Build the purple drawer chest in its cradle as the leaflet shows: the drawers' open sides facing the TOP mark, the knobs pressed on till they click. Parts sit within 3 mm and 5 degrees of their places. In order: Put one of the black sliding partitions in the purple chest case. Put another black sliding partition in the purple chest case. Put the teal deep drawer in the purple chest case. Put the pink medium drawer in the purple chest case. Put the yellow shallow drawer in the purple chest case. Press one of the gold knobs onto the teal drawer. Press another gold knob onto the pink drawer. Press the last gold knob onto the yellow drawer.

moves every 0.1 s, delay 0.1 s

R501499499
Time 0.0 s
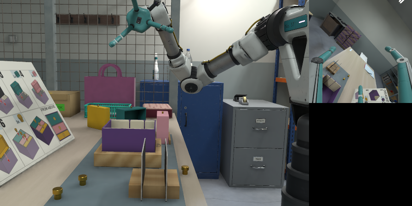C507 R487471447503517401404473492175t500404700i583548700m417548700e540515565

R502499498
R503498495500499501500
R504497490501498502500e496496498
R506495483501497503500e492491497
R509493477501495504500e488487496
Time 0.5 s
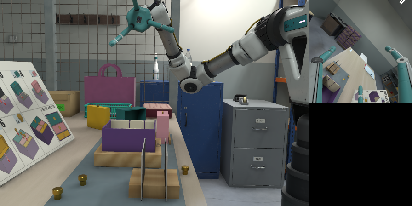C507 R488471444505517402405471490175t500404700i583548700m417548700e539513564

R513492470502494505500e485484494
R515492465502493506500e482479492
R518493460503492508500e480475491
R521494457504491509500e478470490
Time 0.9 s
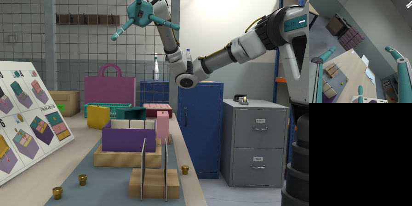C507 R494468432513521403409464480175t500404700i583548700m417548700e533506561

R523497454505490509500e477465489
R525499453505490510500e477461488
R526504453506490511500e478456488
R526508456508491512500e480453487
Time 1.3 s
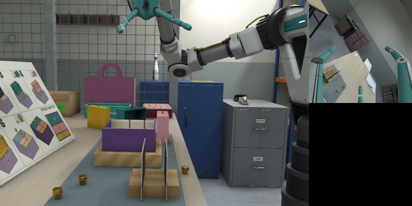C507 R502469418521527406416456469175t500404700i583548700m417548700e524493557

R524512459509491512500e482449487
R521517463510492512500e485446487
R517522468510493512500e488443488
R512525474511494513500e492442489
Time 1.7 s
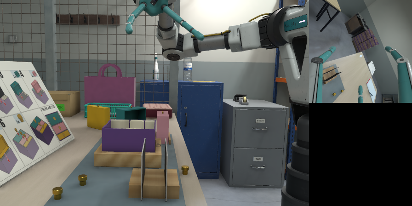C507 R509475405525540412427449455175t500404700i583548700m417548700e518475551

R507527481512496513500e496441490
R500528488512497514500e500441490
R494528495512498513500e504442492
R489527501511500513500e507445491
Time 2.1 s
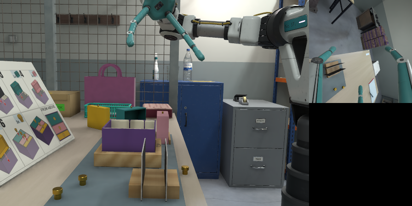C507 R510486401522555420437445445175t500404700i583548700m417548700e517454547

R484524506511501513500e509449493
R481522510511502512500e511454494
R479518514510502512500e512457494
R478514516509502510500e513461495
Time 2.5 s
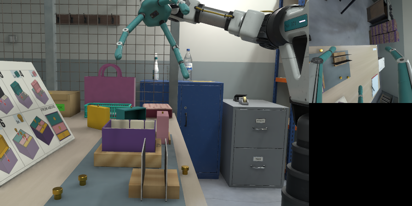C507 R503495404512567427445443439175t500404700i583548700m417548700e521437545

R479511517508502509500e513466496
R481508515507503508500e512472497
R484505513505503507500e510478498
R488502511504502506500e508484499
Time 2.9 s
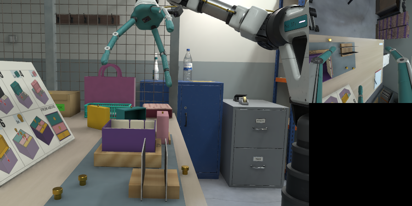C507 R494499411502573432449443436175t500404700i583548700m417548700e525427543

R492501507e505490499
R496500503e502496499
hold
R500499500
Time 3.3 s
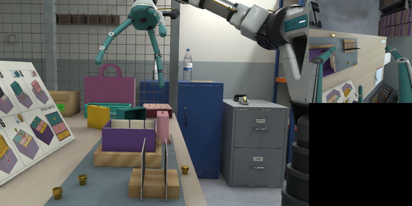C507 R492500412500574433450442435175t500404700i583548700m417548700e527423543

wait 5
R502499498
R503499498
hold
hold
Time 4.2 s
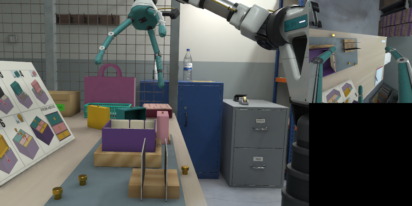C507 R493500412500575433450442435175t500404700i583548700m417548700e527423543

hold
R502507492t500501500i499500500m501500500
R504517485t500507500i494497500m506497500
R505531475t500512500i490494500m510494500
R506540467t500511500i490494500m510494500
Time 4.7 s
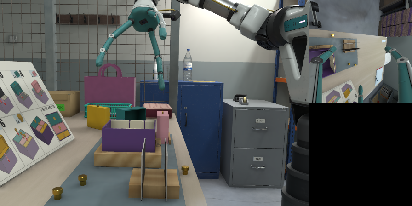C507 R493505408500575433450443435164t500412700i576544700m424544700e525424538

R507548462501500501500t500511500i491494500m509494500e486503454
R507550460t500511500i491494500m509494500e488501446
R508548462t500511500i491495500m509495500e491500444
R507543466t500511500i490495500m510495500e493503449
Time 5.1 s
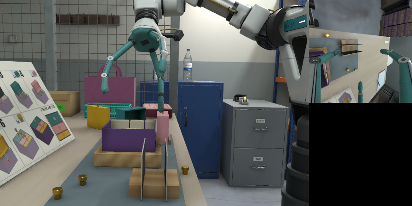C507 R495522395500575434450443435134t500427700i564537700m436537700e521424521

R506534474t500511500i490495500m510495500e496503458
R504524481t500511500i490494500m510495500e499501469
R503513490t500511500i490494500m510494500e499502482
R502505495t500511500i490494500m510494500e499502492
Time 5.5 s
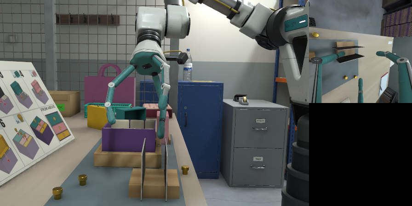C507 R497532388500575434450443435105t500442700i551530700m449530700e520424508

Rt500511500i490494500m510494500e499502499
Rt500512500i490494500m510494500
Rt500512500i490494500m510494500
Rt500512500i490494500m510494500
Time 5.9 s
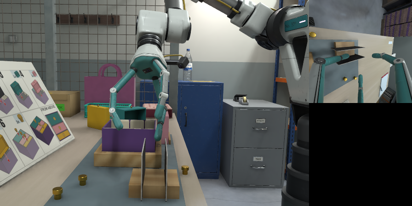C507 R497532388500575434450443435078t500455700i540523700m460523700e520424507

Rt500512500i489494500m511494500
Rt500513500i489494500m511494500
Rt500513500i489494500m511494500
Rt500513500i489494500m511493500
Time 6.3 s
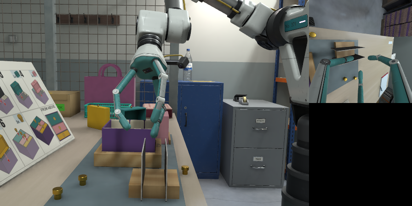C507 R497532388500575434450443435046t500472700i526515700m474515700e520424507

Rt500506500i491494500m509494500
Rt500504500i495497500m505497500
Rt500504499i496498499m504498499
R501504494t500501500i499499500m501499500
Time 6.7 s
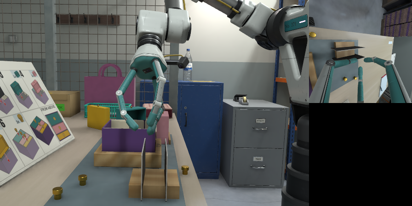C507 R497532388500575434450443435024t500482700i516509700m484509700e520424507

R501510487500500499500
R502518485
R502524489
R501524494
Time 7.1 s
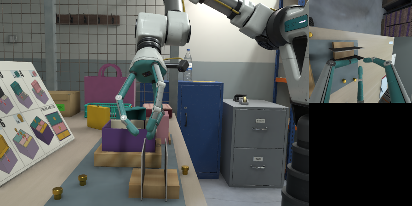C507 R497536384501575434450443435022t500483700i515508700m485508700e519427502

R502521497
R501515499
hold
hold
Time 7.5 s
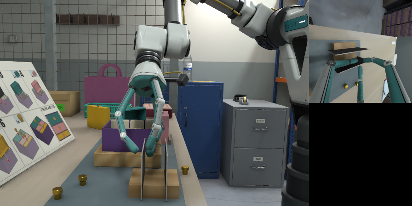C507 R497543384501575434450443435022t500483700i515508700m485508700e520427496

hold
hold
Rt500505500i496498500m504498500
Rt500506500i495498500m505498500
Rt500506500i495497500m505497500
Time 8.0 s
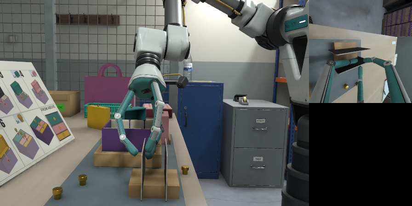C507 R497543384501575434450443435017t500485700i513507700m487507700e520427496

Rt500506500i495497500m505497500
Rt500506500i495497500m505497500
Rt500506500i495497500m505497500
Rt500501500i495497500m501499500
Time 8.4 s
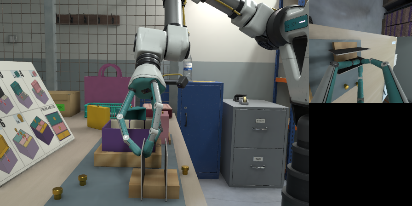C507 R497543384501575434450443435002t500493700i506503700m492505701e520427496

Rt500505498i494497498m507496497
Rt500511495i487493493m515492493
Rt500517492i480489489m522487489
hold
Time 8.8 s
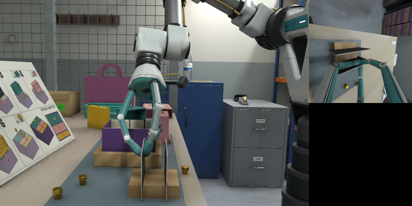C507 R497543384501575434450443435000t500495699i504502699m494504700e520427496

Rt500516493
Rm521487490
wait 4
R503500499
hold
hold
hold
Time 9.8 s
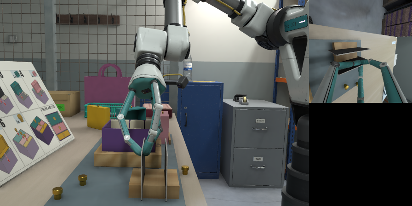C507 R497543384501575434450443435000t500496698i504502699m494504699e521426495

R502489499
R502476499e494505525
R502460501e493505538
R501449505e495503544
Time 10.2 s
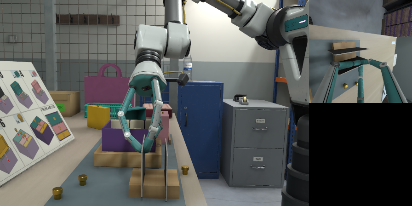C507 R497539383500575434450443435000t500496698i504502699m494504699e520426501

R498444515e497503553
R495446526e499504556
R491455540e501507561
R489467550e503511563
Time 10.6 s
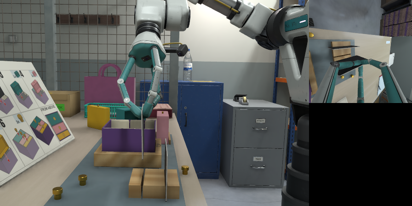C507 R495521390500575434450443435000t500496698i504502699m494504699e520425519

R486479558e506514565
R485488562e508518563
R485493563500499500500e511521563
R486495562e512524558
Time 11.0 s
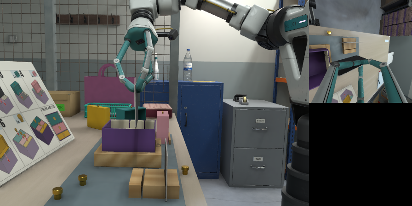C507 R490514410500575434450443435000t500496698i504502699m494504699e523430541

R486497559t500515494e514522552
R487500553e514519543
R492508537e510516530
R496514521e504515517
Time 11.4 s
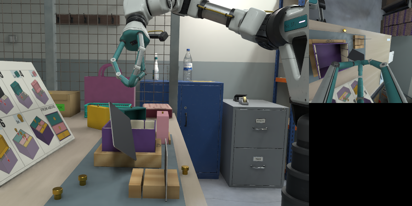C507 R484514431501574433450442435000t500496698i504503699m495502699e527436557

R499513508
hold
hold
Rt500507498i491493496m510494496
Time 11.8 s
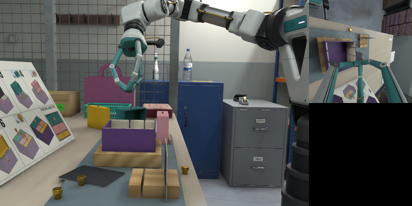C507 R483517434501575434450443435000t500496698i504503699m495502699e527438558

Rt500502500i497497499m503499499
R501499499t500502499
Rm504499498
Rt500503499i496497498
R500498499
hold
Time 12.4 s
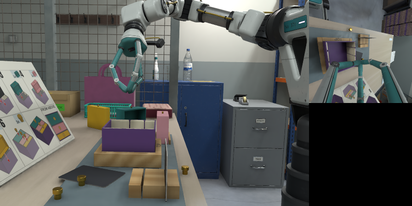C507 R483517434501575434450443435000t500495699i505504699m494503699e527438558

hold
Rm505498498
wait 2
R499502494500504498500t500496501i502500500m499501500
R496505488501509496500t500467505i527515505m473516505
R492509480501515494500t500436503i555531503m445532503
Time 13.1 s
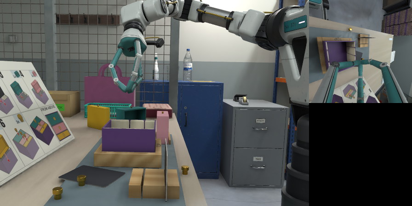C507 R483517433500575434448444436003t500492700i507504700m493504700e526437557

R489512474502520492500t500440500i559534499m442534499
R487515468503524490500t500460495i538522495e491468450
R485518463503528489500t500484497e492462435
R483519461503530488500i504502498m496502498e495461423
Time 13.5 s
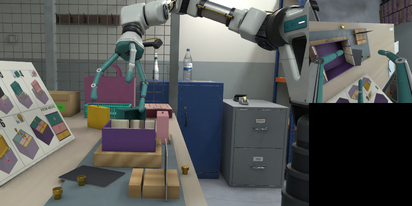C507 R478522424493577437429452449146t500421700i569540701m431540701e524427540

R483520460503530488500
R482522461503530488500
R483526463503529489500
R486532471502523492500
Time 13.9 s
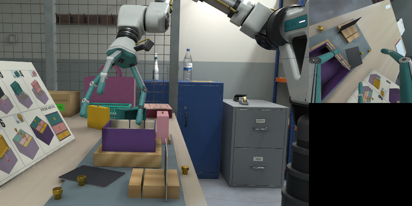C507 R471532409483582445407468480150t500418700i571541699m429541699e524418511

R491537480502516495500
R495535490501509497500
R499527495
R500516499
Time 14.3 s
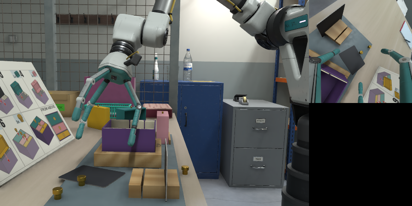C507 R468544404480584449404473494150t500418700i571541699m429541699e525419494

hold
hold
hold
R502499499
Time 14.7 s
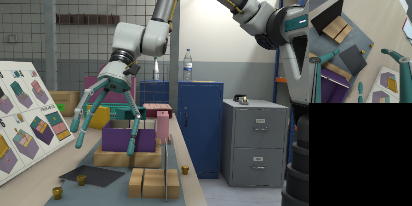C507 R468546405480584449404473494150t500418700i571541699m429541699e525420492

hold
R501505497
R501515495
R500522494
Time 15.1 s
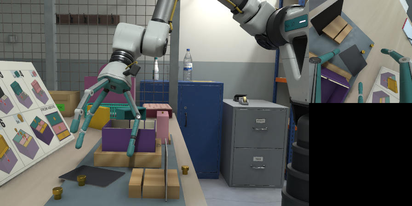C507 R468547404480584449404473494150t500418700i571541699m429541699e525421490

R500524494e500514475
R500521496e501513475
R502518496
R505513496
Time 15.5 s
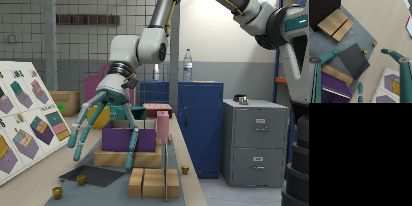C507 R467556403479584449404473494151t500418700i571541699m429541699e525425483

R504507498
hold
hold
Rt500499499
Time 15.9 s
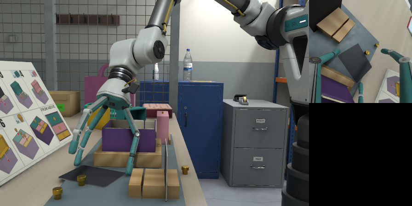C507 R467556403480584449404473494150t500419700i571541699m429542699e524426482

Rm500498501
hold
Rm501497501
hold
Rt500498500m501496500
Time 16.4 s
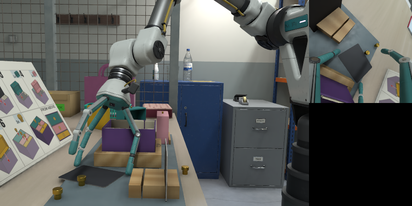C507 R467556402480584449404473494150t500419699i571541699m429542700e525426482

Rt500503500i497498500m500498500
Rt500509500i492496500m499499500
Rt500513500i489494500
R501501500t500513500i489494500
Rt500513500i489493500m499499500
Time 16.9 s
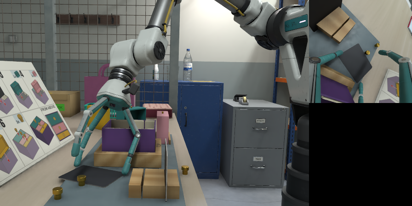C507 R467557403479584450404473494130t500434699i558534699m429542699e525426481

Rt500513500i489493500
R501500500500500500500t500503501i497498501m504496501
Rt500506500i492495500m512491501
Rt500511500i487492500m519487502
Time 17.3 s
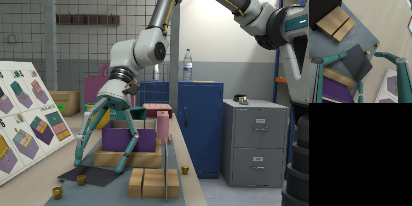C507 R467557403479584450404472493112t500445700i548527700m433541700e525425480

Rt500512499i485492499m519487502
hold
R504499498t500493500i508505500m512489499
Rm505496498
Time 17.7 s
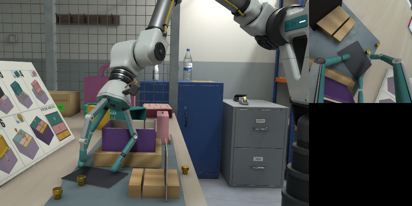C507 R468557403479584450404472493090t500449699i542524699m452527700e525426481

Rm502499498
hold
Rm499501500
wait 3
R501499493503500499500
R502499486505500498500
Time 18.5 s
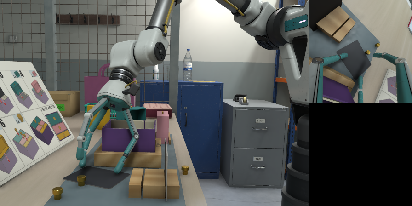C507 R467557403479584450404473494095t500446699i547527699m453527699e525426480

R503498481507500497500
R503499481507500497500e502509485
R501501486506500498500e499510492
R501504491e496511497
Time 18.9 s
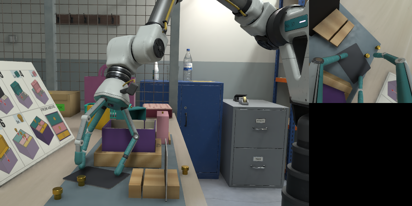C507 R468557397482588456403477492096t500446699i547527699m453527699e526428475

Re496508500
R500502499
R496502502
R490501506e488511516
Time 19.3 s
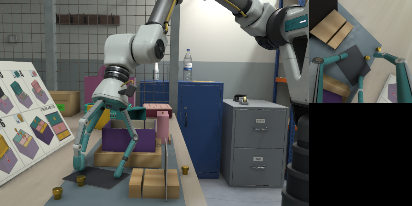C507 R468558396483589458403477491095t500446699i547527699m453527699e526429475

R485501508e485514523
R483501509e483517525
R483501508m499499500e484519523
R482501508t500500501e485520524
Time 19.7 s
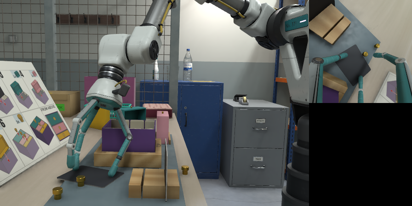C507 R463558399483589458403478491095t500446699i547527699m454527699e521433482

R483501508e485521524
R482501509m498500501e488520520
R482502508e490519515
R483502507500501501500e492517510
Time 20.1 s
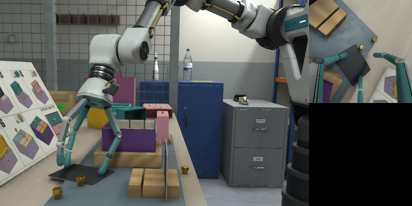C507 R456558402483589458403478491095t500445700i547527699m454526700e517439489

R485502505500506501500m498501500e496510504
R489502502500510501500e500503497
R492502500500514501500e503499488
R494502498500515501500e505496485
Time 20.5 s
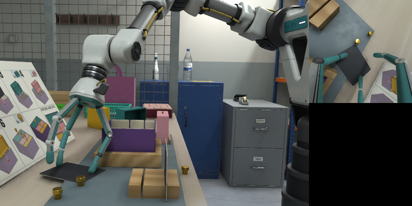C507 R451558403479589460403478500095t500445700i547527699m453527700e516440489

R495502497500516501500e506495482
R496502497500516501500m498500500e507495481
R496502497500515501500e507496480
R497502498500512501500t500500499m498500500e505498482
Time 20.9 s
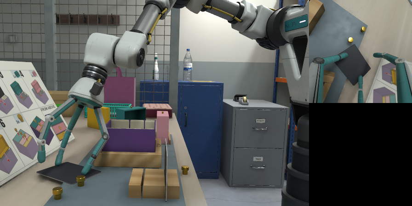C507 R449558403472589465404477518095t500446700i547527699m453527700e519438484

R499502498500508501500
R500501499
R501497499
R501492499t500497501i502501500m497501500e498500506
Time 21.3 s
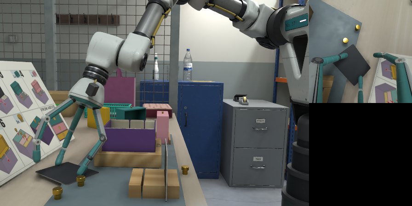C507 R448558403470589467406477525095t500446699i547527699m453528699e520437481

R501488500t500490501i507504500m491504500e497499511
R502486502498500501500t500487500i511506500m489506500e497496515
R504488506495501501500t500485500i514508500m488508500e499491516
R506491510491501502500t500485500i515508500m488508500e497491523
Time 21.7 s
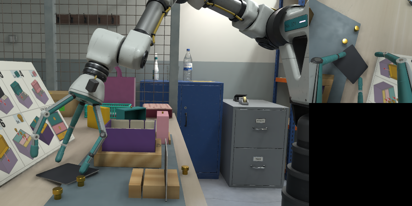C507 R448555403469589466406477525118t500434699i556532699m442533700e520434484

R508493512490501502500t500487500i512507500m489507500e493496535
R511496513490500502500
R511497510491500501500i503502500e487512546
Re492510530
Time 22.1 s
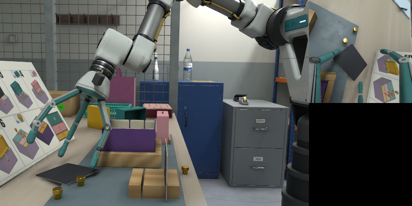C507 R449552407466584457407477529149t500419700i570540700m430541700e517434498

hold
hold
R502498498
R502499499e500500499
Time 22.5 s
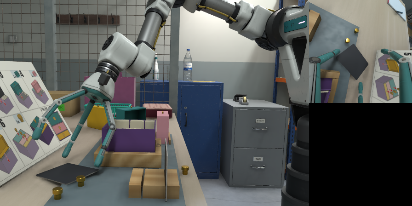C507 R451552407466582454407479530150t500419700i570541700m430541700e516435501

Re500501498
hold
hold
hold
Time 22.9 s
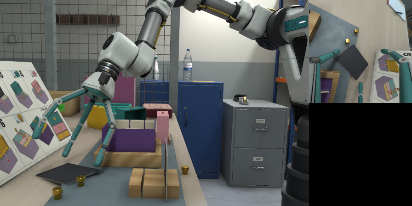C507 R451552407466582454407479530150t500419700i570541700m430541700e516435501

R502500499499496501500
R502504499499493501500
R501508499499492500500
R501509499499493500500
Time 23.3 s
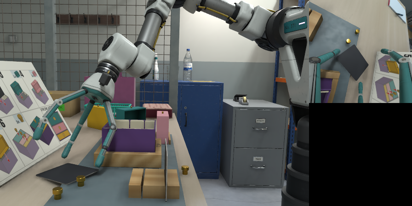C507 R451553407468581451406478525150t500419700i570541700m430541700e516436501

R502510499e495512501
R502510500e494515505
R501507500500499500500e496511503
hold
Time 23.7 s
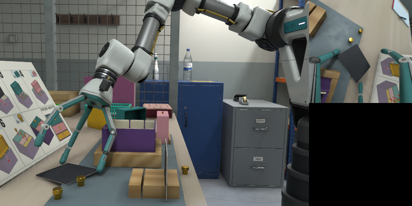C507 R451556407471581449405479521149t500419700i570541700m430541700e514440503

hold
hold
hold
Rt500503500i498499500m501498500
Rt500508500i493496500m506496500
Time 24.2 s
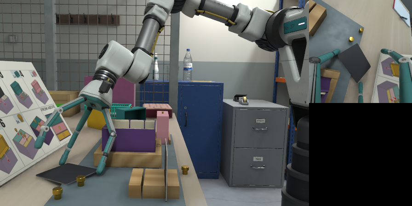C507 R451557407471581450405478520149t500419700i570541700m430541700e514440503

Rt500512500i490494500m510494500
R502500499t500512500i490494500m510494500
Rt500499500i490494500m499500500
Ri490494500
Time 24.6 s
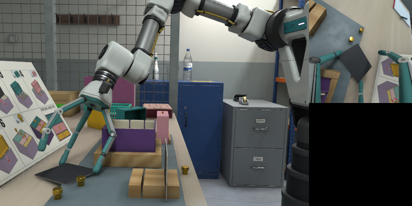C507 R451557407471581449404478520127t500430699i559534700m439537699e514440503

Ri490494500
Rt500507500i498499500m507495500
Rt500513501i495498501m514491501
Rt500516500i491495500m518489501
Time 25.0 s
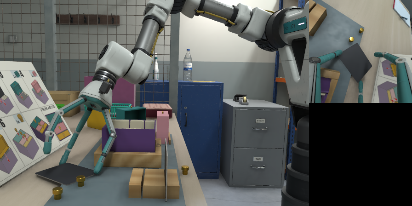C507 R451557407471581449404478520121t500429699i550529700m438537699e514440503

Rt500514501i490494500m515488501
Rm511490501
hold
hold
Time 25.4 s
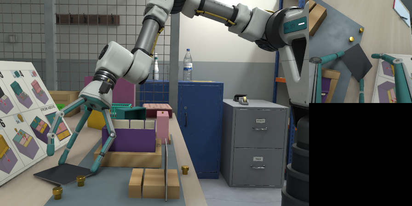C507 R451557407471581449404479520107t500434700i540523700m445538700e514440503

R501492499t500510500
R501485499e505487497
R502479499e506484497
R503479499e507483498
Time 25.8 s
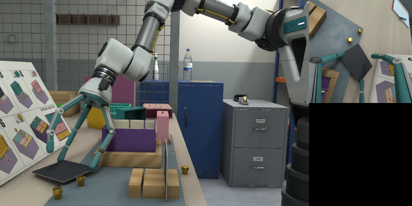C507 R451552407471581449404478520106t500435700i540523700m444538700e515437503

R503481500e505487498
R503484499
R503488499
R503494500
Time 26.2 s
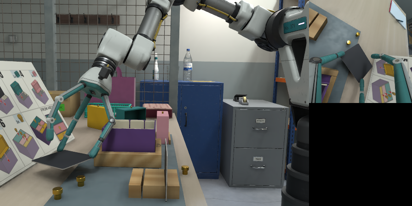C507 R451547407471581449404479520106t500435700i540523700m444538700e517432503

hold
hold
hold
hold
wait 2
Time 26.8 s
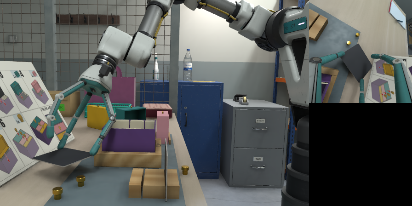C507 R451547407471581449404479520106t500435699i540523700m445538700e517432503

hold
R503493499e498503507
R503486499e498503515
R503479499e497505522
R502478500e497506523
R502479500e497506519
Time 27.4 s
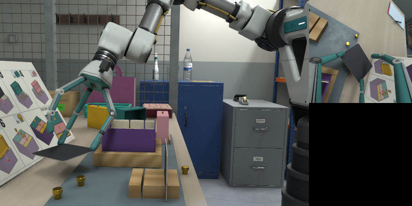C507 R452542407471581449404478520106t500435699i540523700m445538700e516433508

R502483500e497507515
R502490499
R501495499
hold
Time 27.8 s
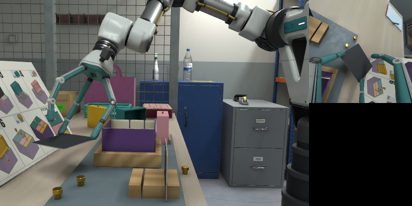C507 R452537407471581449404478520106t500435699i540523700m445538700e516433512

hold
hold
hold
hold
R502488499e498505508
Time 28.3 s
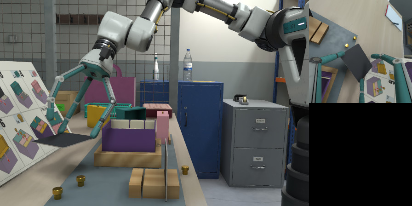C507 R452537407471581449404478520106t500435699i540523700m445538700e516433512

R502476499e499504515
R504463501502498501500
R506457502504495502500
R510456503508491505500
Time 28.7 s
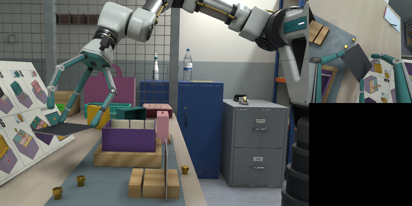C507 R452527407471582450404477518106t500435699i540523700m445538700e517432517

R515461505512487506500
R518472507515484508500
R519483507517482508500e508484495
R519491507517482509500
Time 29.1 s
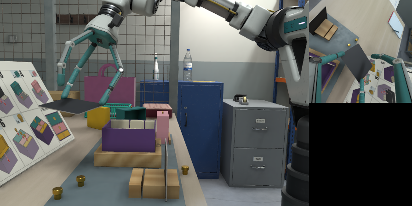C507 R457517410472586458405467497106t500435699i540523700m445538700e520425518

R519495507517482509500
R520496507517482509500
R520497508517482509500
R520497507517482509500
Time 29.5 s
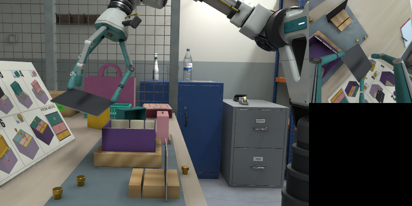C507 R463516414470590469413461470106t500435699i540523700m445538700e523420515

R520497508517482509500e509485490
R520497508517482508500
R520497508517482508500
R520497508517482509500
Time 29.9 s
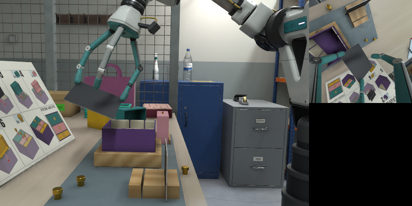C507 R470515418465592480427460444106t500435699i540523700m445538700e526415512

R520498508517482509500
R521498508517482509500
R521498508517482509500e513484488
R521497508517482509500
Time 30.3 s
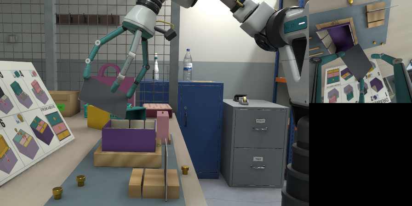C507 R476515422458590490446466423106t500435699i540523700m445538700e530409508

R521497508517483509500
R521498508517482509500
R520499509517482509500
R520499509517482509500
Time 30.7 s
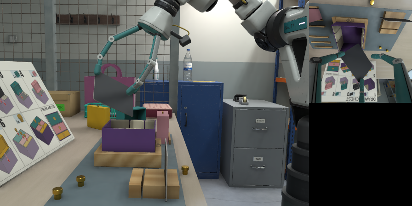C507 R482514425450586498467478408106t500435699i540523700m445538700e535404504

R521498509517482509500e515486488
R521498509517482508500e516486487
R521498509517482508500
R521499509517483509500
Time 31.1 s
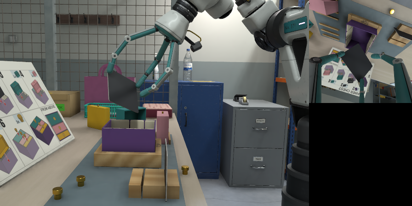C507 R488513429441580502490495401106t500435699i540523700m445538700e541399500

R521500509516482509500e506496493
R521499510517482509500e500501498
R521499510516482508500
R520499510517482509500
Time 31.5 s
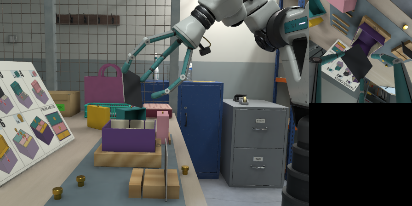C507 R494513433432573503511515402106t500435699i540523700m445538700e543398498

R520501509516483509500e502499492
R518510508515484508500e490510491
R515521507512487506500e484517487
R510526505508492504500
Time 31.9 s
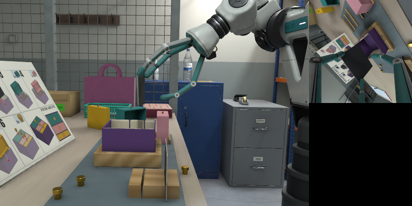C507 R500517437424565501528535410106t500435699i540523700m445538700e542399495

R506524501504496503500
R503516500
hold
hold
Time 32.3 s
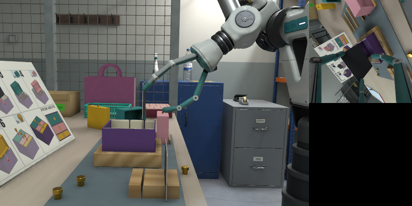C507 R501522437423563501529537412106t500435699i540523700m445538700e539404490

R502499499
hold
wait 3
R500499499
hold
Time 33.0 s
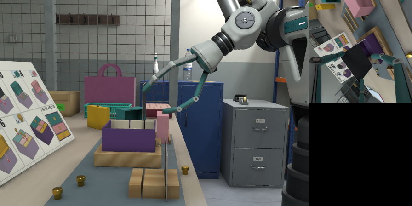C507 R501522437423563501529537412106t500435699i540523700m445538700e539404490

R500499499
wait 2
R501500499
R501502499500499500500
R501505499
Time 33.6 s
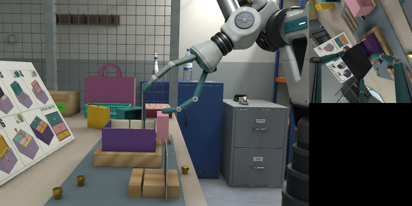C507 R501522437423563501529537412106t500435699i540523700m445538700e538404490

R501506500
R501506500
R501506499
R501506499
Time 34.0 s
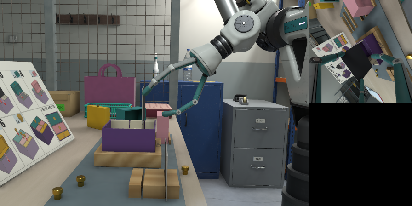C507 R501525437423563500530537412106t500435699i540523700m445538700e537406489

R501507499
R501507500
R501506499
R501506499
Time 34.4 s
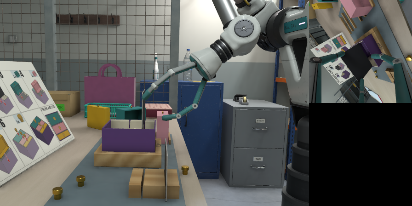C507 R500527437423563500530537412106t500435699i540523700m445538700e536408487

R501506499
R501507499
R501506499e491510501
R501506499e490511502
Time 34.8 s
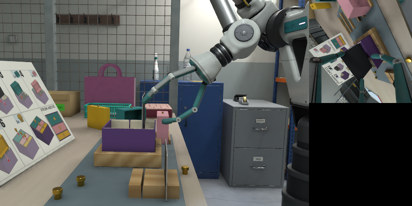C507 R501530437423563500530537412106t500435699i540523700m445538700e534410486

hold
hold
hold
R502508499
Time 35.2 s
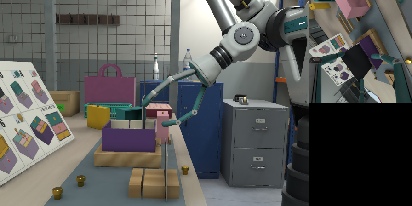C507 R500531437423563500530537412106t500435699i540523700m445538700e532412487

R501516499e485521499
R501524499e476534501
R501525500e473539505
R502523500e476538505
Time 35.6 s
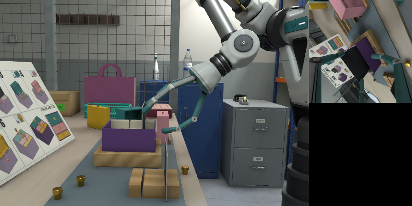C507 R501539437423564500530537412106t500435699i540523700m445538700e526421486

R502519499e481532504
R501513499
hold
R502500499t500503501i507504501m504492501
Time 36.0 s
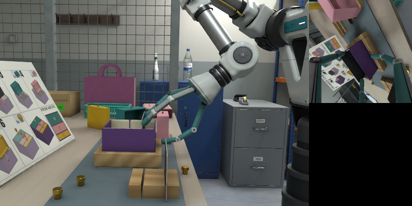C507 R501543437423564500530537412106t500435699i540523700m445538700e521429487

R501497499t500492501i520512501m493498501
Rt500485500i528516499m485502499
Rt500485499i522513498m485505498
Rt500492499m487505498
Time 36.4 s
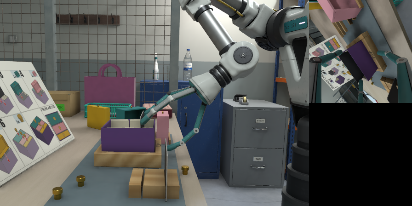C507 R501543437423563500530537412144t500420700i567539700m433539700e522429487

R501499499m493503499
Ri501500500m499500500
Rm502499500
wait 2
R501488499
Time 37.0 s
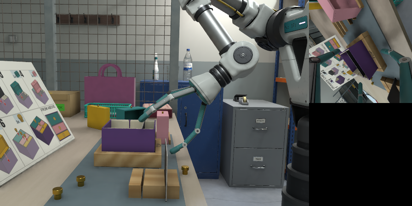C507 R501543437423563500530537412150t500418699i571541699m429541699e522429487

R501476499t500503500i497498500m504498500
R501460499500500499500t500509500i492496500m509495500
R501452496498502498500t500512500i489494500m512494500
R501460487492505491500t500512500i489494500m512493500
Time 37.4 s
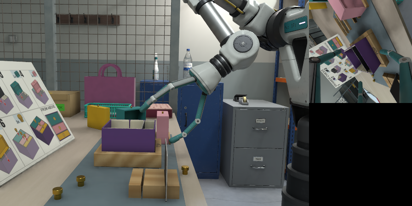C507 R501532437423564500530536412132t500427699i563536699m438536699e524421493

R502475477485509484500t500512500i489494500m512493500e501490536
R501490469480512479500t500512500i489494500m512493500
R501497466478513477500t500512500i489494500m512493500
R502501465477513477500t500512500i489493500m511494500
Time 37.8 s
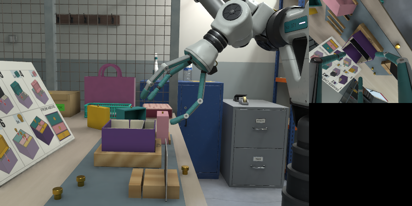C507 R502527428439579495523512403098t500444699i549528699m453527699e523420504

R502502466477513477500t500512500i489494500m511494500
R502503467477513477500t500512500i489494500m511494500
R501503467477513477500t500512500i490494500m510494500
R501504467477513476500t500512500i490494500m510494500e486534526
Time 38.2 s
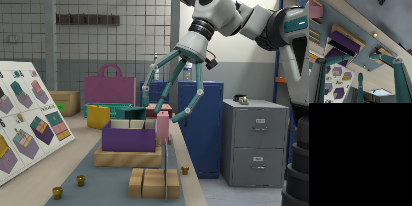C507 R504529414463590478504478403063t500462699i534519699m468518699e518429513

R501504467477513476500t500512500i490494500m510494500e487535524
R502505467477513477500t500512500i490494500m510495500
R502505468477513477500t500512500i490494500m509495500
R503506468477513477500t500511500i490494500m508495500
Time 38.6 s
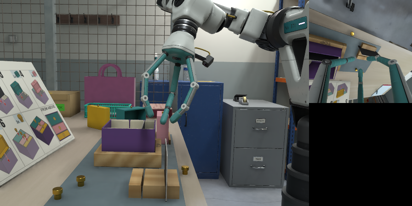C507 R506531403482590460482457411036t500476699i522513699m479512699e513442520

R502506469477513478500t500505500i496498500m503498500
R502506472480511480500t500503500i496498500m503498500
R502505476483509483500t500503499i497498499m503498499
R502504482487507487500t500508498i491495498m508495498
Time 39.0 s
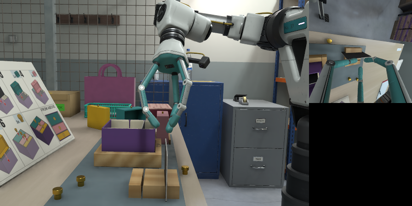C507 R507533392497581441459446427022t500483699i516509699m485509699e511457524

R502503487490505491500t500501500i500500501m499500500
R502501492494503494500t500497501i502501501m498501501
Rm497502502
hold
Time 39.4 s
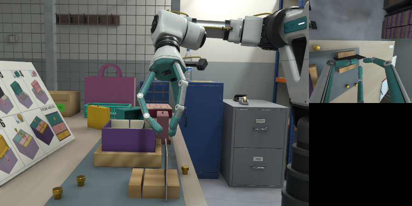C507 R508533388501576435450444434021t500483699i515509699m485508699e510463526

hold
hold
R501504492500501501500
R501510485e498507487
R502518484e497512486
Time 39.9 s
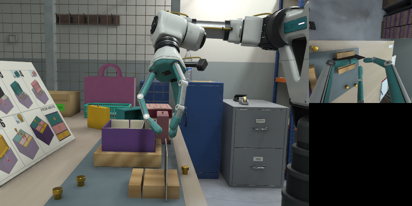C507 R508535385500575434450443435022t500483699i515509699m485508700e510465524

R501522490e498515491
R501522495e499517497
R501518498499500501500e500515500
R502512499
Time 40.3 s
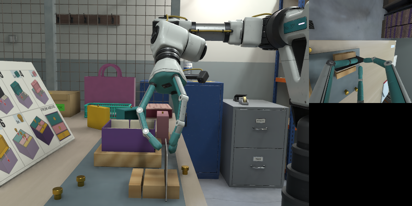C507 R508542383500575434450443435022t500483699i515509699m485508700e509469521

hold
hold
hold
Rt500502500i498499500m503499500
Rt500505500i496498500m505498500
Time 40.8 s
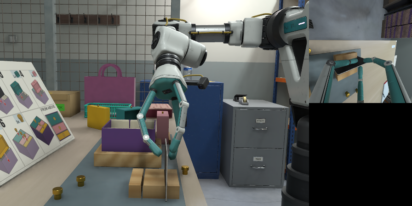C507 R508543383500575434450443435021t500483699i515509699m485508700e509471521

Ri496498500m505497500
Rt500505500i496498500m505497500
Rt500505500i496498500m504497500
Rt500505500i496498500m505497500
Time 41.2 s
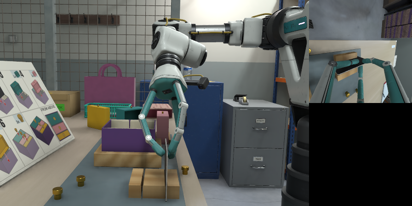C507 R508543384500575434450443435009t500489699i510506699m492505700e509471521

Rt500505500i496498500m505497500
Rt500499500i496497500m501500499
Rt500499500i496497500
Ri495497500
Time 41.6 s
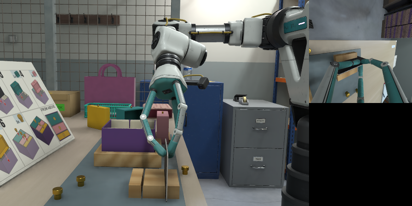C507 R508543384500575434450443435004t500491700i507503700m493505700e509471521

Rt500506498i495498497m507495497
Rt500512496i488494494m515491494
Rt500517493i481490490m522487490
Rm522487489
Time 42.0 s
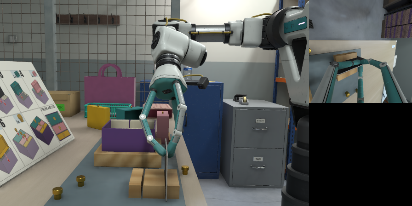C507 R508543384500575434450443435000t500494699i505502699m494504699e509471521

Rm522487490
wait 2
R501488499
R501475500
R500457502
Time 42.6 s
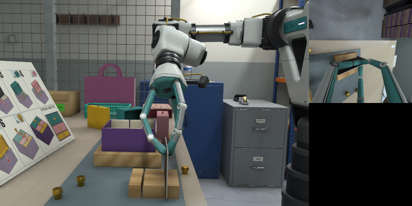C507 R508539384500575434450442435000t500495698i504502699m494504699e509469522

R499447506
R494442515e507458519
R488445527
R482456541
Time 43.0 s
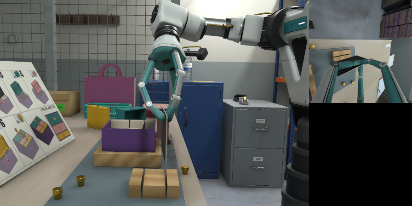C507 R505520390499575434450442435000t500495698i504502699m494504699e511456527

R477469552
R473482558
R472489561e518502552
R472494561e519504548
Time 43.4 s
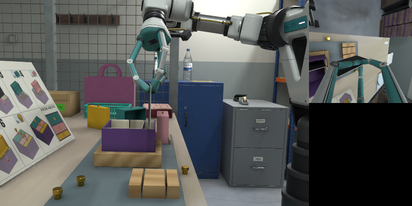C507 R495514410499575434450442435000t500495698i504502699m494504699e517453545

R472495561
R473496558
R476499553
R482507538
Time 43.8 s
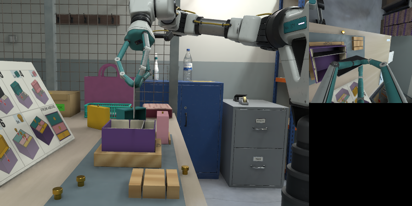C507 R487513428500575433450442435000t500495698i504502699m494504699e523456560

R489514522
R496513509
R500507502502500500500e501501502
Re500499500
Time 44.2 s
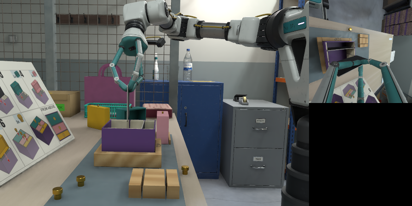C507 R483517434500575434450443435000t500495698i504502699m494504699e525459563

R501499499
hold
R501499499500500500500
R501500499500501500500
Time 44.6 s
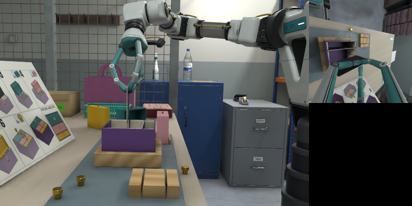C507 R483517434500576435450443434000t500495698i504502699m494504699e525458563

R501503498499503500500
R500505499499505500500
R500506499499506500500
R500506499
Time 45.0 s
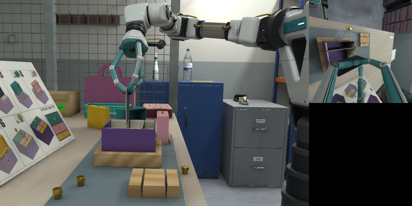C507 R483519434497575434447443437000t500495698i504502699m494504699e525459564

R501506498e501502502
R501507499500501500500e501502502
R502506499e501503502
R502506499e501503502
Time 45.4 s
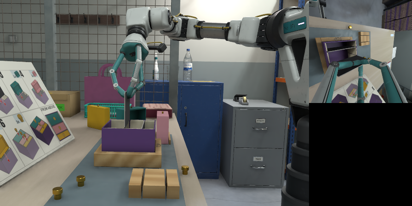C507 R483521434496575434446443439000t500495698i504502699m494504699e525459564

R501506499
R501506499
R501506499
R501507499
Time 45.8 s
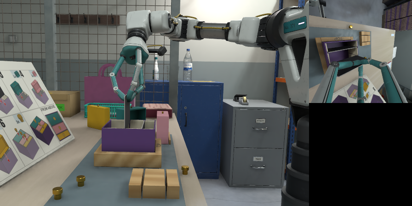C507 R483523434495575434446443439000t500495698i504502699m494504699e525460564

hold
R501503499
hold
hold
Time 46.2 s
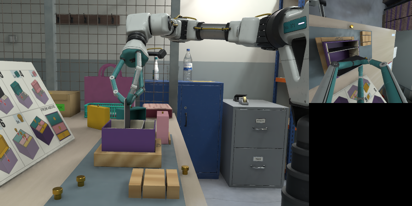C507 R483525434496575434446443439000t500495698i504502699m494504699e525461564

hold
R501507499
R501516499
R502524499
R502527499
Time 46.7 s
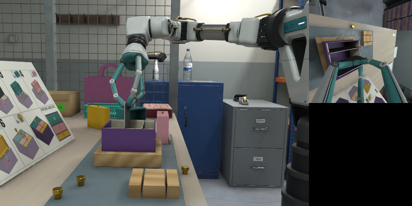C507 R483530434496575434446443439000t500495698i504502699m494504699e525463564

R502529499500501501500e499513500
R501528499
R502525499
R502520499
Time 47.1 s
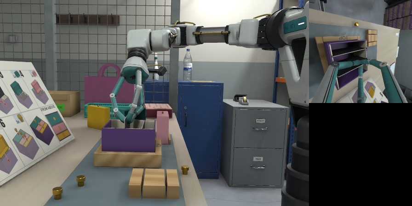C507 R483540434495575434446442439000t500495698i505502699m494504699e524468564

hold
R501505499t500511496i486492494m516490493
Rt500504499i495497498m506496498
Rt500499500i501500500m499500500
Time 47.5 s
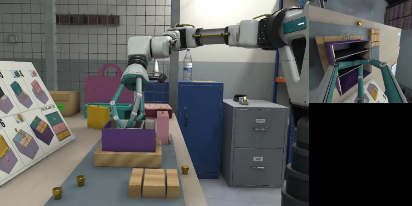C507 R483543434494575434446442439000t500494699i505502699m494504700e524470563

Rt500499500i501501500m499501500
Rt500498500i501501500m499501500
Ri502501500m499501500
Rt500495500i505503500m496502500
Rt500495500i505504500m496502499
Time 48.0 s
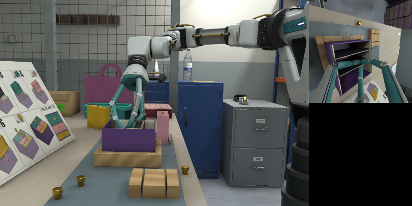C507 R483543434494575434446442439007t500490699i508503699m491506700e524470563

hold
Rm499500500
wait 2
R501488499t500493500i506504500m495503500
R501475501501500500500t500488501i510506501m490506500
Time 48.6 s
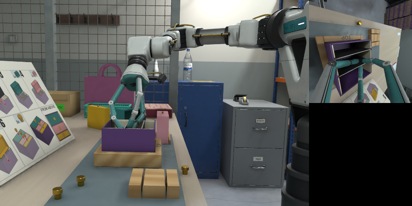C507 R483543434494575434446442439015t500486699i512506699m488507700e524469563

R501462511503499500500t500484501i514508501m486508500
R501459525505497499500t500483500i515509500m485509500e512475515
R500468542508495499500t500483500i515509500m485509500e517477521
R500482555511493499500t500484500i515509500m485509500e519484523
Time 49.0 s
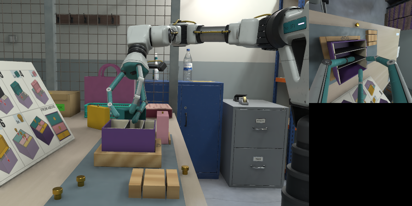C507 R482530441496578437447445435061t500463700i532518700m469518700e527462568

R500493563513492499500t500484500i515509500m485508500e519490522
R500498566513492499500t500484500i515509500m485508500e519493521
R500498567513492499500t500483500i515509500m485508500e520493521
R501500567514492499500t500483500i515508500m485509500e518495518
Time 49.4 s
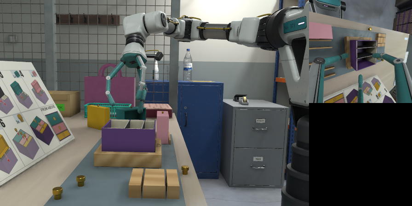C507 R482529461501585447452454425100t500443700i549528700m452528700e534459576

R501499566514492499500t500483499i515508499m485509499e517494516
R501500566514492499500t500484499i515508499m485509499
R500500566514492499500t500489500
R500500566514492499500i505503500m495503500
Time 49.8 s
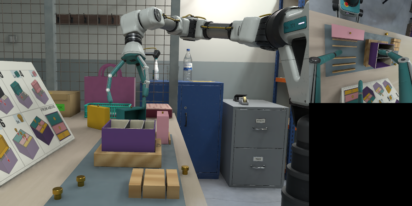C507 R482530489506593463461469414148t500419699i570540699m430540699e541457582

R500500566514492499500e514499512
R500500565514493499500e514497511
R500500562513493499500e513498510
R501499555512494499500e511498508
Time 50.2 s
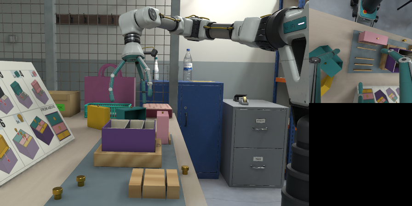C507 R482531510509597477467481407151t500418700i571541700m429541699e546456586

R501500543509495499500
R501499531507496500500
R501499517
R501499507
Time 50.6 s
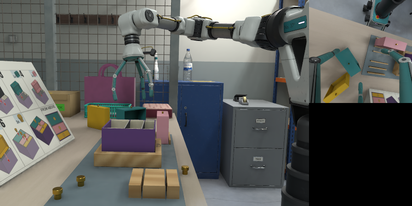C507 R482531525511598487473490404151t500418700i571541700m429541699e549456588

hold
R501499499501500500500
hold
hold
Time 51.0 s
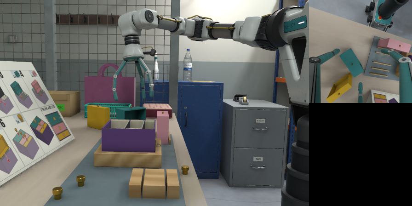C507 R481531527511599488474492404151t500418700i571541700m429541699e549456588

R501506497
R501514496501499500500
R501522497
R501524498
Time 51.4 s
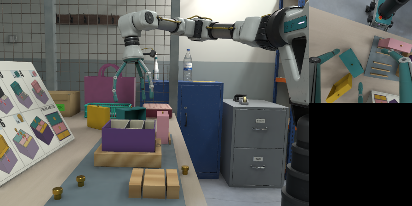C507 R481534526511599489474492404151t500418700i571541700m429541699e548458588

R501521499
R501517499
R501510499
R501504499500500501500
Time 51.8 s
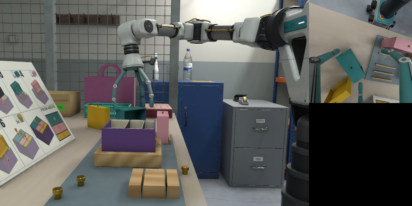C507 R481542526512599490474493404151t500418700i571541700m429541699e547460588

hold
hold
hold
Rt500502500i498499500m503498500
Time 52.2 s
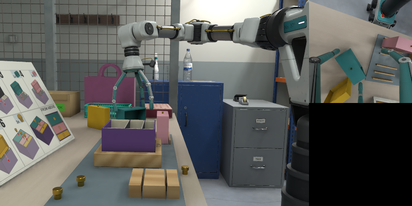C507 R481542526511599489474492404150t500418700i571541700m430541699e547460588

Rt500508500i493496500m508495500
Rt500512500i490494500m511494500
Rt500512500i490494500m511494500
Rt500512500i490494500m511494500
Rt500498500i489494500m500499500
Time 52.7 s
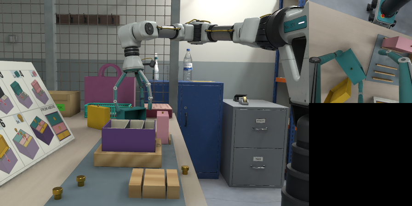C507 R481542526511599489474492404127t500429699i560534699m439537699e547460588

Ri490495500
Rt500506500i497499500m506493501
Rt500513500i495497500m513491501
Rt500516500i492495500m518488501
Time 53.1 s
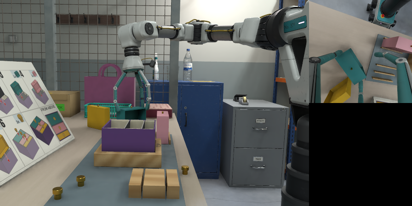C507 R481542526511599489474492404120t500430699i550529699m440537699e547460588

Rt500513501m517486501
Rt500511501m515484501
Rt500511501m512483501
hold
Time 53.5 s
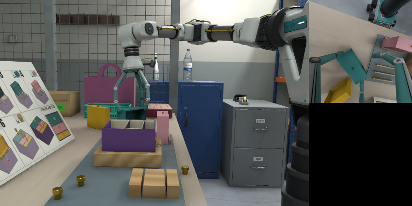C507 R481542526511599489474492404110t500432699i542524699m443538700e547460588

hold
R501486498
R501473495500499500500t500512501m511483500e499489498
R500459484500496499500
R500454470500493499500
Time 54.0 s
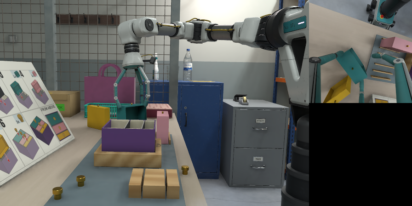C507 R481536524511599489476492403111t500431699i542524699m443537699e547457587

R499459452500488498500
R499467439499485497500e466481465
R499474432499483497500
R498477429499483497500
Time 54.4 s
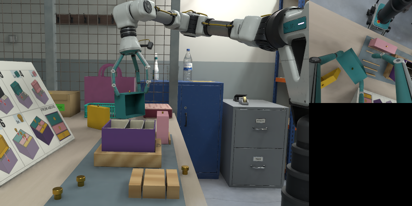C507 R481524506516598491491492401111t500431699i542524699m443537699e536451576

R499478429499483497500
R499479429498483497500e466487448
R499478429498483497500t500513501m511483501
R499478429498483497500
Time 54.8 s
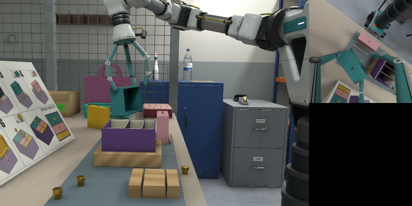C507 R481517482521597493511491401111t500431699i542524699m442537699e524446558

R499478429498483497500
R499479429498483498500e476493434
R499478429498483498500e480494432
R499480430499483498500e484495428
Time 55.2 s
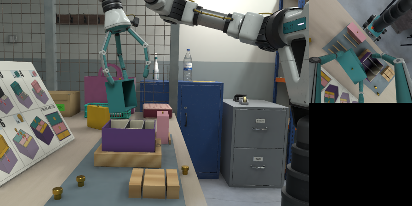C507 R480509458526597496531488406111t500432699i542524699m441537700e516443535

R500489434499484497500e488501431
R500501442499486498500e491507438
R501514460499490499500e494511459
R500520479
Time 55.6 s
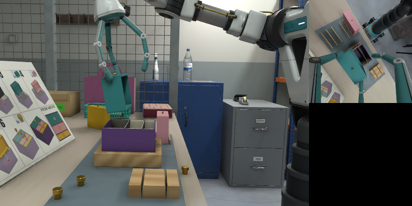C507 R480509437529596501547486413111t500432699i542524699m441537700e512444513

R501516493
hold
hold
hold
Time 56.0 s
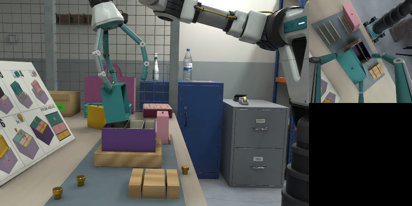C507 R480513437529596500548486413111t500432699i542524699m441537700e512446512

hold
R500500499
R499501500
R498503501499501500500
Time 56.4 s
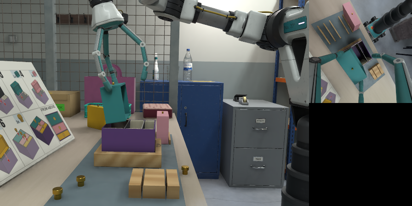C507 R480513437529596500548486413111t500432699i542524699m441537700e512446512

R498504501
R498505501
R500505500
R500506499
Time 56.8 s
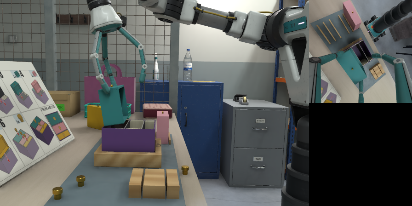C507 R479515437529596499547485413111t500432699i542524699m441537700e511448513

R500506499
R500506499
R500505499
R502504499
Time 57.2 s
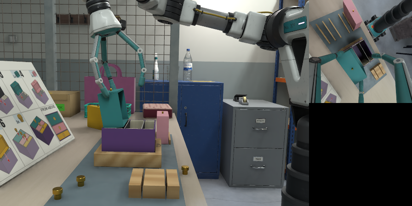C507 R479518437529596499547485413111t500432699i542524699m441537700e511449513

R504503499500500503500
R507503500500500505500
R508502500500500507500
R509502499500500507500
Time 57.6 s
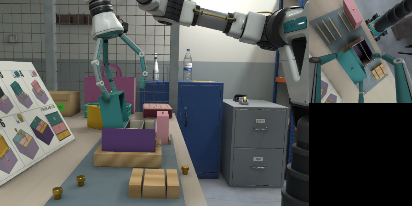C507 R480519437525597499548487413111t500432699i542524699m441537700e511449516

R508502499500500507500
R509502499500500507500
R508502499500500507500e502494509
R509502499500500506500
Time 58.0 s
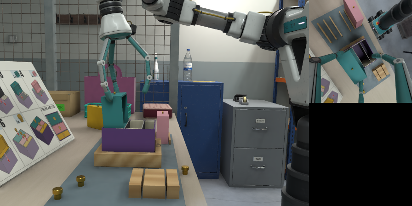C507 R482520437517599499549491413111t500432699i542524699m441537700e512447520

R507502499500500504500
hold
hold
hold
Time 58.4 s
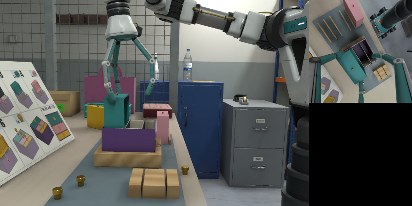C507 R483521437513599499549492413111t500432699i542524699m441537700e512446521

R501509499
R501519499501500501500
R502529499
R501532499e497515500
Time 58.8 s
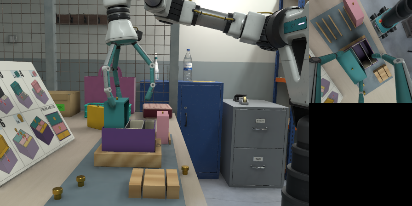C507 R483528437513599500549493413111t500432699i542524699m441537700e512449521

R502530500500501501500
R501524500500501502500
R502514500
R501506499500500501500t500510501m510488500
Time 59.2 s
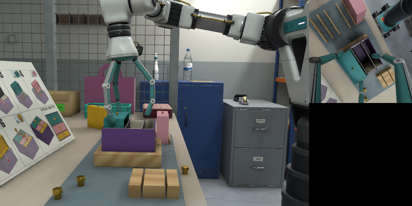C507 R483536437511599499548494413111t500432699i542524699m441537700e511453522

R501500499t500503500m503496500
R501498499t500499500m499500500
R501497499t500498500i501501500m499500500
Rt500498500i502501500m499500500
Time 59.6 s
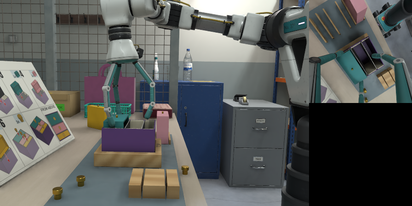C507 R483536437511599499548494413115t500429699i542524699m439539699e511453522

Rt500498500i503502500m498500500
Rt500495500i507504500m495502500
Rt500490500i516509500m490504500
Rt500489500i522513500m488505500
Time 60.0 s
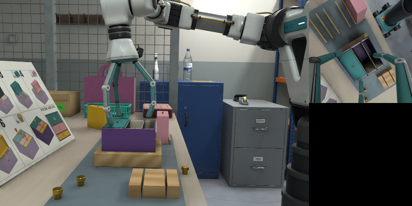C507 R483536437511599499548494413130t500423699i551529700m433541699e511453522

Rt500494500i519511500m493502500
Rt500500501m499499500
R502493500t500501500i505503499m501499500
R502483500i502501500m501499500
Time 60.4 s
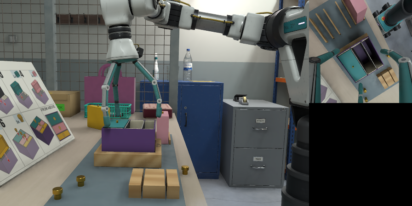C507 R483535437511599499548494413152t500418700i570541699m427542699e511453522

R507476508m502499500
R517477522
R527484538501500499500e511488543
R533491549e514493552
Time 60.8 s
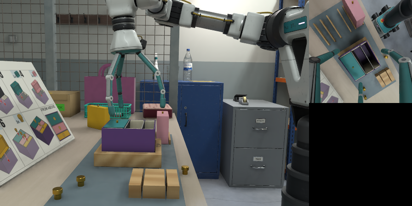C507 R487529444511599499548494413151t500418699i571541700m429541699e513449530

R536497554500499498500e518495557
R538500556500499498500
R538501556
R539501555501500497500
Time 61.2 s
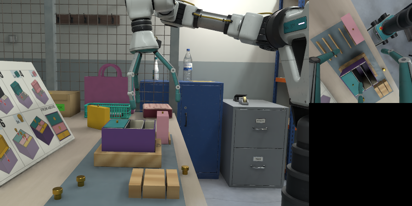C507 R499528463512599499549493413151t500418699i571541700m429541699e520448550

R537501553
R534501548e529504546
R528501540501500498500e527503540
R522500530
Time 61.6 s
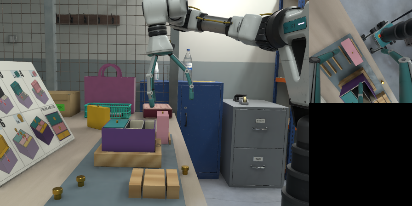C507 R511529481514599499549493413151t500418699i571541700m429541699e530449567

R514500519
R508499509
hold
hold
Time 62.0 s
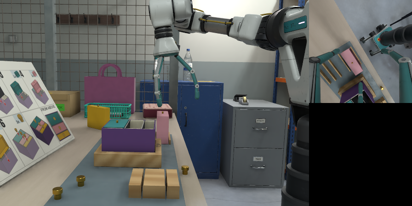C507 R514529486515599500548493413151t500418699i571541700m429541699e533449572

R501499499
hold
R501501499
R502507500500499500500
R504514501500498499500
R504520501
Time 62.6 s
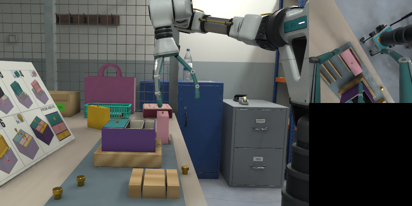C507 R514530486515599500549493413151t500418699i571541700m429541699e533451572

R503523501
R502521500
R501517499
R501509499
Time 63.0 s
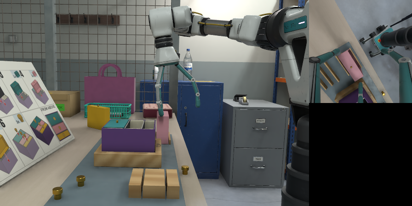C507 R515538487517599500550492414151t500418699i571541700m429541699e532455572

R501504499
hold
hold
Rt500503500i498499500m503498500
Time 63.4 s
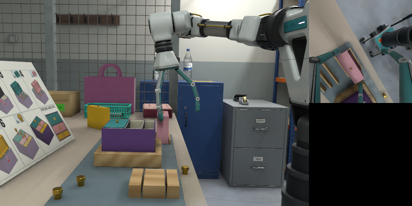C507 R515540487516599500550492414151t500418699i571541700m429541699e532455572

Rt500509500i493496500m507495500
Rt500513500i490494500m511494500
Rt500513500i490494500m511494500
Rt500513500i490494500m511494500
Rt500499501i490494500m499499501
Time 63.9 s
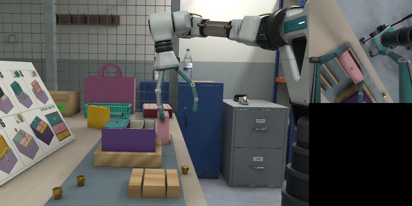C507 R515540487516599500550492414127t500430699i560534700m439538699e532455572

Ri490494500m498498501
Rt500506500i498499500m506493501
Rt500514500i495498501m514491501
Rt500517500i491495500m519488501
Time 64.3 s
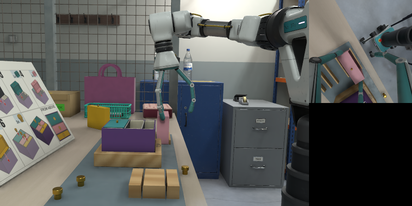C507 R515540487516599500550492414120t500431699i551529700m439537700e532455572

Rt500514501i491495500m517485501
Rm515483501
Rm513483500
hold
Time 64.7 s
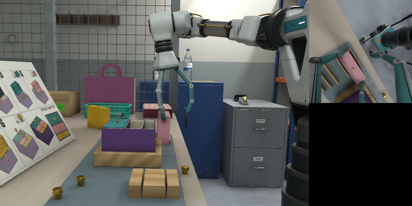C507 R515540487516599500550492414110t500434699i542524700m442539699e532455572

hold
R501488499m512482501e503491502
R501475498
R499458495
R496447490
R491443480500500499500
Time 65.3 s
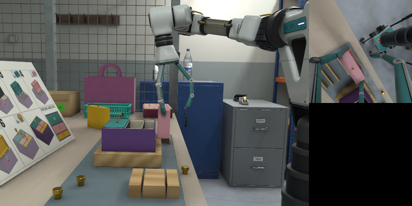C507 R515529485516599500550492414111t500433699i542524700m441538699e533449571

R487445469500500497500
R482455457500500496500e479476459
R478465449500500496500e474480449
R475477443500500496500e472487443
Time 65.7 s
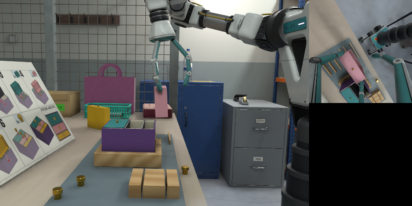C507 R510514475519598500550490414111t500433699i542524700m441538699e526440558

R473486440500500495500e472493438
R472493438500500495500
R472495438500500496500
R474497441500500497500
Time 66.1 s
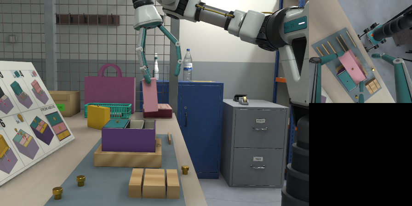C507 R501509455526597501549488414111t500433699i542524700m441538699e517439535

R478500447499500497500t500513500m512482501
R484508462e490511459
R491514477e494510477
R496512490500500500500e497507490
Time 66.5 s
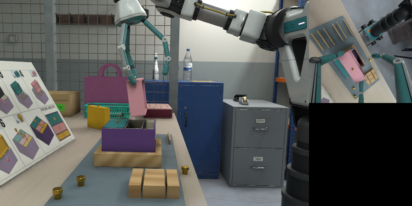C507 R494510438530596501549486414111t500434699i542524700m440538699e513442519

Re498505496
hold
hold
hold
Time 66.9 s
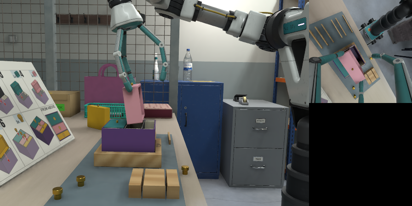C507 R493513437530595501549486414111t500433699i542524700m440538699e513443518

hold
R501500499
R500503499502501501500
R500505498503501501500
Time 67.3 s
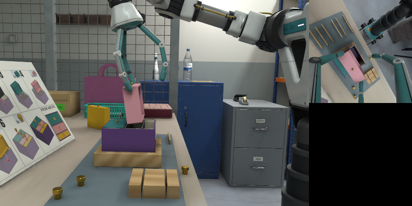C507 R493513437529596501548486414111t500434699i542524700m440538699e513443518

R500506498503501500500
R500506498
R500506499501500500500
R499505499
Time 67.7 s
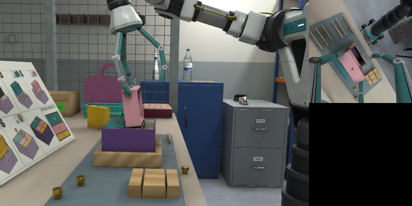C507 R492516437529596503548488413111t500434699i542524700m440538699e513444516

R499504499
R500504499
R502504499500500501500
R505504499500500503500
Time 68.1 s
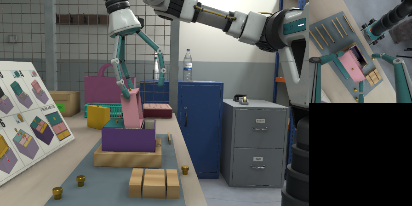C507 R492517436529596503548489413111t500434699i542524700m440538699e512445516

R507503499500500505500
R508503499500500506500
R508503499500500506500
R507503499501500506500
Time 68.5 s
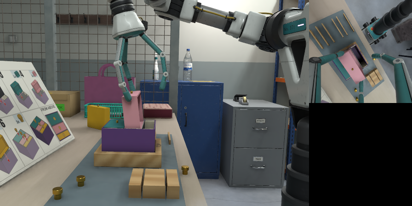C507 R493519436524597503548491413111t500434699i542524700m440538699e513444519

R507503499501500506500
R508503499500500506500
R506502499
Re501498503
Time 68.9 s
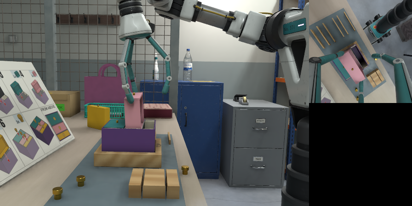C507 R495521436517598504549495413111t500434699i542524700m440538699e513443520

hold
R501499499
hold
hold
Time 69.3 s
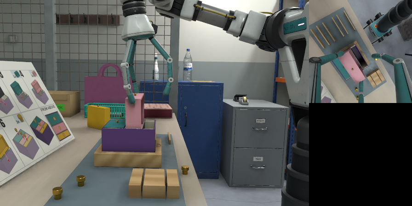C507 R495521436516599503549495413111t500434699i542524700m440538699e513442521

R501509499e500501500
R502519499501500501500
R502528500
R502533500
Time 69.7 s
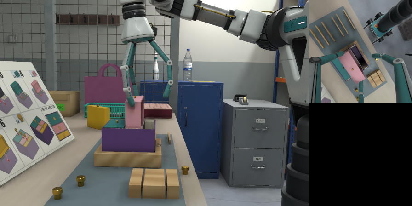C507 R495525437516599504549495413111t500434699i542524700m440538699e513443520

R500530500500500501500
R501524500
R502514499
Rt500510501m511488501
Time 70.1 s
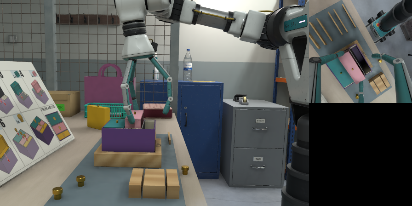C507 R495535437516599504549496413111t500434699i542524700m440538699e512448520

R501500499t500503500m503496500
Rt500499500i501500500m499500500
R501497499t500499500i501501500m498500500
Rt500499500i502501500m498500500
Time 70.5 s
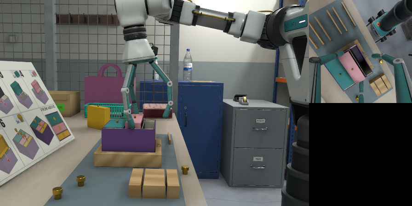C507 R495536437515599504549496413113t500431699i542524700m439539699e512449520

Rt500499500i503502500m498500500
Rt500495500i507504500m495502500
Rt500489500i516509500m490504500
Rt500486500i523513499m488505500
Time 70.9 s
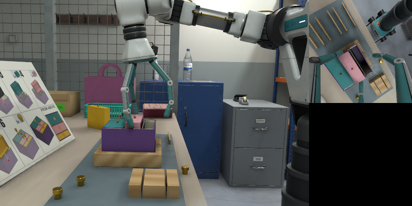C507 R495535437515599504549496413124t500427699i548528700m434541699e512449520

Rt500493500i519511499m492502500
Rt500500501m498500500
R501493500t500502500i505502500
R501482500i502501500m502499500
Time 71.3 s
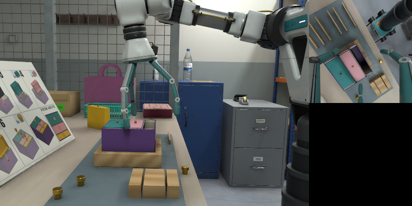C507 R495535437515599504549496413153t500418700i569540699m425544699e512448520

R497476511499497502500m502498500e505485512
R491479528498494506500m503498500e508488533
R485487546496490509500e512492552
R481496558495488511500
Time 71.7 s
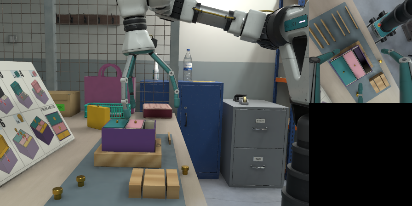C507 R493529442511599503553497415151t500419699i571541699m428541699e514444529

R478501564494486512500m501500500
R478504565494486512500
R478506565494486512500e529514569
R478506565495486512500e533516566
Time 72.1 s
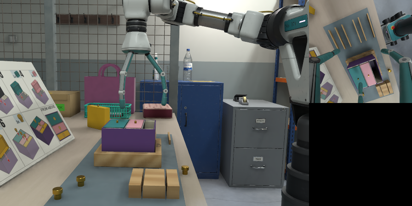C507 R483530466496600495568499426151t500419699i571541699m429541699e522447554

R478506565495486512500e538515564
R478506565494486513500
R477506565494486513500
R477506565494486513500
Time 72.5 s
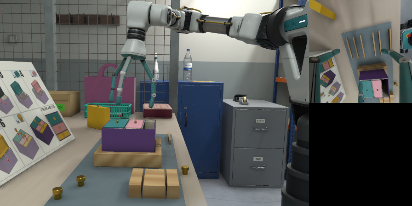C507 R473532488483597485579505439151t500419699i571541699m429541699e535454576

R477506565495486512500
R477506566495487512500e549519542
R477506566494487513500e548516536
R477506566494486513500
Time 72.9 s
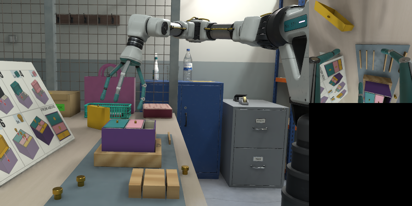C507 R465534507474594476586511450151t500419699i571541699m429541699e551460591

R477506566494486513500
R476506566494486513500
R477505564494487513500
R479505560495488512500
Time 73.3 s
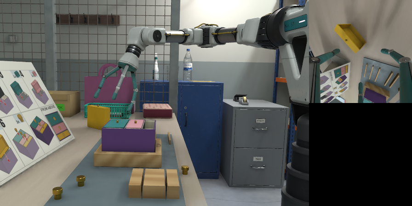C507 R456536530466587464591521464151t500419699i571541699m429541699e564465598

R482504550496490510500
R487503537497492508500
R492501523498495505500
R497500511
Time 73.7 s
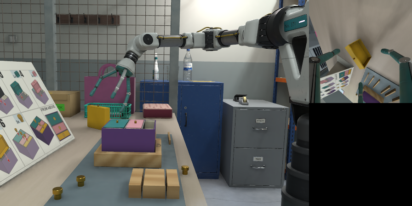C507 R449538546461580455592529473151t500419699i571541699m429541699e567467600

hold
hold
hold
R496505493501499500500e491498496
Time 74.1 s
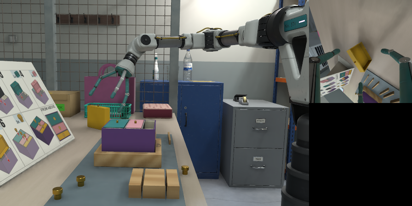C507 R448538548461580454592530474151t500419699i571541699m429541699e567467600

R492512488501498500500
R491519488
R494523492
R499523496
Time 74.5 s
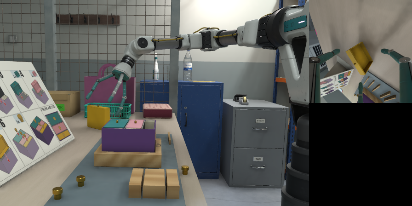C507 R446544544462580454592530476151t500419699i571541699m429541699e562468598

R500520498
R501512499
hold
hold
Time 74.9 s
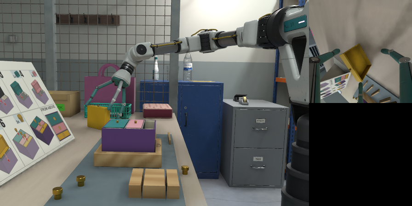C507 R445549544462580454592530476151t500419699i571541699m429541699e561469597

hold
Rt500504500i497498500m503498500
Rt500509500i492496500m507495500
Rt500513500i489494500m511494500
Rt500513500i489494500m511494500
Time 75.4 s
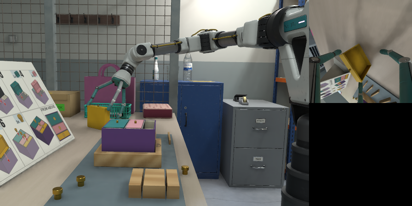C507 R445550544462580454592530476133t500428699i563537699m436537699e561469597

Rt500506500i489494500m502499500
Rt500499500i489494500m499499500
Rt500504501i498499501m505495501
Rt500509501i496497501m512492502
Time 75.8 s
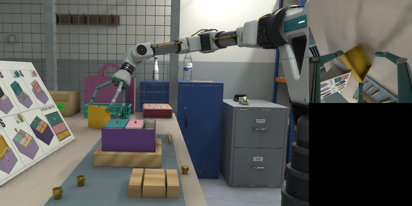C507 R445549544462580454592530476122t500431699i552531700m438537699e561469597

Rt500515500i491495500m518489501
Rt500515501i489493500m518488501
Ri493496500
Rt500512501m515486501
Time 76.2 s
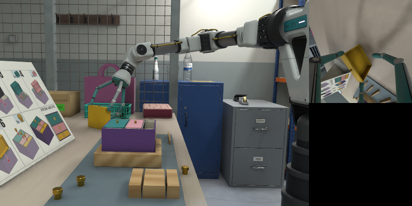C507 R445549544462580454592530476111t500433699i542524700m441539699e561469597

Rm514485501
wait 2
R502488498
R503475495
R507461486500503500500
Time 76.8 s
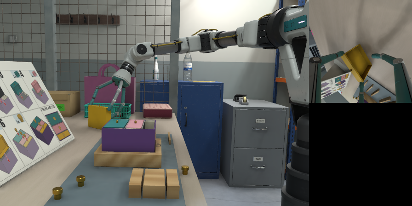C507 R446545543462580454592530476110t500434699i541524700m441539699e562469597

R514456473500506500500e511488505
R522462458501509499500m513483501
R528471446501511498500
R532480439501513498500
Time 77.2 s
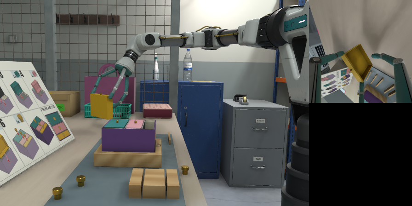C507 R452534532459581458590529468110t500433699i541524700m441539699e566465599

R533483437501514498500
R533483437500514498500
R533483436500514498500e483496492
R533484436500514498500e476494488
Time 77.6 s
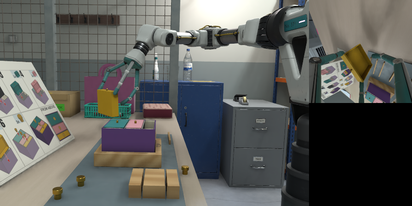C507 R463529512454583467584528453110t500433699i541524700m441539699e563465598

R533484436500514498500m512482501e469492483
R533484436500514498500e462488476
R532484437501514498500
R533484437501514498500
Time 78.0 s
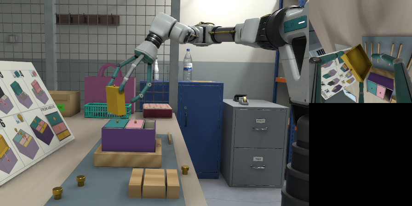C507 R474524491451584476576526440111t500433699i541524700m440538699e550461590

R533484437501514498500
R532484437500514498500
R532484436500514498500e450475438
R532484436501514498500e452474430
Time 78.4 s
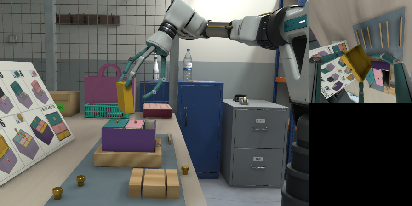C507 R484519470450585485565525428111t500433699i541524700m440538699e531454571

R533484437501514498500e458471424
R533484437501514498500
R532486438501514498500
R530496443501513498500
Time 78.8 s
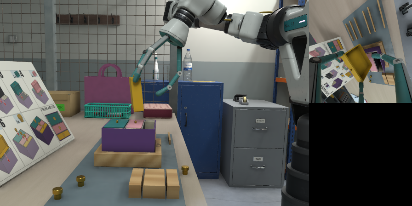C507 R497513447450587496551525418111t500433699i541524700m440538699e518444543

R525507451501511498500
R518517467500508499500
R510521482
R504516494
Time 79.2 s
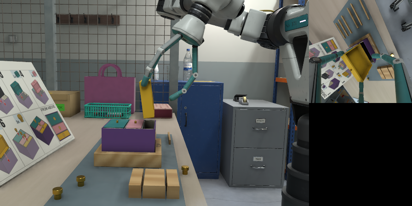C507 R502518436451587501544525414111t500433699i541524700m440538699e513444524

R502508499
hold
hold
hold
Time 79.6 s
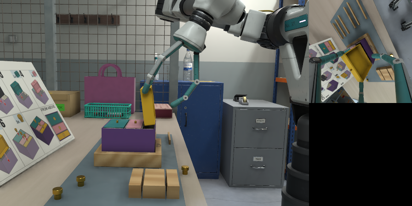C507 R503521436451587500544525414111t500433699i541524700m440538699e513446523

hold
R500500500
R499502502
R499504502
R500505501
R500505500
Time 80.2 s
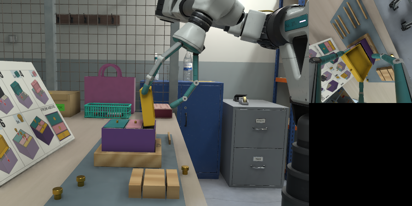C507 R502522437451587500544524414111t500433699i541524700m440538699e513447524

R499504499m512482501
R498503499
R499503499
R502504499500501502500
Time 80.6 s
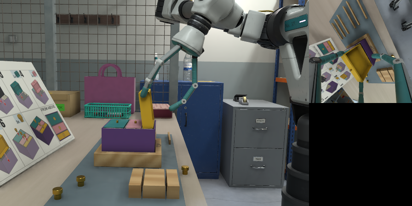C507 R501523437451587500544524414111t500433699i541524700m439537699e513448524

R505505499500501504500
R507505499501500506500
R507505499501500507500
R508505499500500507500
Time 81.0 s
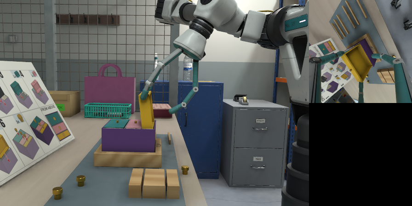C507 R502525437447585501542527413111t500433699i541524700m439537699e512448522

R507505499500500507500
R507505499500500507500e499500491
R507504499500500506500
R505502499500500504500
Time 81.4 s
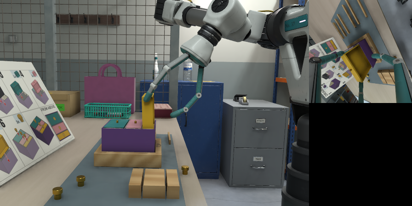C507 R504527437441580501540530413111t500433699i541524700m439537699e512449518

hold
hold
hold
R501510499
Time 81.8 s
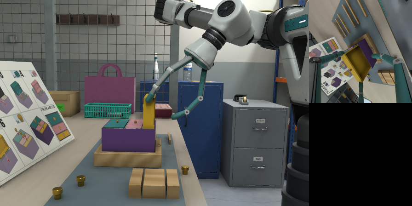C507 R504528437439579500539531413111t500433699i541524700m439537699e512449517

R501520499501500499500
R501530500
R501532499500499499500
R501530500500499499500
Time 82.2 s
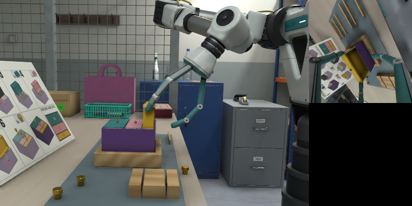C507 R504536437440580501540531414111t500433699i541524700m439537699e510454516

R501524500
R501514500500500499500
R501506499t500509500m511488501
Rt500503500m503496501
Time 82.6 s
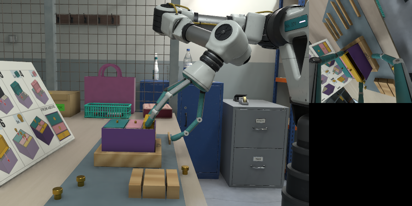C507 R504543437441580500540530414111t500433699i541524700m439537699e510459516

R501498499t500499500i501500500m499500500
Rt500499500i501501500m499500500
Rt500498500i502501500m499500500
Rt500498500i503502500m498500500
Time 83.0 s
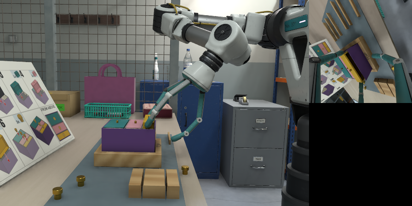C507 R504543437441581500541530414115t500431699i542525700m437539699e510459516

Rt500495500i507504500m495502500
Rt500490500i516509500m490504500
Rt500488500i522513499m488505500
Rt500493500i519511499m493502500
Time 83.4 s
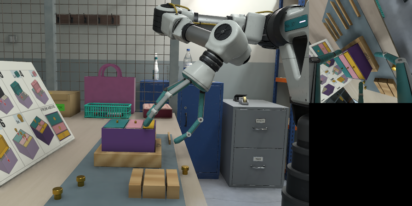C507 R504542437441581500540530414143t500420699i559534700m427543699e510459516

Rt500499500m499500500
R502494499t500508500i491495500m507496500
R502484499t500513500i490494500m511494500
R504478494500500496500t500513500i490494500m510494500
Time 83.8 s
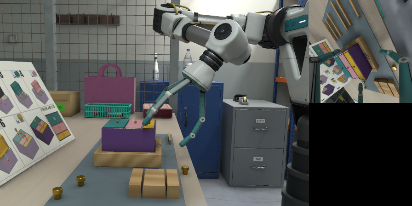C507 R504541437441581500541530414135t500426699i560535700m431540699e510458516

R509479486500501489500t500513500i492495500m510494500
R514487476500501480500t500513500i490494500m511494500
R519496468499501473500t500513500i490494500m511494500e500499491
R522504463499501469500t500513500i490494500m511494500e498510488
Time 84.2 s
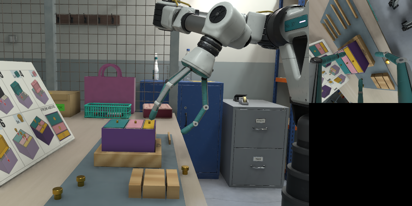C507 R509537431457590501545522413104t500444699i549528699m445532699e510455515

R523508461499501467500t500512500i490494500m511494500e498515482
R522515464499501470500t500512500i490494500m510494500e497524482
R517523470498501475500t500512500i490494500m510494500
R513529480498501483500t500512500i490494500m510494500
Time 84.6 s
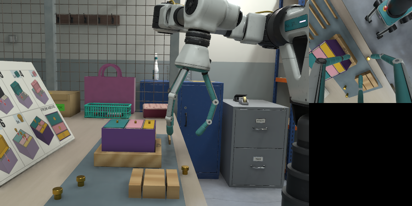C507 R519544418494600501548504412070t500462699i534520700m460523699e510462508

R507528489499501491500t500512500i490494500m510494500
R504521495t500512500i489494500m510494500
R502512498500500499500t500511500i489494500m510494500
Rt500505500i495498500m510494500
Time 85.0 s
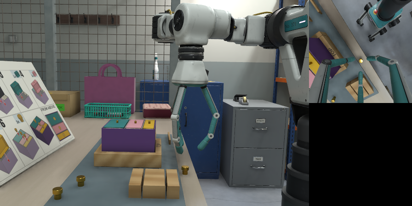C507 R521550416500600501548501412042t500476699i522513700m471517699e509468506

Rt500503500i496498500m510494500
Rt500504499i495497499m503498499
Rt500509498i489494497m506496498
R500500498t500499500i500499500m500499500
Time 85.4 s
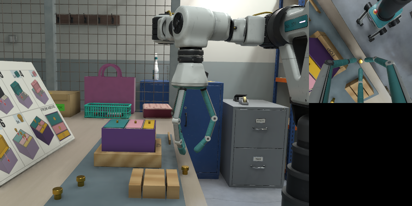C507 R521551416500600500548500412026t500483698i515509698m480512698e509468507

R498506495t500501500i497498499m506497499
R497513491t500495501i505503501m500500501
R497520491t500498501i503502501
R498523494
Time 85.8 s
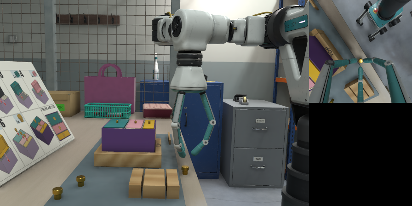C507 R520555414500600501548500412027t500480699i517510699m482510699e510471504

R500522497
R501518499
R501511499
hold
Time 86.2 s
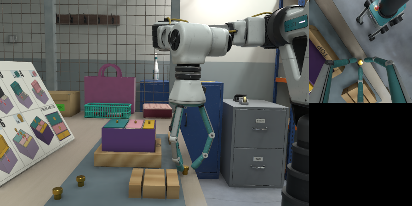C507 R520561414500600501548500412029t500479700i518510699m482510699e510475504

hold
hold
Rt500503500i498499500m501499500
Rt500509500i493496500m506496500
Rt500501500i499499500m501500500
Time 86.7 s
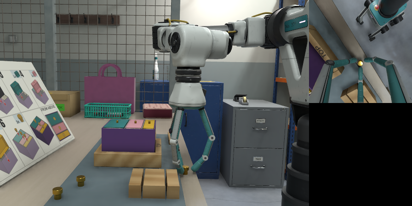C507 R520562414500600500548500412019t500485700i514508699m485508699e510475504

Rt500509497i489493496m512494496
Rt500503500i498499500m501500500
Rt500499501i498499501m497501501
Rt500508497i488493496m511493496
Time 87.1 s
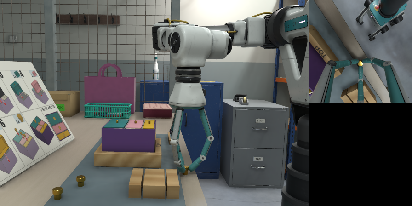C507 R520562414500600500548500412016t500486700i511507699m486508699e510475504

Rt500520491i474485487m526485488
Rt500521491i475485487m527485488
hold
Rt500518493m526484488
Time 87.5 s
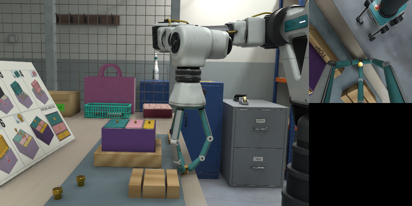C507 R520562414500600500548500412011t500488698i509506698m488508698e510475504

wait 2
R501489500
R501477500
R499461500e499476505
R496450501e500470505
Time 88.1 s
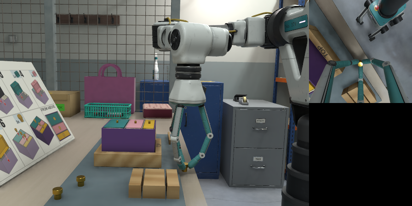C507 R520556414500600500548500412011t500488698i509506698m488508698e510472504

R488444505e500467511
R479444510500500500500
R466453517
R456462521
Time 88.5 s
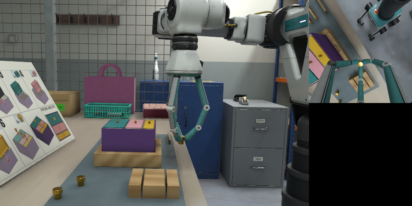C507 R513537417500600500548500412011t500488698i509506698m488508698e510461509

R449473525
R445481526
R443486528e502494520
R443488527
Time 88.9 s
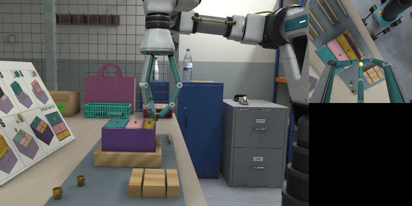C507 R497530425500600500548500412011t500488698i509506698m488508698e510458517

R446491526
R452495523m526483487
R466504517
R480511510
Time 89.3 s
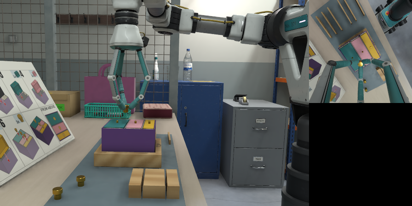C507 R478528433501600500548500412011t500488698i509506698m488507698e510458520

R492511504i475485487m527483486
R498506500
Rt500520492i473484486m529482485
hold
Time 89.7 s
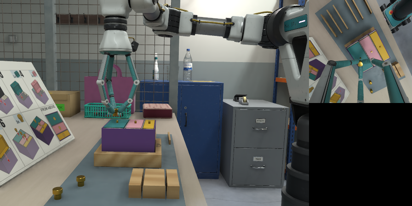C507 R474531435500600500548500412011t500488698i509506698m488507698e510460520

Rt500521492i472484485m530481485
Ri471483485m531481484
R502500500t500523491i470482484m532480483
R503502501i470482483
R503503503t500524490i469482483m533479482
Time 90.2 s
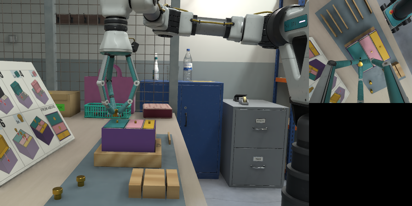C507 R475532435500600500548500412011t500488698i509506698m488507698e510460520

R504504503i468481482m534479481
R504504503t500525489m535478480
R503505502t500526489i467480481m536478480
R502506501i466480480m536478479
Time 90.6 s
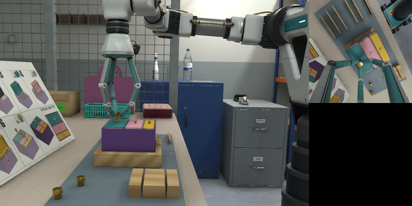C507 R476534437500600500548500412011t500488698i509506698m488507698e510461522

R502506500m537477479
R502506499
R502506499
R501506499
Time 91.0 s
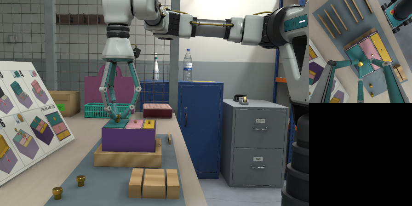C507 R476536437500600500548500412011t500488698i509505698m488507698e510463522

R501506499
R501507499
hold
hold
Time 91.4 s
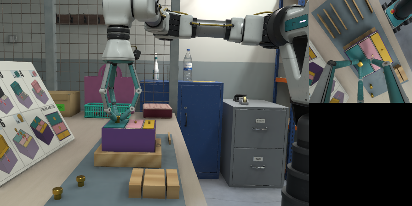C507 R476537437500600500548500412011t500488698i509505697m488507697e510463522

hold
R500500499500500500500
hold
hold
R501500499
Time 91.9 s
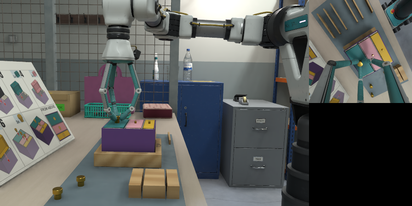C507 R476536437500600500548500412011t500488698i509505697m488507698e510463522

R501499499
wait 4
R501501499t500514495i482490492m519488491
R501504499t500500499i500500501m500500501
R501506499t500499500i501500500m499500500
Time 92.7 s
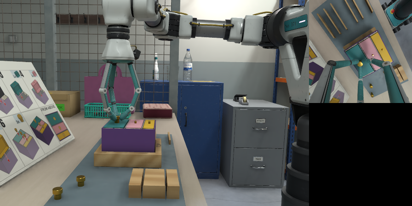C507 R476536437499600500548500412013t500487698i510505698m488507698e510463522

R501505500501500499500t500499500i501501500m499501500
Rt500499500i501501499m499501499
Rt500498500i501501500m498501500
R502499499
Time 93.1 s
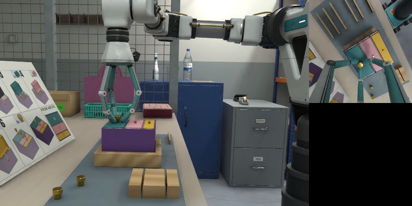C507 R476538437500600500548500412016t500485698i511507698m486508698e510464522

Rt500497501i504502501
R501493499t500495501i506503501m497502501
R501481499i506503501m497502501
R500472491499505501500t500497501m497502501
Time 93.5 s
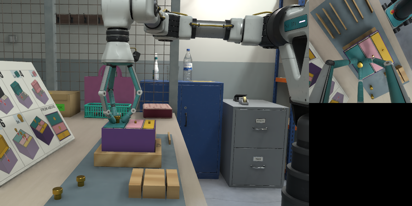C507 R476537437501600500548500412025t500480699i516509699m484509699e510463522

R497470478498514501500
R495481462498523501500i501501500
R492498450497531501500e498499456
R491514443497535501500e500506451
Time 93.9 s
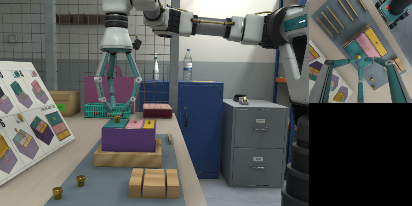C507 R474529429500600498531498405030t500479700i518511699m482511699e510460513

R490521441496537502500
R491523440496538502500
R491523440496538502500
R491522443496536502500
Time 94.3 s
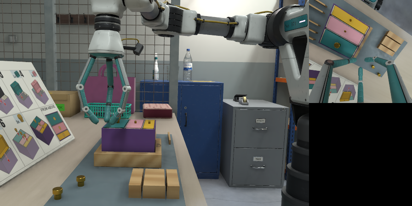C507 R471536408497600495488495401030t500479700i519511699m482511699e511464493

R492522447496533503500
R494522458497526503500e513513455
R497524473498517502500e510513469
R499520486499509501500
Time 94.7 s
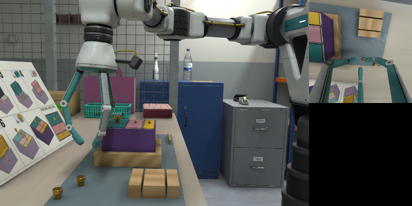C507 R468545390493600494451491413030t500479700i519511699m482511699e516469477

R500512495499504501500
hold
R501501500
hold
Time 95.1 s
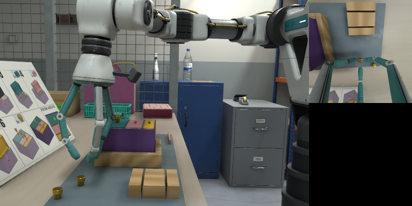C507 R467548389492599493448490415030t500479700i519511699m482511699e516471476

hold
hold
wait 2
R502499501
hold
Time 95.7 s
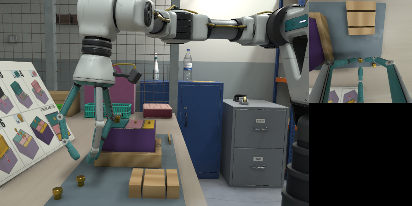C507 R467549389492599493448490415030t500479700i519511699m482511699e516471476

hold
hold
hold
R495505498
R490512496
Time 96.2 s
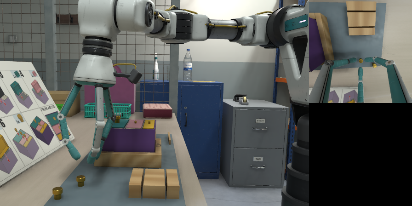C507 R467549389492599493448490415030t500479700i519511699m482511699e516471476

R490520496
R494523497
R498522499
R501519499
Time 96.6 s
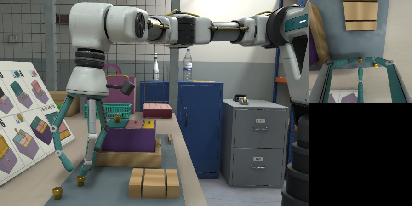C507 R464557388492599493448490415030t500479700i519511699m482511699e518476471

R501512500
hold
R501500501500500500500
hold
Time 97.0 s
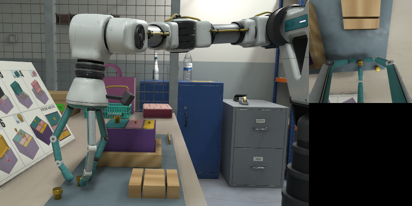C507 R464560388492599493448490415030t500479700i519511699m482511699e519478471

Rt500503500i498499500m502499500
R501499500t500508500i494496500m507496500
Rt500503500i498499500m501499500
Rt500509497i489494496m511494496
Rt500502500i499499500m501499500
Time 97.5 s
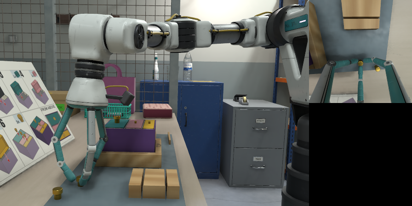C507 R464560388492599493448490415017t500485699i513508698m487508698e519478471

Rt500503501i498499501m502499501
Rt500508497i489494496m511494496
Rt500520491i474485487m526485487
Rt500529485i463478478m537478478
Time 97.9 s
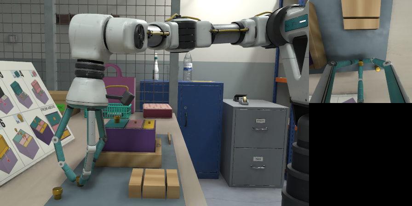C507 R464560388492599493448490415012t500488698i511507698m489506698e519478471

Rt500528488i464479480m536479480
Rt500526489
Rm536479480
Ri464479480
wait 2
R501488500
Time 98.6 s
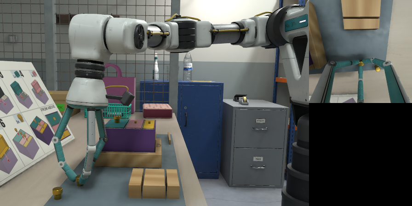C507 R464560388492599493448490415011t500490697i511507698m489506698e519478471

R502477501
R504462506t500525489i463480479m537480479e494478510
R507454512e491473521
R512452524e486472536
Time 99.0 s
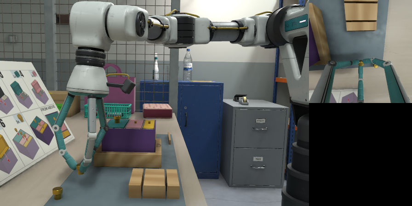C507 R465547390492599493448490415011t500490697i511507698m489507698e517472475

R518457536e484476550
R523466546e484480559
R526473552
R528479554
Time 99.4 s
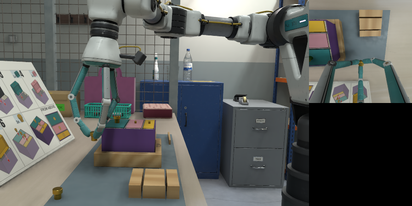C507 R471537404491599493448489415011t500490697i511507698m489507698e511464495

R528481555
R528482555
R528482554e503489558
R526485551
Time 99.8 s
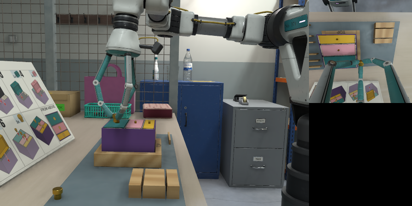C507 R480531423491599492448489415011t500490697i511507698m489507698e510460517

R523489546
R517500532
R511509518t500524490i462481479
R506511507
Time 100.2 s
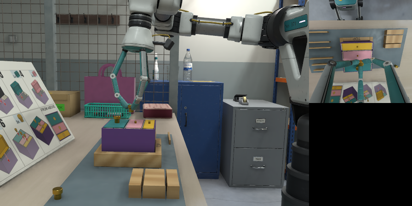C507 R486530436492599493448489415011t500490697i511507698m489507698e512460531

R502506502501500499500
hold
hold
Rm538481479
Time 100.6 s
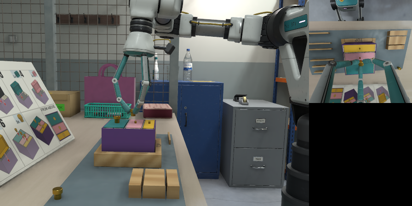C507 R486532437493600493448490415011t500490697i511507698m489507698e512460531

hold
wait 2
R501499498
hold
hold
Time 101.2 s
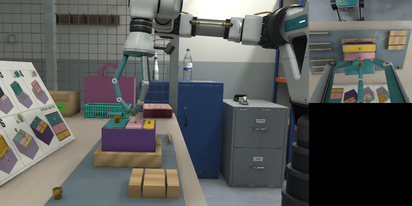C507 R486532436493600493448490415011t500490697i511507698m489507698e512460531

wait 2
R502500499t500523491m539481478
R503502500
R504504500
R505505500
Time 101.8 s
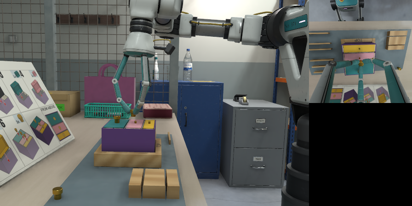C507 R487532436493600493448490415011t500490697i511507698m489507698e512461531

R505505500
R504505500
R502506500i461481478
R502506499500500501500
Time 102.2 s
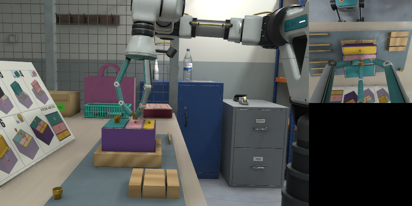C507 R488534437493600493448490415011t500490697i511507698m489507698e512462532

R501506499
R501506499
R501506499
R501507499
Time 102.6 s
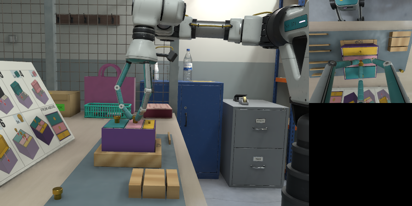C507 R488536437492599493448490415011t500490697i511507698m489507698e512463532

hold
hold
hold
R500500499500500500500
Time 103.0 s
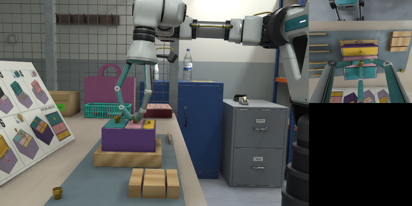C507 R488537437492599493448490415011t500490697i511507697m489507698e512464532

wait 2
R501500499
hold
R501499499
Rt500522492i461482479
hold
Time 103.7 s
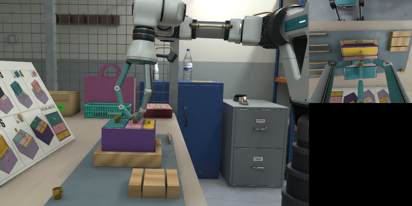C507 R488536437492599493448490415011t500489697i511507698m489507698e512464532

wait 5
R501500499t500516494i471487486m529487486
R501503499t500505499i491496497m509496497
R502506499t500499500i501500500m499500500
R502506499501500499500t500499500i501501500m499501500
Rt500498500i501501500m499501500
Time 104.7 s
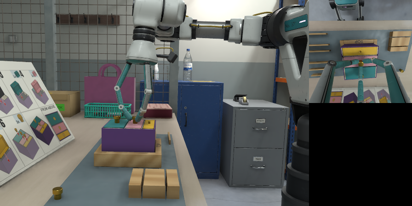C507 R488538437492599493448490415015t500488698i513508698m487508698e512464532

Rt500498500i501501500m499501500
Rt500497500
Rt500496500
R501498499
R501490499t500497501
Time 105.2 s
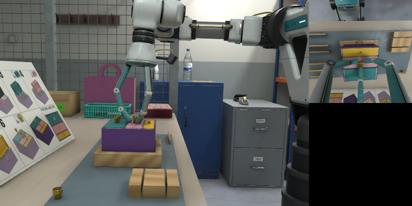C507 R488538437493600494448491415018t500486697i514509698m486509698e511464531

R501481499
R501472499t500500501
R501468499t500500501i501500500m499500500
R501471499t500498501i502501501m498501501
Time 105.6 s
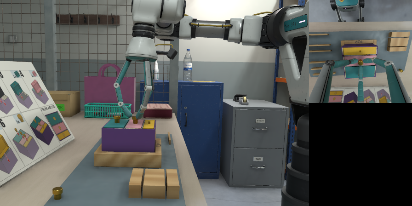C507 R488532437492600494448491415020t500484698i514509698m486509698e512461531

R501478499t500497501i503501501m497501501
R501487499
Rt500498500
hold
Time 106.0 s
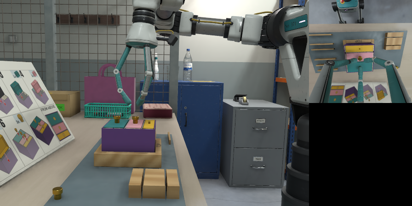C507 R488525437492600494448491415025t500481699i516510699m483510699e512458531

R501498499t500499500m499501500
Ri501500500
hold
B500504500
B501515500
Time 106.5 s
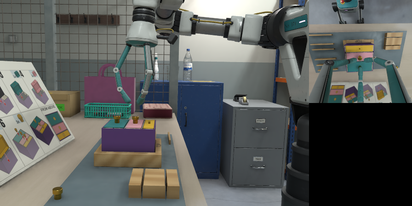C507 R488525437493600494448491415027t500480699i517510699m482510699e512458530

B503530500
R501500494 B504544500
B504554500
B505558500
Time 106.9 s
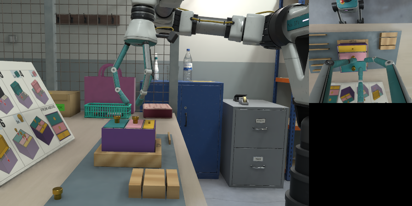C507 R488525423493599493448490415028t500480699i517510699m482510699e512458511

B505556500
B505551500
B504542500
B503530500
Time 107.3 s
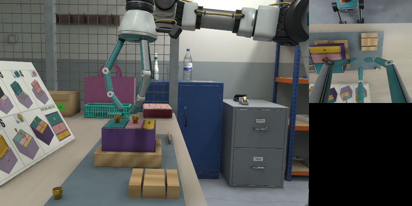C507 R488525394492600494448491415028t500480699i517510699m482510699e512458490

B501516500
hold
hold
hold
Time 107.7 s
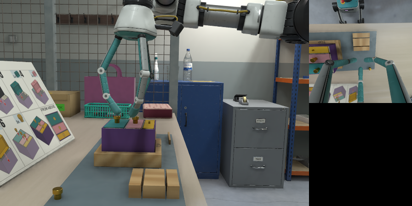C507 R488525391492600494448491415028t500480699i517510699m482510699e512458488

hold
hold
R493505492501503500500t500498500i502501500m499500500 B500500500
R484513486501506499500
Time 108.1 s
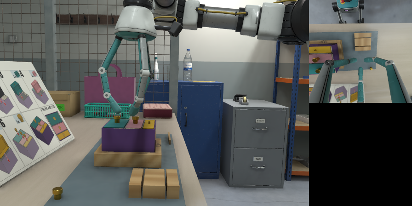C507 R487525392492600494448491415028t500479699i518510699m482511699e512458486

R473523479502510498500t500499500
R464530474502512497500
R458534468502515497500
R455536467502516497500
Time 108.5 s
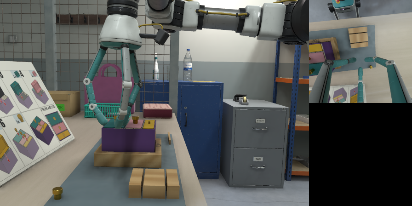C507 R478533385495600496438494421031t500478699i519511699m482511699e510463473

R457534468502515497500
R462532472502513498500e502517443
R470524477501511499500e504512452
R479517484501508500500
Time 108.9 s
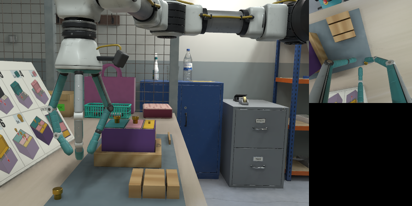C507 R464545375500600500426500433031t500478699i519511699m482511699e510469453

R488509491
R495504496500502501500
R499500499
hold
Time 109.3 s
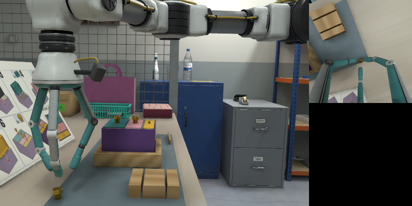C507 R459549372500600500422500437031t500478699i519511699m482511699e511471448

hold
hold
R497506501
R494514502
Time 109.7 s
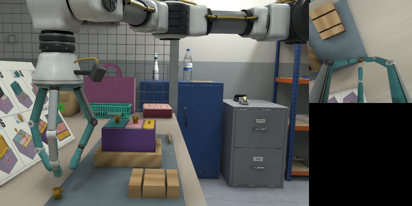C507 R459549372500600500422500438031t500478699i519511699m482511699e511471449

R495521502
R498523501
R500521500
R501518500
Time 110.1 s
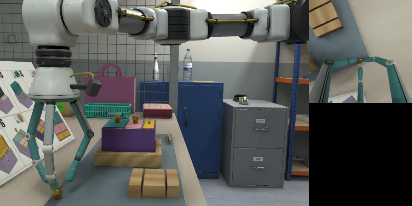C507 R457557373500600500422500438031t500478699i519511699m482511699e511475448

R501511499
hold
hold
hold
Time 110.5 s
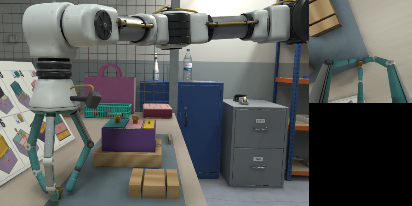C507 R457560373500600500422500437031t500478699i519511699m482511699e512477447

Rt500505500i496498500m504498500
Rt500510500i491495500m509495500
Rt500510500i491495500m509495500
Rt500507498i491495497m509495497
Rt500517493i478488490m522487489
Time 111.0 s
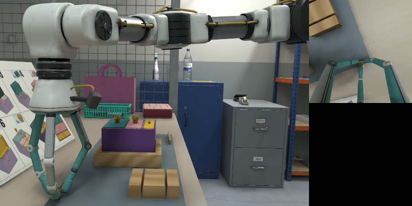C507 R457560373500600500422500438014t500487699i512507699m489507699e512477447

Rt500528487i466480481m535479480
Rt500530486i463479479m538478478
Ri463478479m537478479
Rt500528488i463477479
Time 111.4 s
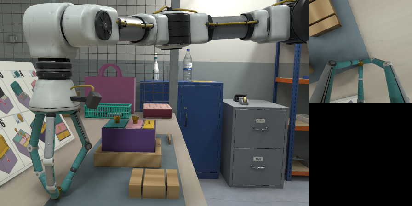C507 R457560373500600500422500438011t500489697i511508698m490507698e512477447

Rt500527488
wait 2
R501487500
R502474502
R506458508500501500500e496477513
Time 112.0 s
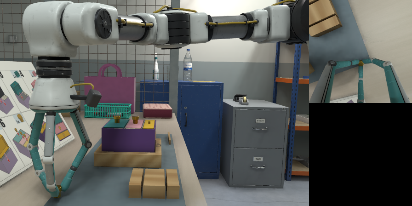C507 R457556373500600500422500438011t500489697i511507698m490507698e511475448

R512451516e495472526
R520453530500502500500e495473545
R527461542500503499500e497479558
R533471551500504499500
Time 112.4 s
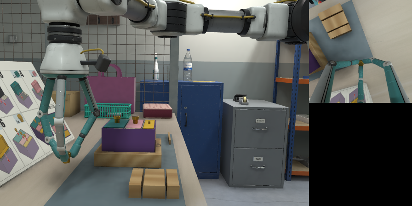C507 R463541382499600500421499439011t500489697i511507698m490507698e509466462

R535479556500504499500i463476478
R537483557500504499500
R537485558501504499500
R538486557501504499500e516492563
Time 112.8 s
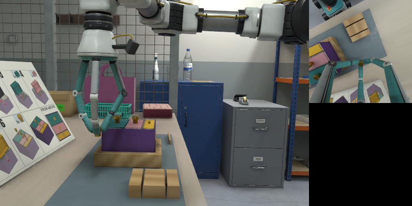C507 R474535402499600499418499443011t500489697i511507698m490507698e511463487

R537486557501504499500e520491562
R537485557501504499500e524493562
R537486557501504498500e527494559
R535487555501504499500
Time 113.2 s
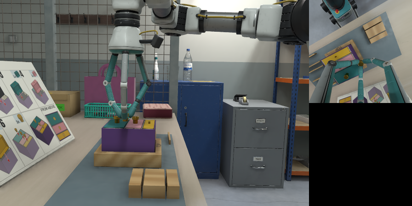C507 R488530424499600500415499448011t500489697i511507698m490507698e519460508

R532490550500504499500
R524501536
R515510521
R508512508
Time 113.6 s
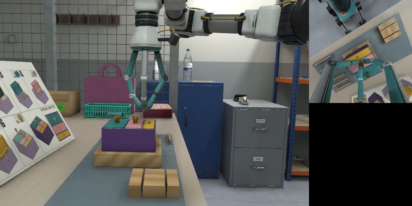C507 R495530436499600499413499450011t500489697i511507698m490507698e527461522

R503507502501500499500t500526489i463475478m538478478
R502501500
hold
hold
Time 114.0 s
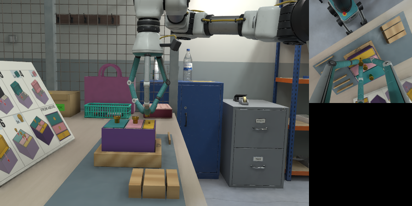C507 R496532437500600500413500450011t500489697i511506698m491507698e527462523

hold
R501500499
R503502498
R504504498501500501500
R505505497
R504505498
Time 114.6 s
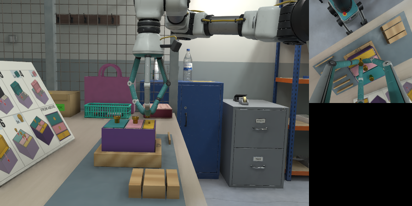C507 R496533437500600500413500450011t500489697i511506698m491507698e527462523

R503505498
R502506499
R502506499
R501507499
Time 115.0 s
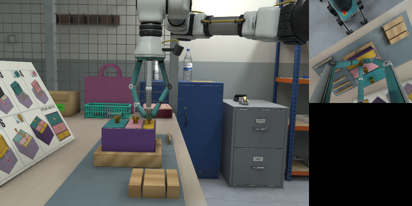C507 R497535437500600501413500450011t500489697i511506698m491507698e527463523

R501506499
R501506499i462476477m536478479
R501506499
R501506500
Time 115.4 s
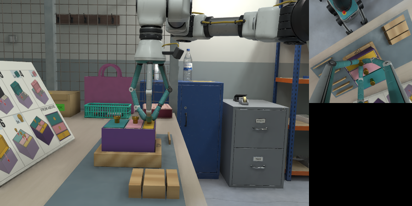C507 R497537437499600501413500450011t500489697i511506698m491506698e527464523

hold
hold
R500499499500500500500
hold
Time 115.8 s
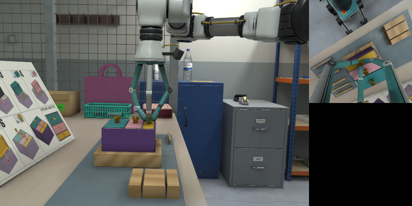C507 R497537437499600500413499450011t500488698i511506698m491506698e527464523

hold
hold
hold
R501499499
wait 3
R501500499t500517494i476486489m523486489
R502503499t500503499i496497499m504498499
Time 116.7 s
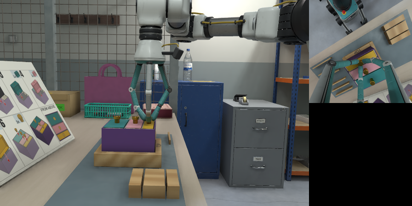C507 R496537437499600500413499450012t500488698i511506698m490506698e527464523

R502505500t500499500i501500500m499500500
R502505500t500499500i501501500m499501500
Rt500499500i501501500m499501500
Rt500498500i501501500m498501500
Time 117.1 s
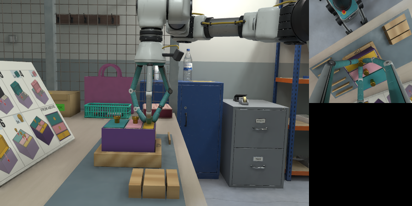C507 R497538437499600500413500450015t500486698i513507698m489507698e527465523

Ri502501500
Rt500499500i502501500m498501500
Ri502501500
hold
R501495499t500496500i505503500m494504500
R501485499t500489501i511507501m487507501
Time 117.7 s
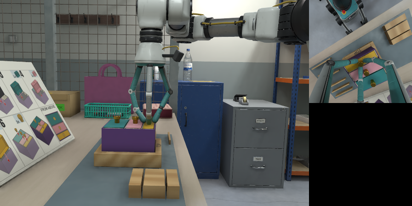C507 R497538437499600500413500450022t500483698i516509698m485509698e527465523

R500471499500499501500t500483501i515509501m484509501
R500455499500497504500t500481501i515509501m484509501
R498447499500493509500t500482501i515509501m485509501
R496451500500488517500t500483500i514508500m485508500
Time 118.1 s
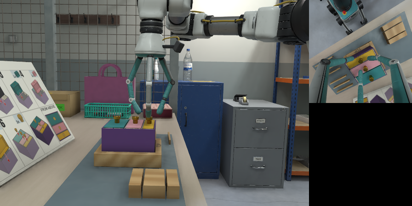C507 R496525437495600500415495447067t500460699i535520699m465520700e528459523

R494460501500483523500t500489500
R493470502500480527500i505503500e519494521
R492478502500479527500
R493484502500482524500
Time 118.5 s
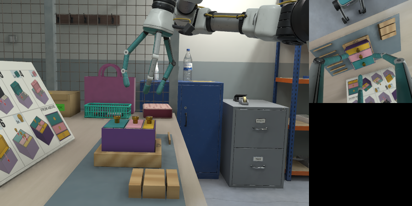C507 R492514437470595496430476433089t500449699i544525699m456525699e533456529

R495489500500486518500e512526516
R497493498e500545504
R499496499e495552498
Re496537496
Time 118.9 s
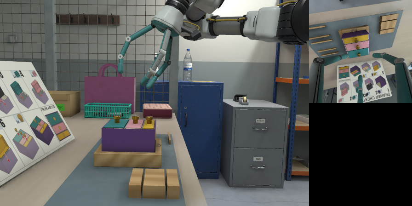C507 R489510437454588490447463423090t500449699i545526700m455525699e534468532

R501499500500500501500
hold
hold
hold
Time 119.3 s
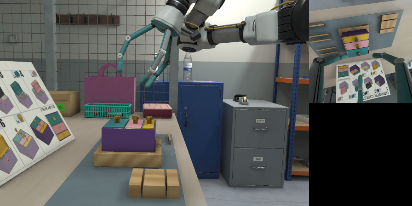C507 R489510437453588490448463423090t500449699i545526700m455525699e534472531

R501499499
hold
hold
hold
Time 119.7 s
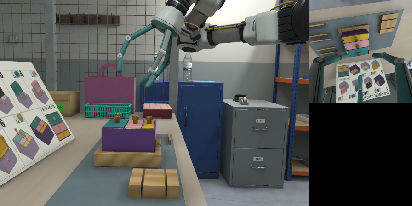C507 R489510437453588490448463423090t500449699i545526700m455525699e534472531

hold
hold
hold
hold
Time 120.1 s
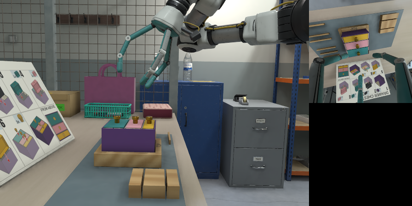C507 R489510437453588490448463423090t500449699i545526700m455525699e534472531

done
